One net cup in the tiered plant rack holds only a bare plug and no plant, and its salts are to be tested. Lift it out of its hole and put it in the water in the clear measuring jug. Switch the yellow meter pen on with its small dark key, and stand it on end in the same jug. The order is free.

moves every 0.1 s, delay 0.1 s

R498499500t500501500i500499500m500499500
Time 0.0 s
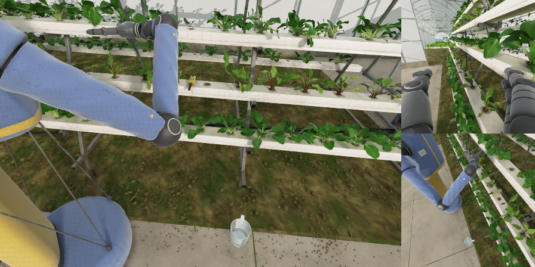C538 R389548513409507540541510591152t500408677i515590678m485590678e467600387

R500499499500500498500t500509500i500491500m500491500
R503500497501500494500t500512500i500488500m500488500
R507500495502500490500t500511500i500489500m500489500e523478494
R509500492502500488500t500509499i500490499m500490499e535465489
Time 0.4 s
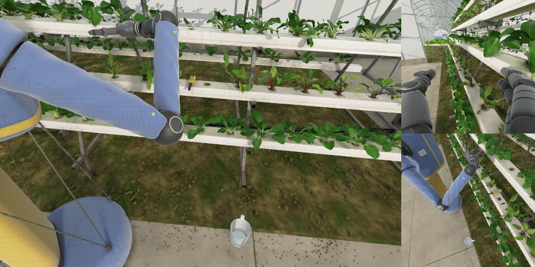C538 R391548512409513540541506591137t500420677i515579679m485579679e472596386

R512500491503499485500t500507499i500489499m500489499e538458489
R514501490503498482500t500506500i500489500m500489500e537454492
R515501490503498481500t500506500i500488500m500488500e539446491
R516500491503498481500t500507500i500488500m500488500e539441490
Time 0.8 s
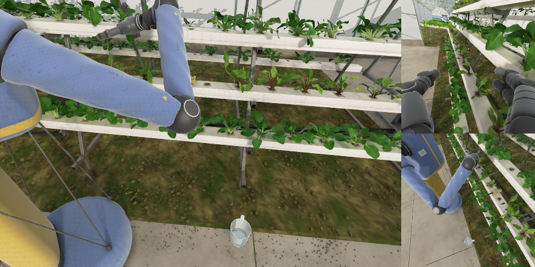C538 R398550507414533540539492592116t500427677i515566678m485566678e488577382

R517500491503497481500t500508500i500488500m500488500e537437490
R517501491502496481500t500508500i500488500m500488500e529443494
R518500491502496481500t500509500i500488500m500488500e521450500
R518500492502495481500t500509500i500488500m500488500e517453502
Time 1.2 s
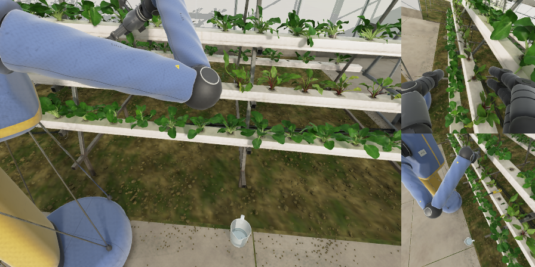C538 R406550504424553538531478593092t500437677i515551678m485551678e500553380

R518501493501494481500t500509500i500488500m500488500e519443499
R519500494501494482500t500509500i500488500m500488500e516443500
R519500495501494482500t500509500i500489500m500489500e511452502
R520500495501494482500t500511500i500495500m500495500e509450502
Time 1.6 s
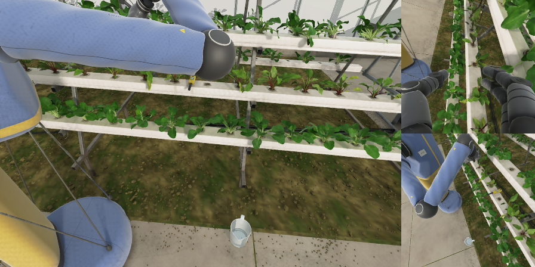C538 R415552501437570533516470594067t500448677i515538678m485538678e506532380

R521500496500493482500t500512500i500496500m500496500e508444502
R522499496500492483500t500512500e507438501
R523500497500491483500t500501500
R525500498499491482500t500509498i500491498m500491498e501430500
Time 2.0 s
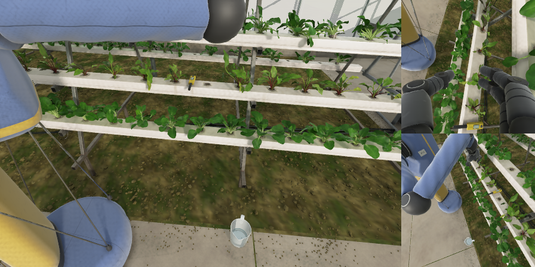C538 R426552499452583528497467594052t500460677i515534678m485534678e509509381

R526501499499490482500t500505500i500499500m500499500e497421500
R531500500499490482500t500511498i500494499m500494499e492419501
R532500501499489483500t500501501i500504501m500504501e489429502
R532503502498488485500e486440506
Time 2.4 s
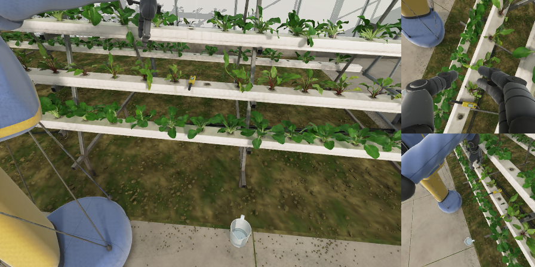C538 R439554499470593521475471592040t500468676i515530677m485530677e506477382

R535503503498488485500e483441508
R537505504498487486500e484455510
R540508504499486487500e489475509
R542513505499485488500e494490509
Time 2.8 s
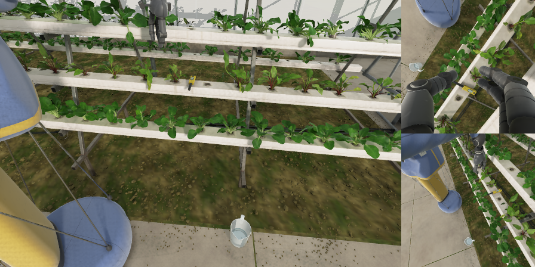C538 R456557500485598514452480586046t500465677i515533678m485533678e500459385

R542518505500484490500e497498507
R542524505501483492500e500505505
R540530505502482493500
R538535505503482494500
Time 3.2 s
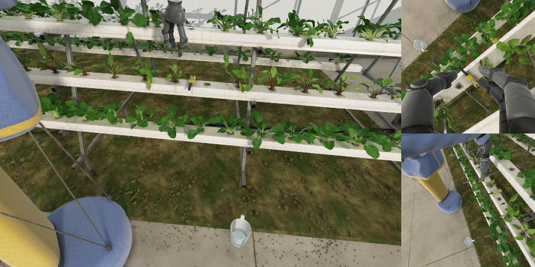C538 R474567502493599512431486571046t500465677i515533678m485533678e499459387

R535540506503482494500
R533541509504482495500
R530541513503482495500
R529541516503482495500
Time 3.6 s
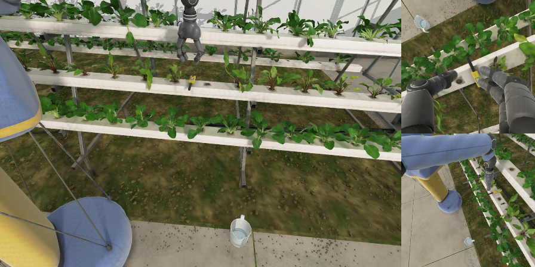C538 R490584506496599515414489549046t500465677i515533678m485533678e501468389

R527541520503481496500
R526539524502481496500
R523534526502483496500
R519529526501485496500
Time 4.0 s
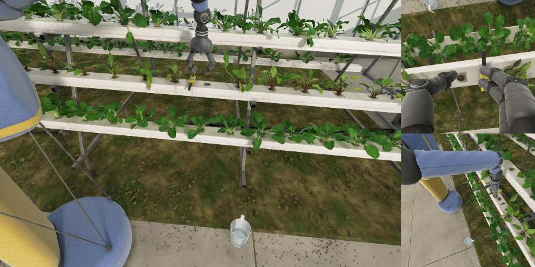C538 R502600515497599516403493524046t500465677i515533678m485533678e500477399

R515522523501488497500
R509516519500491498500
R504510513501494498500
hold
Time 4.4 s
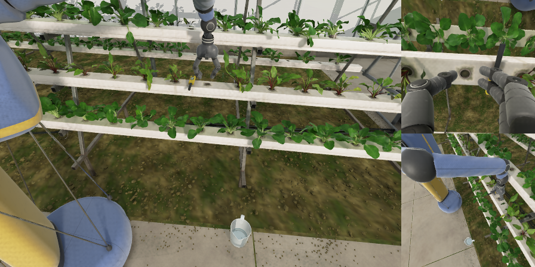C538 R508608523497599516401495509046t500465677i515533678m485533678e497482408

R499500501
hold
hold
hold
R498499500
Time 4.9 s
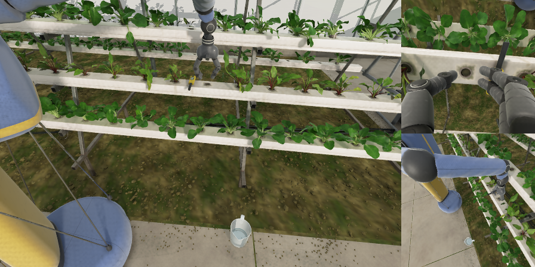C538 R508608524498599516400496509046t500465677i515533678m485533678e497482408

R497498500
hold
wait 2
R498499501499500500500
R499501502
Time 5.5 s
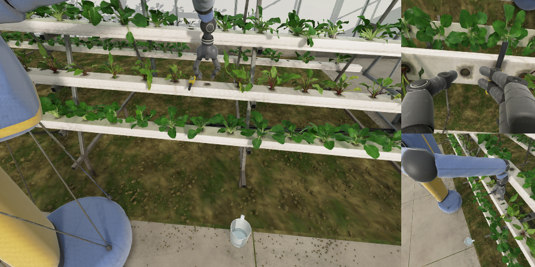C538 R507608524498599516400496509046t500465677i515533678m485533678e497482409

R499502503498500500500
R500503503
R500502505499500501500
R500502504499500501500
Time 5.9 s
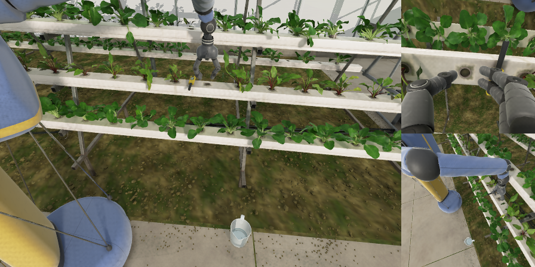C538 R508610525497599514401496509046t500465677i515533678m485533678e495483412

R500502504498500500500
R500502504
R500502504498500500500
R500502504
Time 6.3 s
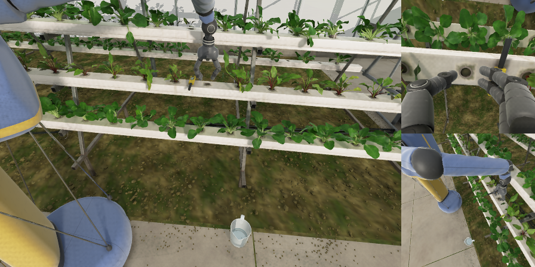C538 R508611527496599512401495509046t500465677i515533678m485533678e493485416

R500503504499500500500
R500503504499500500500
R500502504498500500500
R500502504
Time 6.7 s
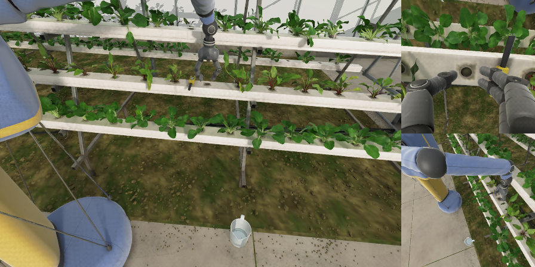C538 R509613528496599510401495509046t500465677i515533678m485533678e491486420

R500503504499500500500
R500503502499500501500
R499503502
R500503502499500500500
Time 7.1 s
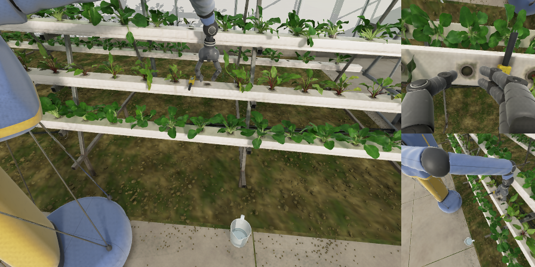C538 R509614530494600508401494509046t500465677i515533678m485533678e490488423

R499503502
R499503502499500500500
R499503502
R499503502
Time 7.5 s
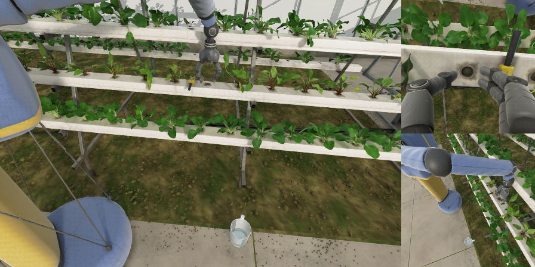C538 R510617530494600507401494509046t500465677i515533678m485533678e488489425

R499503501
R498503500
R498503499
R499503500
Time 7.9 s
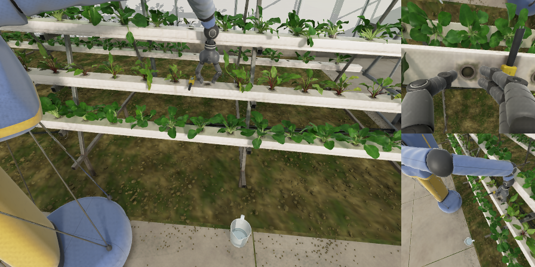C538 R509618531494600507401494509046t500465677i515533678m485533678e488491426

R499503500
R498503500
R498503500
R499503500e495504508
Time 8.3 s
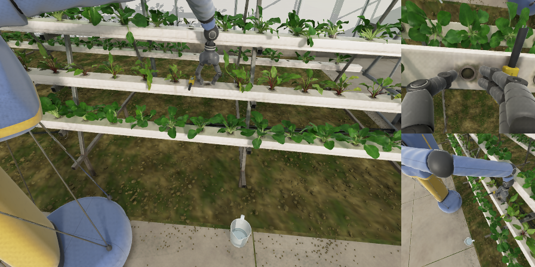C538 R509620531494600507401494509046t500465677i515533678m485533678e488492426

R499498500e497504505
hold
hold
hold
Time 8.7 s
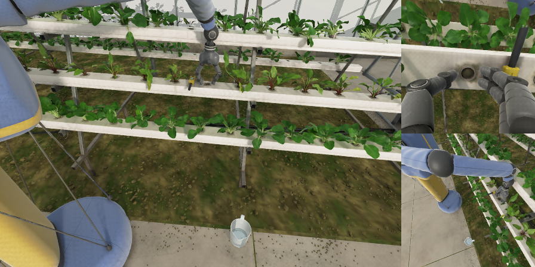C538 R510620531494600506401494509046t500465677i515534678m485533678e488492426

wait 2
R498499500
R499500501
R499501501
hold
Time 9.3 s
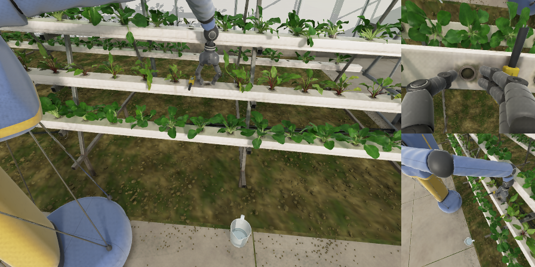C538 R510620531494600507401494509046t500465677i515534678m485533678e488492426

Rt500505500i500495500m500495500
hold
Rt500505500i500495500m500495500
R498501500t500505500i500495500m500495500
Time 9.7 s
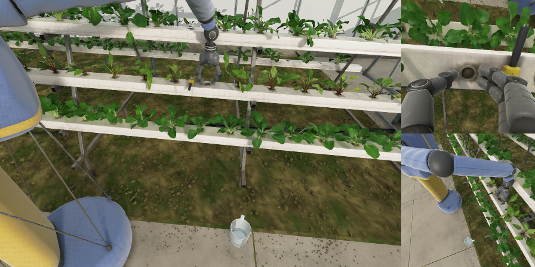C538 R510620531494600507401494510039t500468677i515531678m485530678e488492426

Rt500505500i500495500m500495500
Rt500505500i500495500m500495500
Rt500505500i500495500m500495500
Rt500505500i500495500m500495500
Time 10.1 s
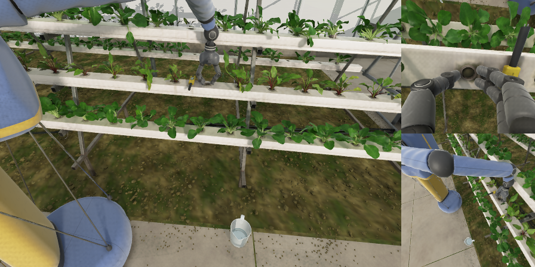C538 R510620531495600507401494510030t500473677i515526678m485524678e488492427

Rt500505500i500495500m500495500
Rt500505500i500495500m500495500
R498500500499500500500t500505500i500495500m500495500
Rt500505500i500495500m500495500
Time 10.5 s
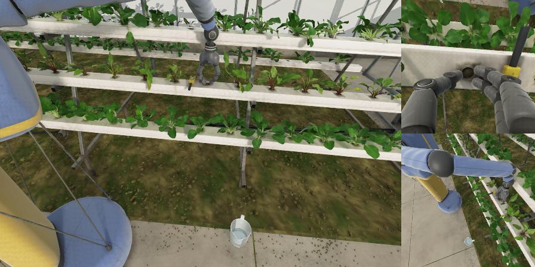C538 R510620531495600507401494510020t500478677i515521678m485519678e487492427

Rt500505500i500495500m500495500
R498501499t500501499i500499499m500498499
Rt500504498i500497498m500496498
Rt500506497i500495498m500495497
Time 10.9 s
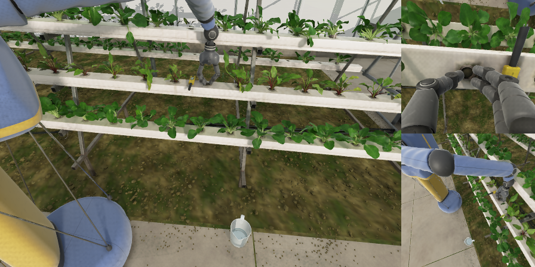C538 R510620531495600506401494510017t500479677i515519678m485517678e487492427

Rm500495498
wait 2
R498493500t500507498m500494498
R498487500t500508497i500494498m500493498
R499481500
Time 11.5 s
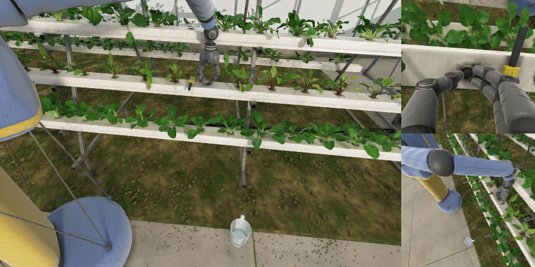C538 R510618531495600506401494510016t500480677i515519678m485517678e487490427

R499480499
R499478499
R500477498501500500500
R499477492504500499500
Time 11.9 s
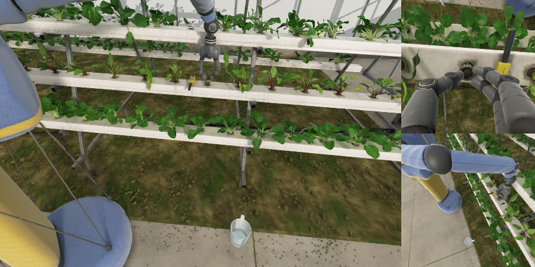C538 R510610531495600507401494510016t500480677i515519678m485517679e488485424

R499478486506500498500
R498481482508500498500
R497486483508500499500
R497492490505500499500
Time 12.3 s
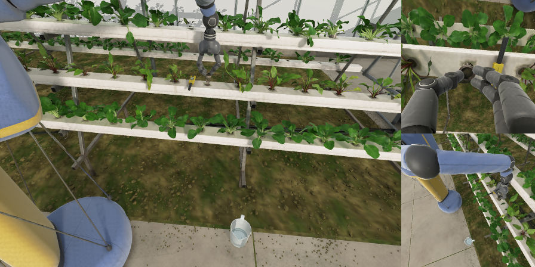C538 R510602524497599517400496509016t500480677i515519678m485517679e497480407

R498496498502500500500
hold
R499499500
hold
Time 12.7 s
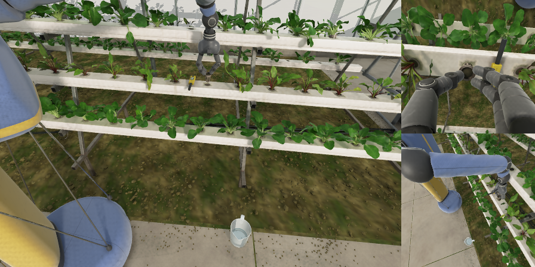C538 R510602524497598519401496509016t500480677i515519678m485517679e498480405

R499498499
R499498499
R500498499
hold
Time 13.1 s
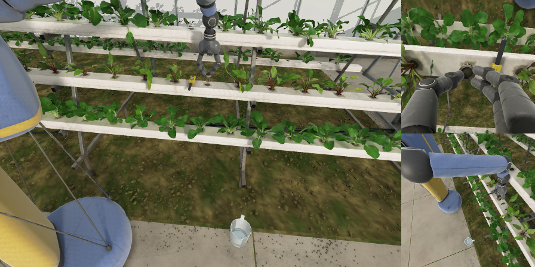C538 R510601523497598519401496509016t500480677i515519678m485517679e498480405

hold
hold
R499501491501501499500e503501494
R501505480501502499500
R504509469501503499500
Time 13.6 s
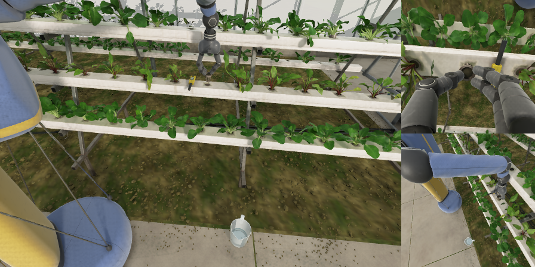C538 R510602521498598519401496510016t500480677i515519678m485517679e500479401

R505512462501504499500
R506517455502504498500
R507521451502505498500e515511455
R507524451501506499500e513513456
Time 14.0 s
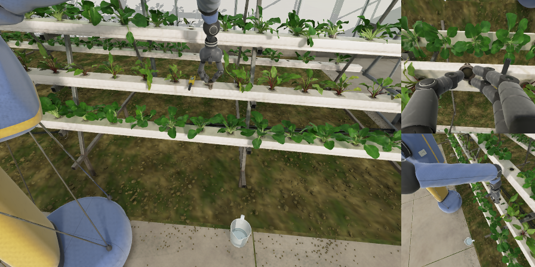C538 R513609504502598521401498516016t500480677i515519678m485517679e507483383

R507526452501507499500e511515459
R507529454501507499500
R508531454501507499500
R508533457502508498500
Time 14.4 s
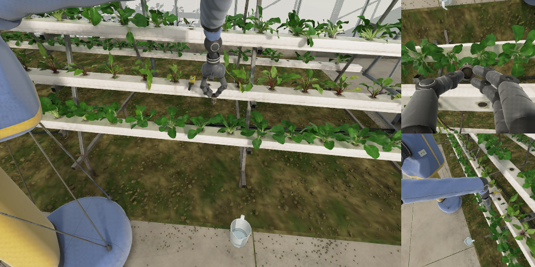C538 R517621484506597523403500525016t500480677i515519678m485517679e511489365

R508535459502509498500e505523466
R508538460501509499500e503522470
R508539462502509499500e503525471
R508541463502510498500
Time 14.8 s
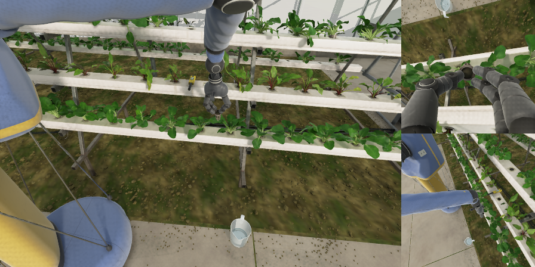C538 R521637467511596524407501538016t500480677i515519678m485517679e513499351

R508540466502511498500
R507545467502511498500
R509544470503511498500e498531480
R509545470503512498500e498529481
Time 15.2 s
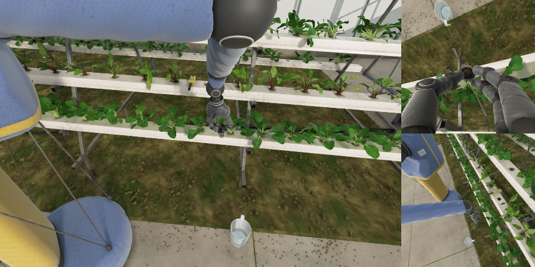C538 R526655452517595525414502552016t500480677i515519678m485517679e513511341

R509545471503512498500e497530484
R507546472503512499500e496532485
R508546473504513498500e495532488
R509547473504513498500
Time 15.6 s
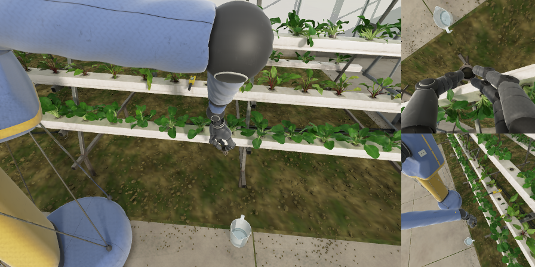C538 R530676440523594525425500566016t500480677i515519678m485517679e511523335

R509546473504513498500
R509545474504513497500
R508542476504512497500
R507536478503510497500e490534489
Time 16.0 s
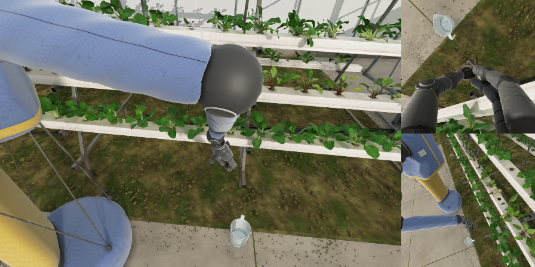C538 R534696428530592525439499579016t500480677i515519678m485517679e508537330

R506527483503508497500e490530488
R503515490502505498500e493520492
R500504496
hold
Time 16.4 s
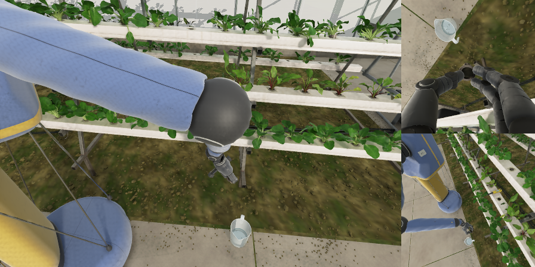C538 R537706422535590524447498585016t500480677i515519678m485517679e505545327

hold
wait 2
R499499501
R499499502
hold
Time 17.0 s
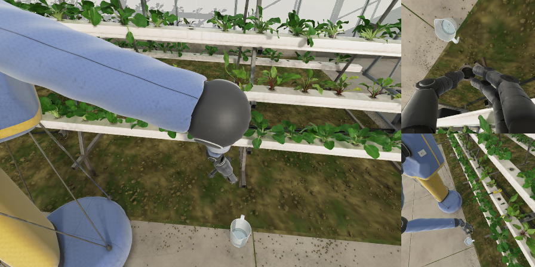C538 R537706422535590524447498585016t500480677i515519678m485517679e505545327

hold
hold
R499500500
R499507500e500511502
R499515500e500520501
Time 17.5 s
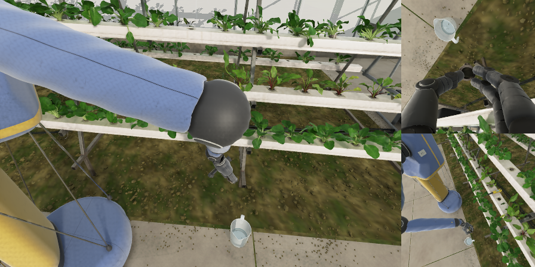C538 R537707423535590524447498585016t500480677i515519678m485517679e505547327

R499522499e500526501
R500521500e499525501
R499519500e499523502
R499511500e500516501
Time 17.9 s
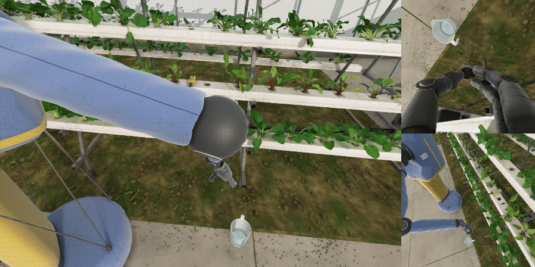C538 R537716422535590524447498585016t500480677i515519678m485517679e505556327

hold
hold
hold
hold
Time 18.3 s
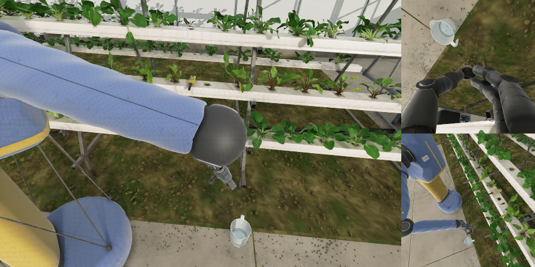C538 R537718422535590524447498585016t500480677i515519678m485517679e505557327

hold
R502507495500502499500
R504515489501505498500
R505524484502507497500
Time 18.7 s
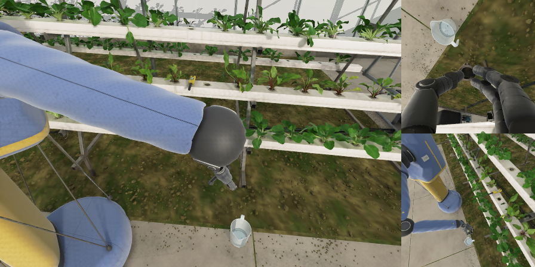C538 R538722420537590523450498587016t500480677i515519678m485517679e504560327

R507528481502508496500
R507534476502509494500e490528503
R507538473502511493500e488532505
R506542472502511491500e485537507
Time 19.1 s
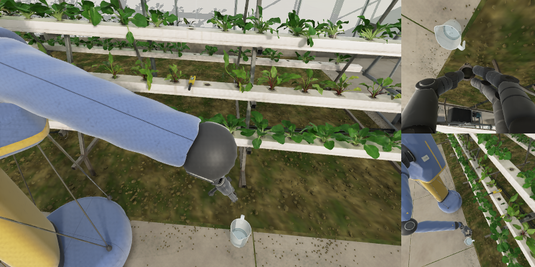C538 R542736410546586520462499592016t500480677i515519678m485517679e500571327

R506543474502511490500e482541509
R505543474502510489500e480543512
R503541477502510489500e478544515
R502538479502509490500e477543516
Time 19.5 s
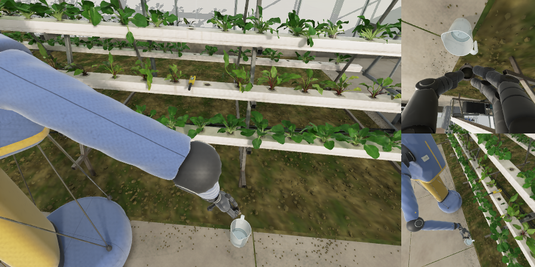C538 R545755399560578514476501597016t500480677i515519678m485517679e493587331

R501532485502507491500e477539517
R501524489502505492500
R500516493501504494500
R500508496
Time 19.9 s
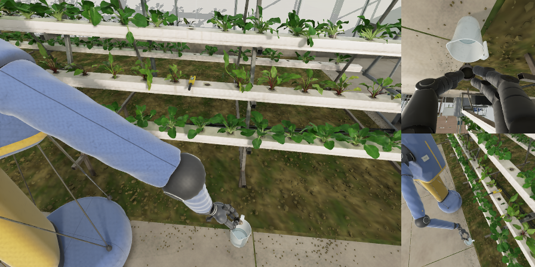C538 R546766394569571511484500599016t500480677i515519678m485517679e485600336

hold
R500498500500500499500
hold
hold
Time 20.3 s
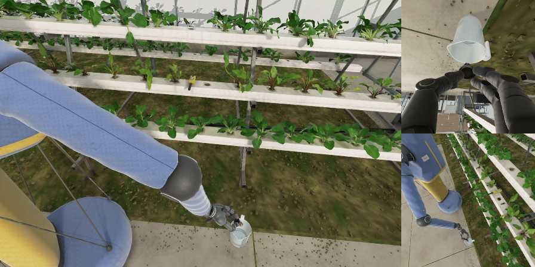C538 R546767394570571510485500599016t500480677i515519678m485517679e484601337

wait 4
R501497500
hold
R500498500
hold
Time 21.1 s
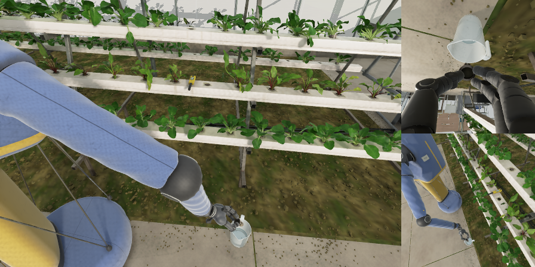C538 R546767394570571510485500599016t500480677i515519678m485517679e484601337

R501502500500500501500
R506508499500500503500
R509515498499500505500
R511519498499500506500
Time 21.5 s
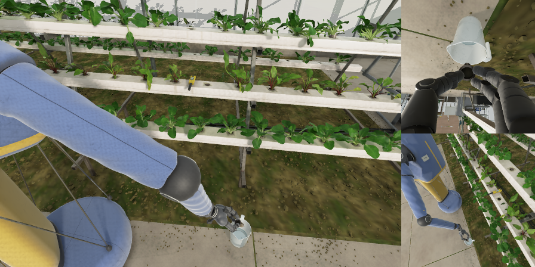C538 R548771393567573510485500599016t500480677i515519678m485517679e483603338

R511519498499500506500
R511518499499500506500
R511517499499500505500e488516521
R509517500499500505500e485518523
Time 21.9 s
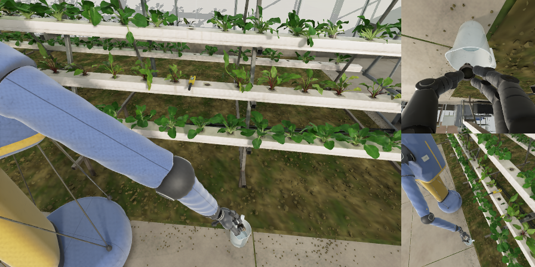C538 R553780393561579509485500599016t500480677i515519678m485517679e478609345

R509516499499500505500e483519522
R508514499500500504500e480520523
R507513500500500503500e478521525
R506511500499500503500e477522525
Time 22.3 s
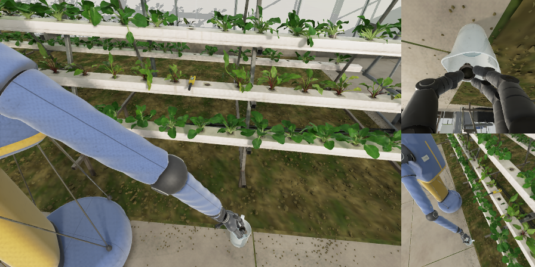C538 R557788392556583509485499599016t500480677i515519678m485517679e471616353

R504507501t500507497i500495498m500494497
Rt500503499i500498499m500499499
Rt500498500i500502500m500504500
Rt500496500i500504500m500506500
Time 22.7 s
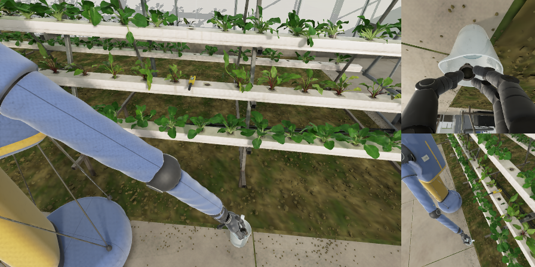C538 R558790392554584508485500599017t500479676i515520678m485518678e468620357

Rt500495500i500504500m500506500
Rt500497500
Ri500501500m500501500
hold
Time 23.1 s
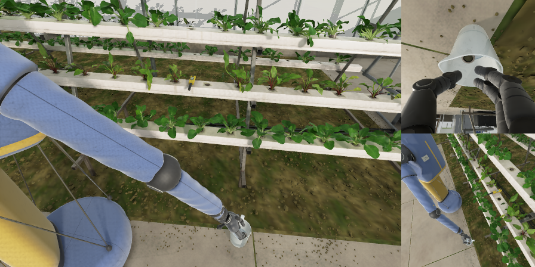C538 R558790393554584508485500599026t500475677i515523678m485523678e468620357

hold
hold
hold
hold
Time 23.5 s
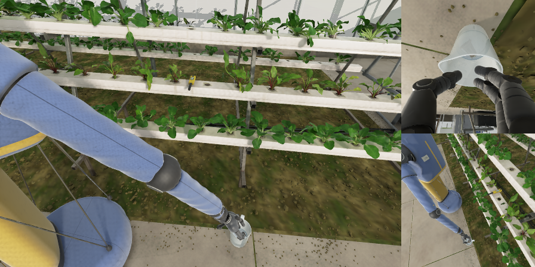C538 R558790393554584508485500599026t500475677i515523678m485523678e468620357

R498497499
hold
hold
hold
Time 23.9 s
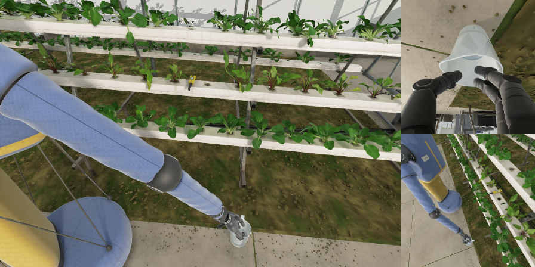C538 R558790392554583508485500599025t500475677i515523678m485523678e468619356

hold
hold
hold
hold
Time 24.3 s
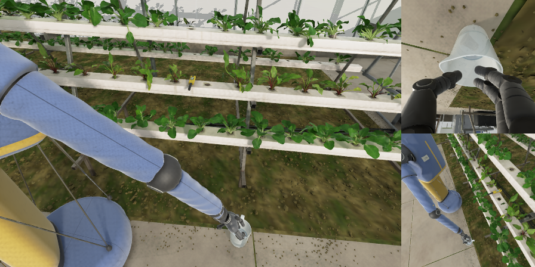C538 R558790392554583508485500599025t500475677i515523678m485523678e468619356

hold
hold
hold
hold
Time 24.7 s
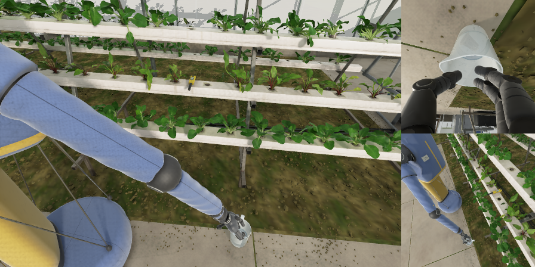C538 R558790392554584508485500599025t500475677i515523678m485523678e468619356

R497489500500500498500
R493479500501500495500
R492471499501500493500
R490468501501500492500t500496500i500504500m500504500
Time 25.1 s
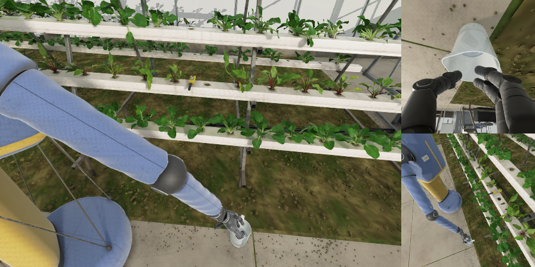C538 R556783392559580509485500599025t500475676i515523678m485523678e476612348

R490465505501499494500t500490500i500510500m500510500e522475479
R490463510500498497500i500510500m500510500e522472483
R491459517499496501500e524466485
R491455523499494505500e526462487
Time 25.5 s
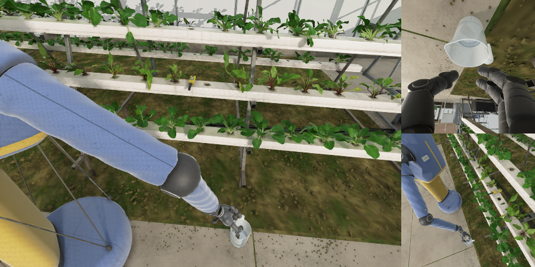C538 R551768396563577510482501598044t500466677i515532678m485532678e486599339

R491452527498493507500e525460488
R490450529498492507500e523461491
R489450530497491506500e520463493
R489451529497491506500e518465495
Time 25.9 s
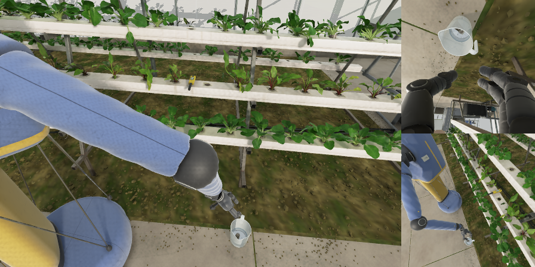C538 R547749408554583514471502596046t500465677i515533678m485533678e496582334

R488451530498491505500e516467497
R489451529498492505500e514469498
R488451529498492505500e512470499
R488452529498491504500e511472501
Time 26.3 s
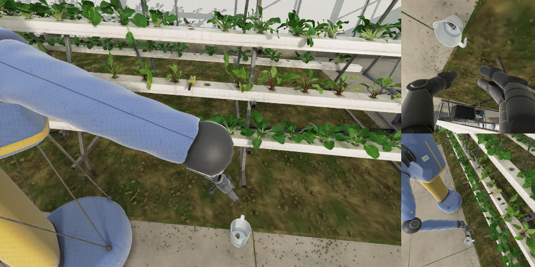C538 R541729420546587518459503591046t500465677i515534678m485533678e502568332

R488451529498491504500e510473502
R488451529498492503500e509474503
R489451528498492503500e509473505
R489451528499492503500
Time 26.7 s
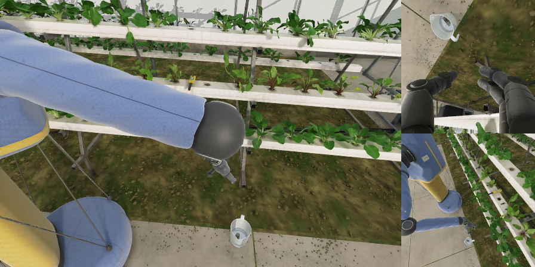C538 R536710432540589521448503585046t500465677i515534678m485533678e507556332

R489450529499493503500
R488450528499493502500e507475507
R488452528499493502500
R489451528499493502500
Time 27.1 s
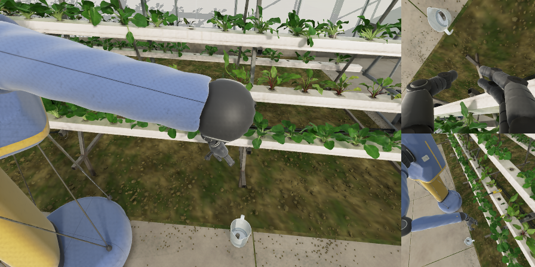C538 R531689443535590524439502579046t500465677i515534678m485533678e509545334

R489451528500494501500e505477509
R489450528500494501500e505476510
R489451528500494501500e504478511
R489451528500494501500e504478510
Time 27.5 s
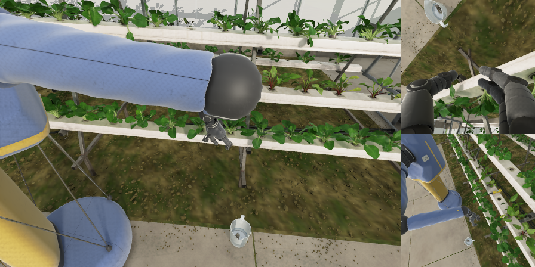C538 R527669455531591528432501573046t500465677i515534678m485533678e511535337

R489451528501494501500e503478510
R489452528501494501500e503478510
R489453529501495501500e502480514
R488454530501494501500e502479515
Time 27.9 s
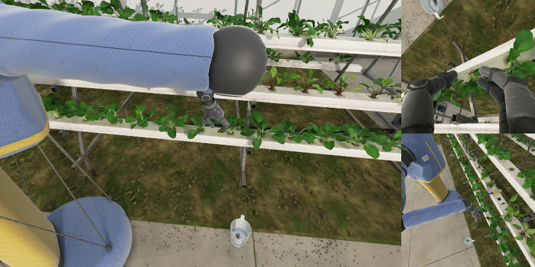C538 R522649467528591532426499567046t500465677i515534678m485533678e513525342

R488454531501494501500
R489454532502494501500
R488457534502494501500
R487459535501493501500e500483522
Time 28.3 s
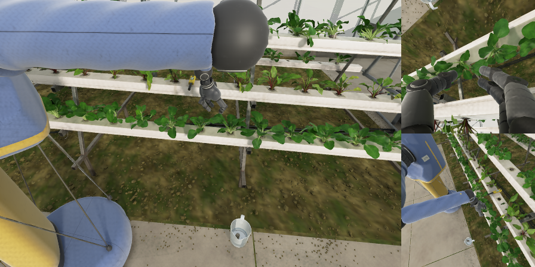C538 R517631481523590536420496560046t500465677i515534678m485533678e513517349

R487460538501492500500e499481525
R486463540502492500500e499484527
R486466542502491500500e497487528
R485470544502490500500e497490529
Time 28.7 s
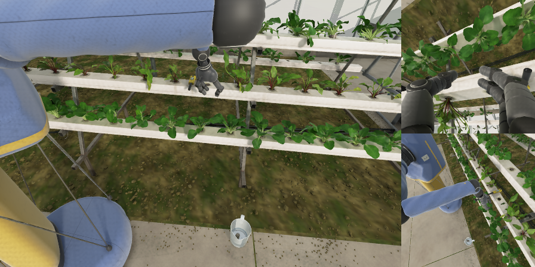C538 R512615498518589541414495550046t500465677i515534678m485533678e512508360

R485475546501490500500e495493535
R485476550501489500500e494491538
R484486550501488500500e493498539
R484487552502488499500e492499540
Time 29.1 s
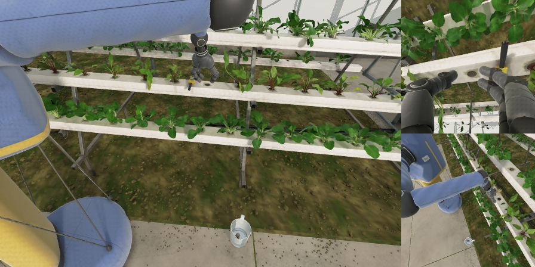C538 R506607518511589544407494535046t500465677i515534678m485533678e509504376

R483495551501487499500e490504543
R485497550501487499500e488503544
R487501546501488499500e487503542
R489502538501491498500e489506533
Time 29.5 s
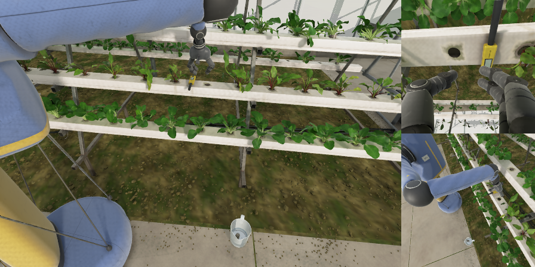C538 R499606540503589546402494518046t500465677i515534678m485533678e504504395

R491503528501493498500e491506525
R493502519501495499500e493506519
R496501510
hold
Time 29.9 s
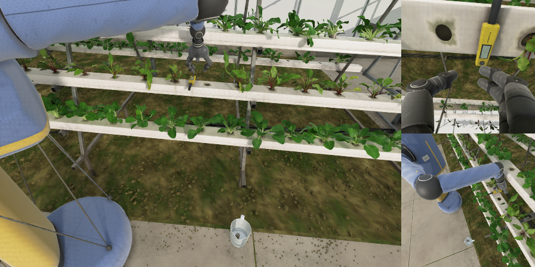C538 R497607549501588547401496510046t500465677i515534678m485533678e501506403

hold
hold
R498499500
hold
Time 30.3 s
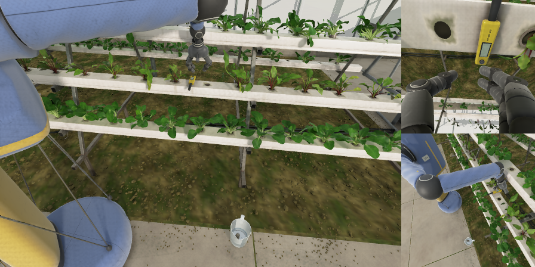C538 R497607549501588547401496510046t500465677i515534678m485533678e501506403

R498500500500499500500
R498500500
hold
hold
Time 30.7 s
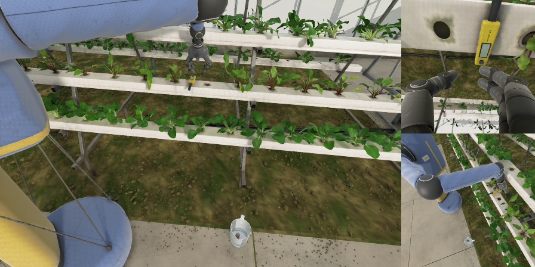C538 R497608549500588547401496509046t500465677i515534678m485533678e501506403

R498499501
R498501502
R499503502
R499504502
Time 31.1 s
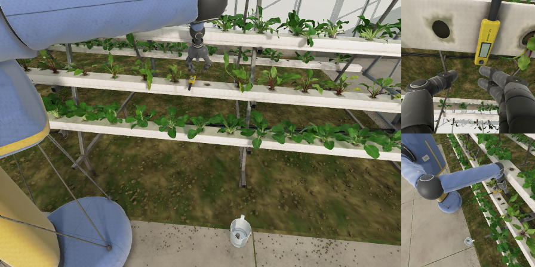C538 R496609549500588547401496509046t500465677i515534678m485533678e501507403

R499503503
R498503503
R498503503
R499503502
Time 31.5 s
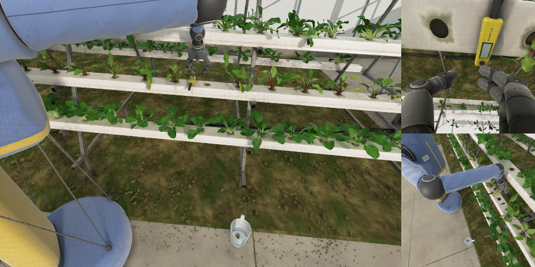C538 R496611551500588547401496509046t500465677i515534678m485533678e500508405

R499502501
R498502499
R498502499
R498502499
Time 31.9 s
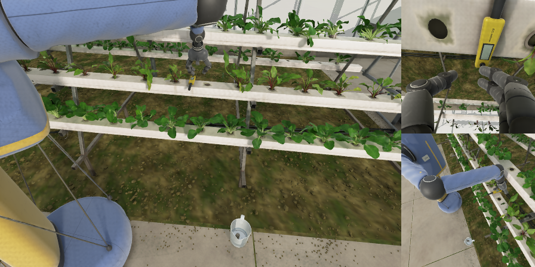C538 R496612550500588547401496509046t500465677i515534678m485533678e500509405

R498502499
R498502498
R499503498
R499504498
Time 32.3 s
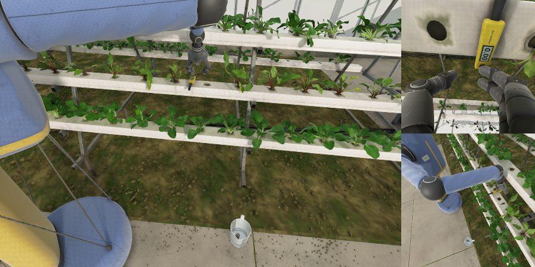C538 R496613550500588547401495509045t500465677i515533678m485533678e501510404

R499499500
hold
R499499501
Ri500501501
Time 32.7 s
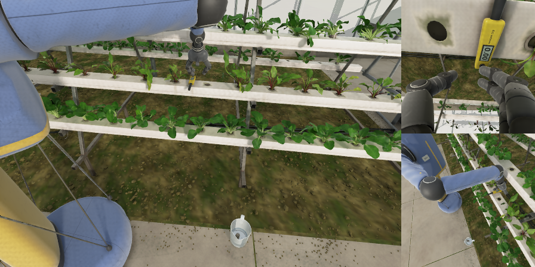C538 R496613550500588547401495509046t500465677i515533678m485533678e501510404

hold
hold
R499496502
R499493503
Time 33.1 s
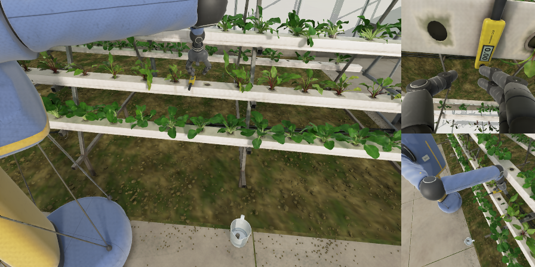C538 R496613550500588547401495509046t500465677i515533678m485533678e501509404

R497491502
R495490500
hold
R498496499
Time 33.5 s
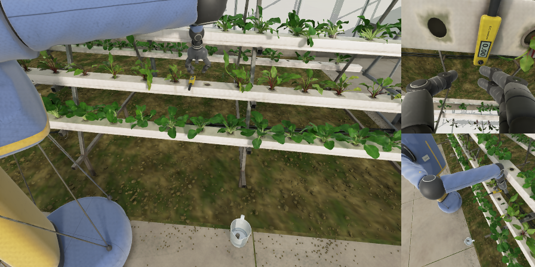C538 R495610551500588547401496509046t500465677i515534679m485533678e500508404

hold
hold
hold
hold
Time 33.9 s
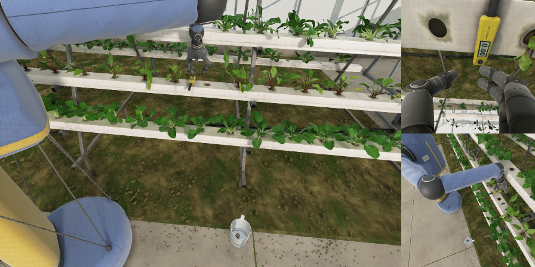C538 R495610550500588547401496509046t500465677i515534679m485533678e500508404

hold
R499498501
hold
hold
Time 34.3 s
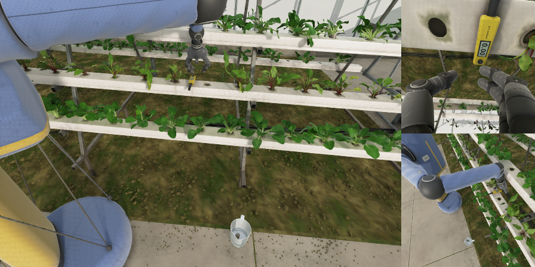C538 R495610551500588547401496509046t500465677i515534679m485533678e500508405

hold
R497500499500503501500
R494501499499506502500
R491503498499508504500
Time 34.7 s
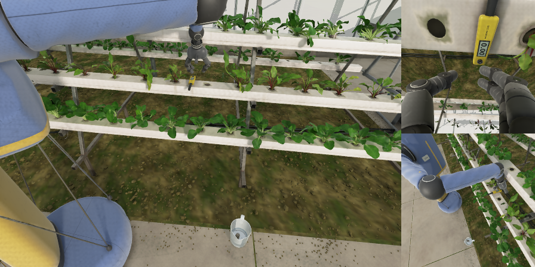C538 R495610550501588547401494513046t500465677i515534679m485533678e500509405

R489503499500510505500
R489505498500511505500
R488506498499511505500
R490507499499509504500
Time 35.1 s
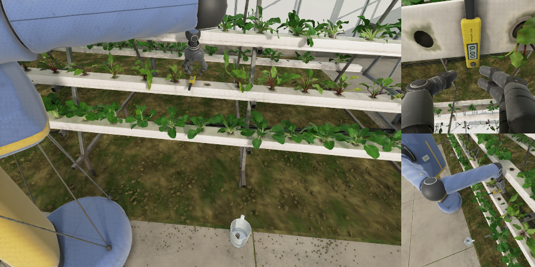C538 R490613549501589546405487528046t500465677i515534679m485533678e501512405

R492508499500507503500
R494510499500504502500
R497511499
R498510500e499507504
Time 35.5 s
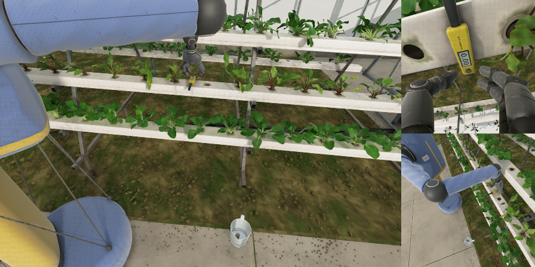C538 R488617549502589546408484535046t500465677i515534679m485533678e500516405

R498509500e499505505
R498504501500500500500
hold
hold
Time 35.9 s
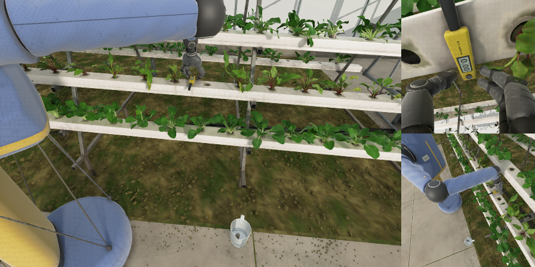C538 R488620549502589545408484535046t500465677i515534679m485533678e500517406

Rt500504500i500495500m500495500
R499499500t500512500i500487500m500488500
Rm500488500
Rt500502499i500497499m500498499
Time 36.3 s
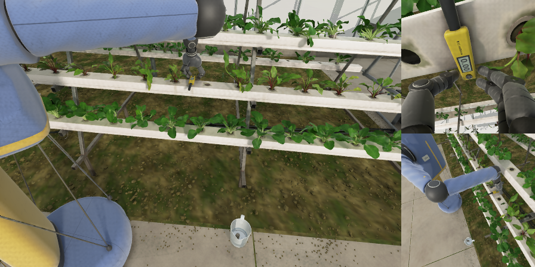C538 R488620549502589545408484535028t500474677i515525679m485525678e500517406

Rt500504498i500495498m500496498
Rt500504498m500497499
hold
hold
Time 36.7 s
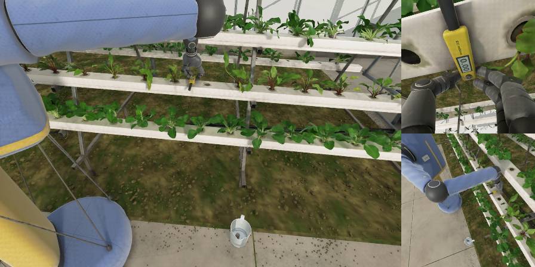C538 R488620549502589545408484535025t500475676i515524678m485521677e500517406

hold
R499492499
R499485497
R498479494
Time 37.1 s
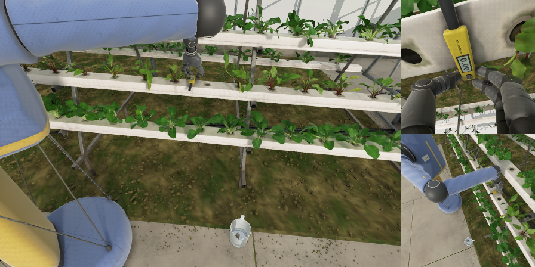C538 R489617549502589545408484535025t500475676i515524678m485521677e501516405

R498476492
R499475490
R499476488
R498477486e504486488
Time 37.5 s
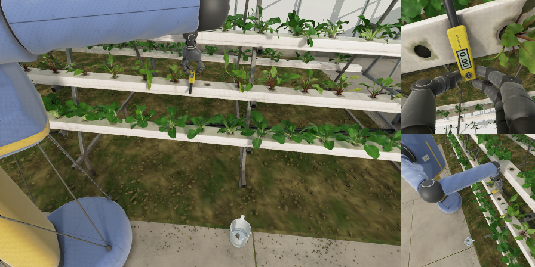C538 R488608545502589546408484535025t500475676i515524678m485520677e502511400

R498478484
R497481482
R496483481
R497485480
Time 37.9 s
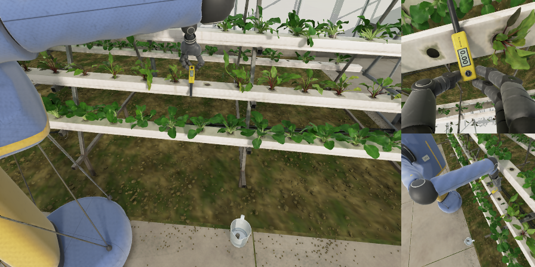C538 R488600537502589546408484535024t500475676i515524678m485520677e505505393

R497487479
R497489476
R496490476
R496492477
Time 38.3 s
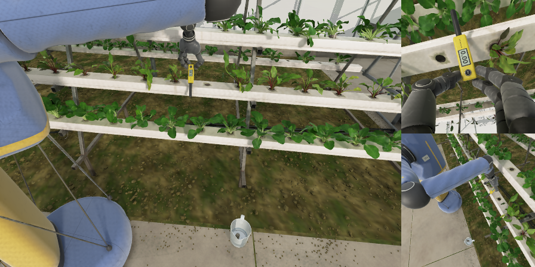C538 R487595527502589546408484535024t500475676i515524678m485520677e507503383

R496495480
R498497488
R498498496
hold
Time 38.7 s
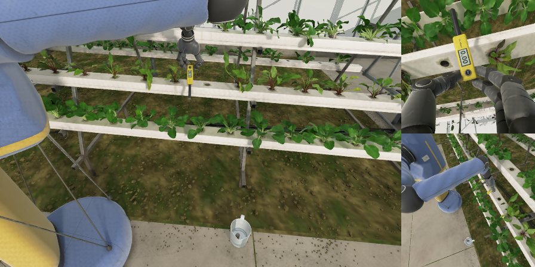C538 R486594522502589546408484535024t500475676i515524678m485520677e509503379

hold
R502502491501502500500t500504499i500494498e502501491
R506505481502503499500t500507499i500493498m500497499
R509508471503505498500i500492498
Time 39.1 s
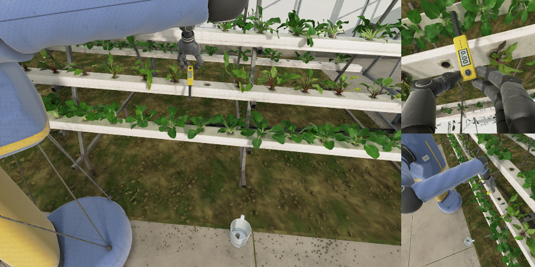C538 R488595518503588547408484537024t500476676i515524678m485520677e510503374

R511512465504507498500t500507498m500497499
R514515459505509498500t500507498i500491498m500497499
R515517456505509497500i500490497e505518448
R516520454505510497500e503518448
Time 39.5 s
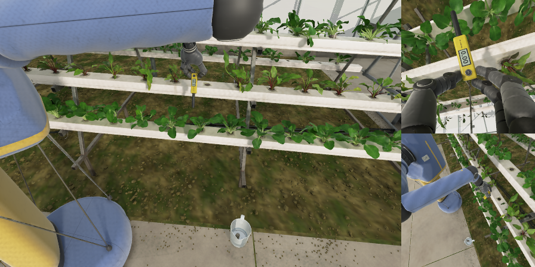C538 R494602501512585552413484546022t500477676i515524678m485518676e512509355

R516521454505510498500
R516523454505510499500
R517524454505511498500e497520447
R517525456505511498500e493518451
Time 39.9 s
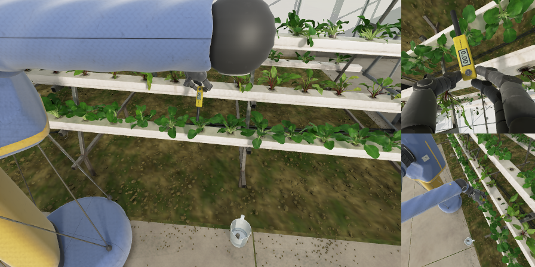C538 R502612482523580555420483558022t500477676i515524678m485518676e512518333

R516526458504511499500
R516529459503511500500
R518530460503511499500
R518532461503511499500e489519462
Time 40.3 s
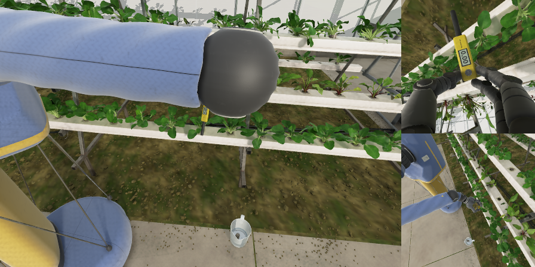C538 R510624464532577555431480569022t500477676i515524678m485517676e509526315

R517533463503511500500e489516467
R517535466502511500500
R518537467501511500500
R519538469501511500500
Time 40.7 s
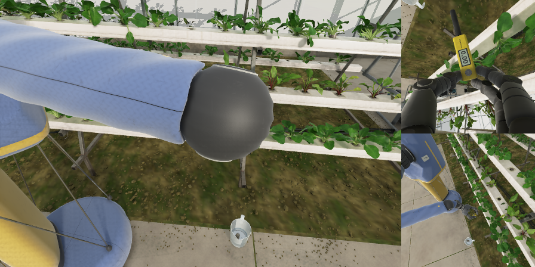C538 R518640449541576551443478579022t500477676i515524678m485517676e505533303

R520539471501511500500e493516487
R520540474500511500500e496514494
R520541475500511500500
R520541477499510500500
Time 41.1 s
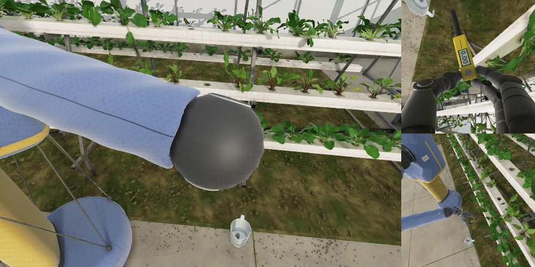C538 R528658437548576544456477587022t500477676i515524678m485517676e503540300

R521542477499509500500
R521541479499509499500e498519506
R521542478500509498500e499517507
R522542479500508498500
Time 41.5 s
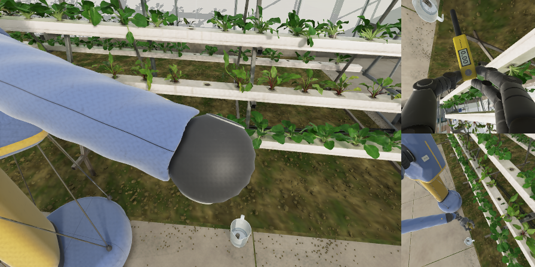C538 R538676428554576537468478592022t500477676i515524678m485517676e502547301

R522542478500507497500
R522541478500507496500
R522541477501507496500e497522510
R522541476502506495500e496523511
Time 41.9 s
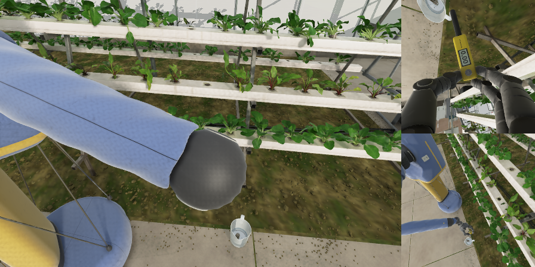C538 R548695418561573531477479595022t500477676i515524678m485517676e500556304

R521541476503505494500e495526512
R520542474503505493500e493530512
R520540474504505491500t500507498i500489497m500499500e492533514
R519539473505505490500e491535516
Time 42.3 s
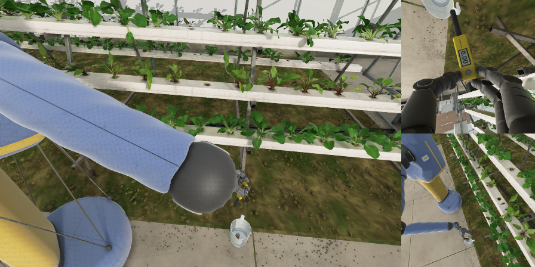C538 R557713407569566529482477596022t500477676i515524678m485517676e498567309

R518536474505505490500e489537517
R515531477505504491500e488535516
R511523481504503492500e488531515
R505512489502502495500
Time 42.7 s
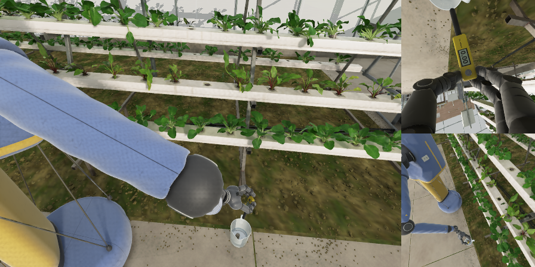C538 R565726397578555529484472595022t500477676i515524678m485517676e493580314

hold
hold
hold
R500498501
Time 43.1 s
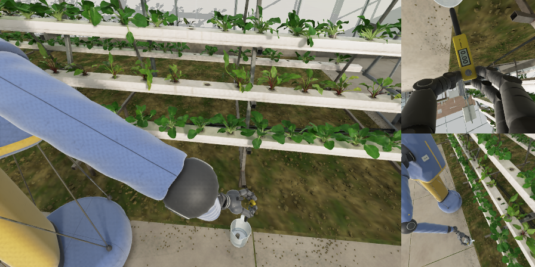C538 R565727396580553529485472595022t500477676i515524678m485517676e492582315

R501498501
R501498501
hold
hold
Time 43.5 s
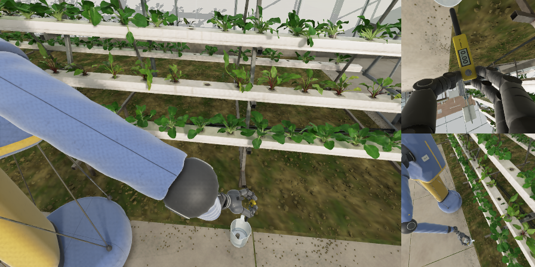C538 R566728396580553529485472595022t500477676i515524678m485517676e492582315

hold
R499500500e500505502
R499507500e500512502
R499515500e499520502
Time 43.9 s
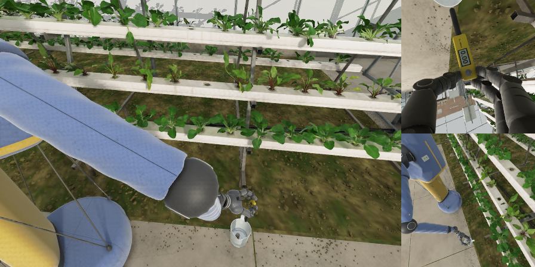C538 R566729396580553529485472595022t500477676i515524678m485517676e493584316

R500520500e498525503
R500521500e498526504
R499519500e499524502
R499512500e501518499
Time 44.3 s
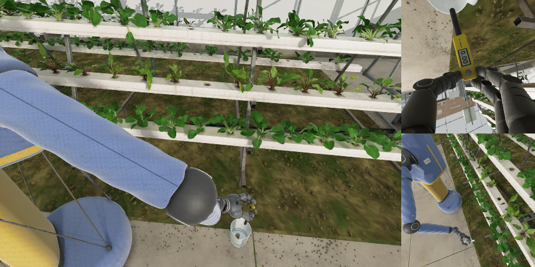C538 R566739397580553529485472595022t500477676i515524678m485517676e492593316

R499503500
hold
hold
hold
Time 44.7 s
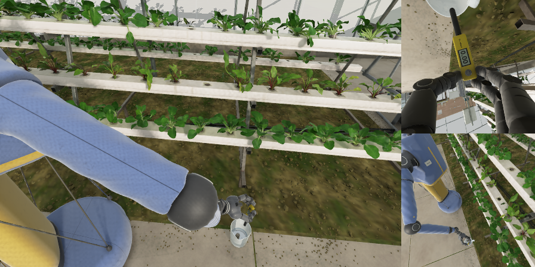C538 R566740396580553529485472595022t500477676i515524678m485517676e493595315

hold
R500507500501500499500
R501517500501499499500m500500501
R500528501501498499500
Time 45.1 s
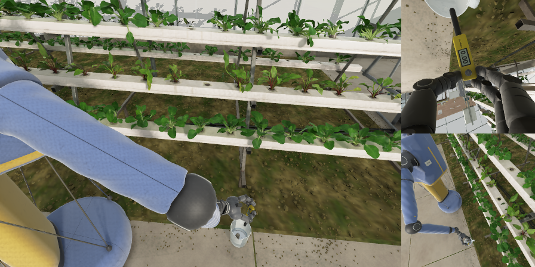C538 R566744397580553530484471594022t500477676i515524678m485517677e491598318

R501533500500498499500e487531523
R500535501501498498500e483534526
R502534501501498498500e480536526
R500534500e478536524
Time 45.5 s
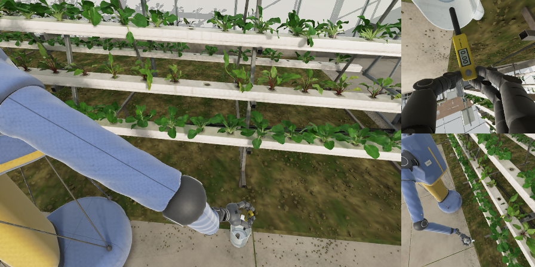C538 R567759397580551533480470593022t500477676i515524678m485518677e485611327

R500531500500499499500e476535524
R499528500500499499500e476533523
R498524499e477530520
R497521499e478528517
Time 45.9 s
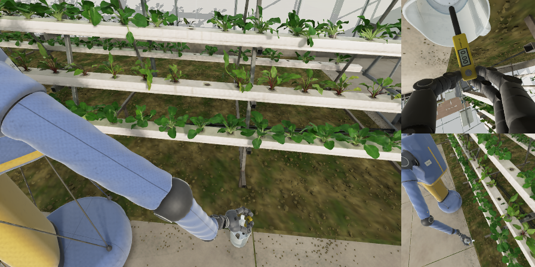C538 R567772397580550534478470593022t500477676i515524678m485518677e476624336

R498518500500500500500e477526518
R498515500e479523517
R498512499e481521515
R498507499e487515510
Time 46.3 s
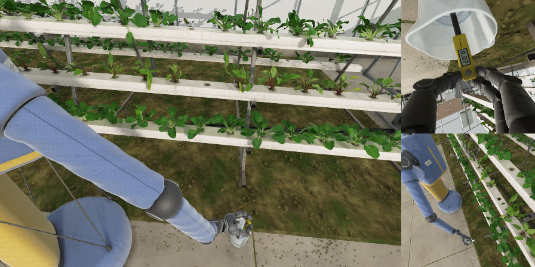C538 R566780397580549535478470593022t500477676i515524678m485518677e468632341

R499501500e493508506
Re496505503
hold
hold
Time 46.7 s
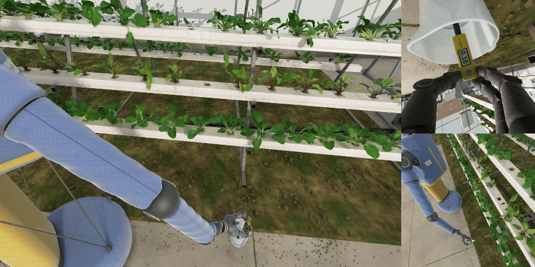C538 R566781397580550534478470593022t500477676i515524678m485518677e466634342

hold
hold
R499497499500500499500
hold
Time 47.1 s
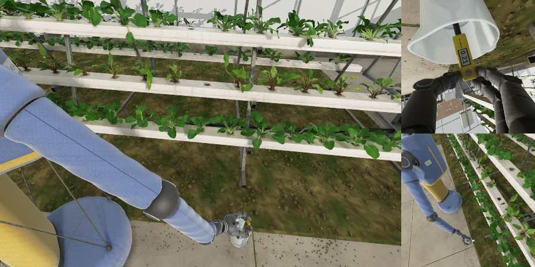C538 R566780397580549534478470593022t500477676i515524678m485518677e466634342

hold
hold
R500498500500500501500m500499499
R501500501500500502500
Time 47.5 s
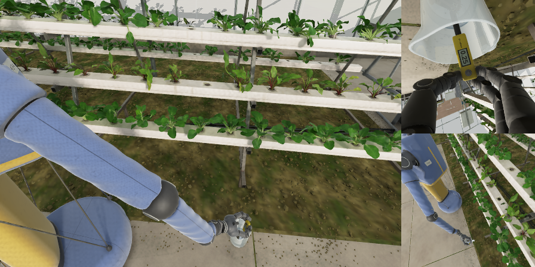C538 R566781397580549534478470593022t500477676i515524678m485517677e466634342

R503501501499500503500
R503502502499500503500
R503501501499500502500
R501502501499500502500
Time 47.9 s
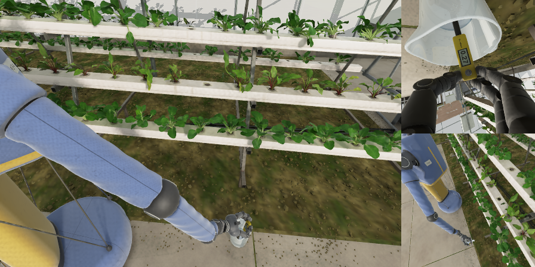C538 R568782397578553534479470593022t500477676i515524678m485517677e467633343

R500501501
R500500501
R499497500
hold
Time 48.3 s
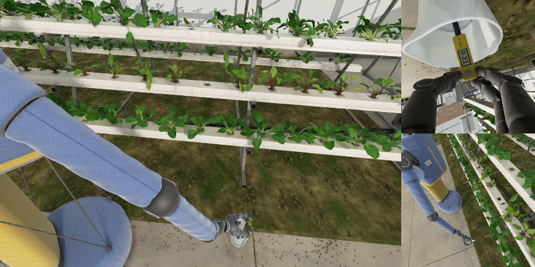C538 R568783397577554534480471593021t500477676i515524678m485517677e466634344

hold
R499498500
hold
hold
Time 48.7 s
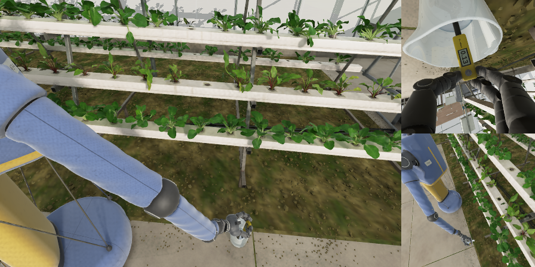C538 R568783397577554534480471593021t500477676i515524678m485517677e467633343

Ri500491497
Rt500503499i500496499
Rt500499500i500501500m500501500
Rt500498500i500502500m500502500
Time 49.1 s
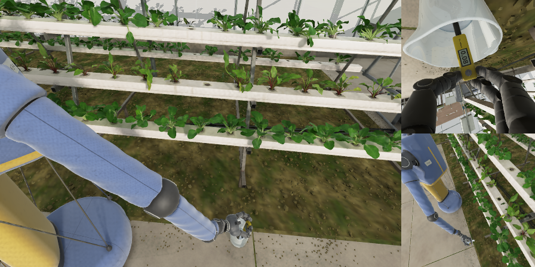C538 R568783397577554534480471593023t500476676i515525678m485517677e467633343

Rt500497500i500503500m500503500
Rt500496500i500503500m500505500
Rt500491500i500508499m500513500
Rt500493500m500512501
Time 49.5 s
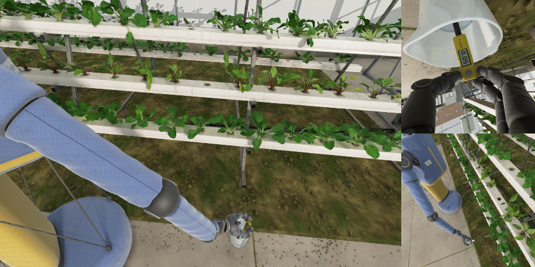C538 R568783397577554534480471593032t500472676i515529678m485523677e467633343

Rt500495500i500504500
hold
Ri500499500
R496493498t500499500
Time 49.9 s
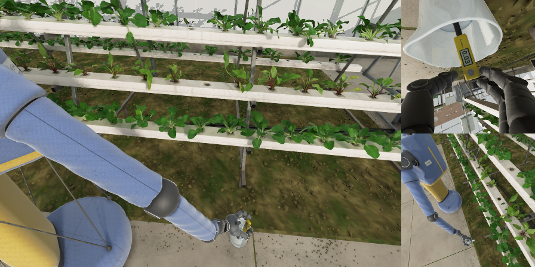C538 R568783397577554534480471593043t500467676i515533678m485531678e467633343

R491487496t500498500i500501500m500503500
R486481493t500489500i500510500m500511500
R480478492t500487500i500513500m500514500
R474476486
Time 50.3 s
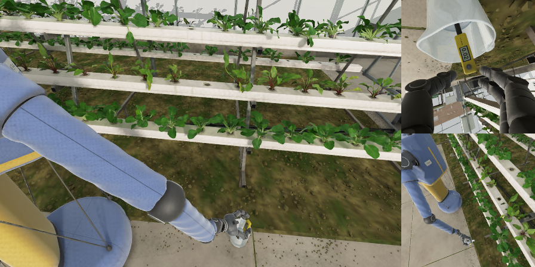C538 R562777395577554533480471594059t500458676i515540678m485540678e474625333

R469476482e515478470
R467478479e511480472
R466480478e507484474
R468483480e504488477
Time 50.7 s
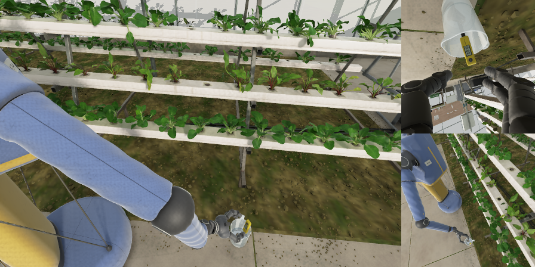C538 R548768386577554533480471594070t500453676i515545678m485545678e480615320

R473485483e500493478
R478488487e494499478
R485491490e493501482
R491494495
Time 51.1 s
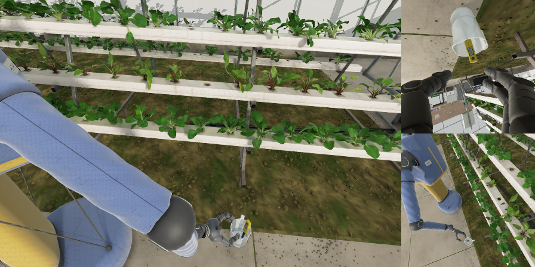C538 R539763380577554533480471594070t500453676i515545678m485546678e480612311

R496497498
R499498500
hold
hold
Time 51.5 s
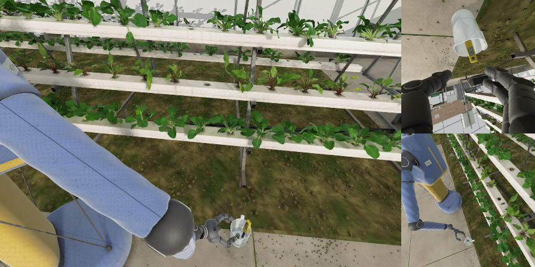C538 R538763380577554534480471593070t500453676i515545678m485546678e480612310

hold
hold
hold
hold
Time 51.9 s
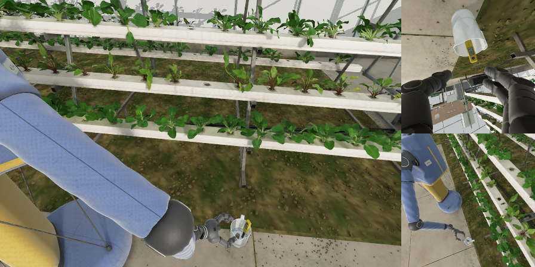C538 R538763380577554534480471593070t500453676i515545678m485546678e480612310

hold
hold
hold
hold
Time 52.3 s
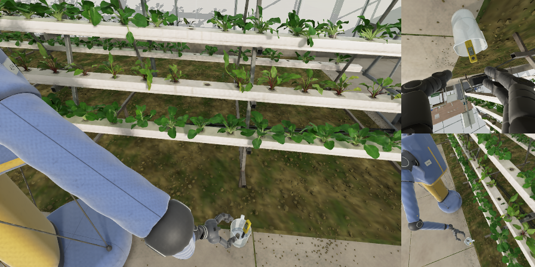C538 R538763380577554534480471593070t500453676i515545678m485546678e480612310

done
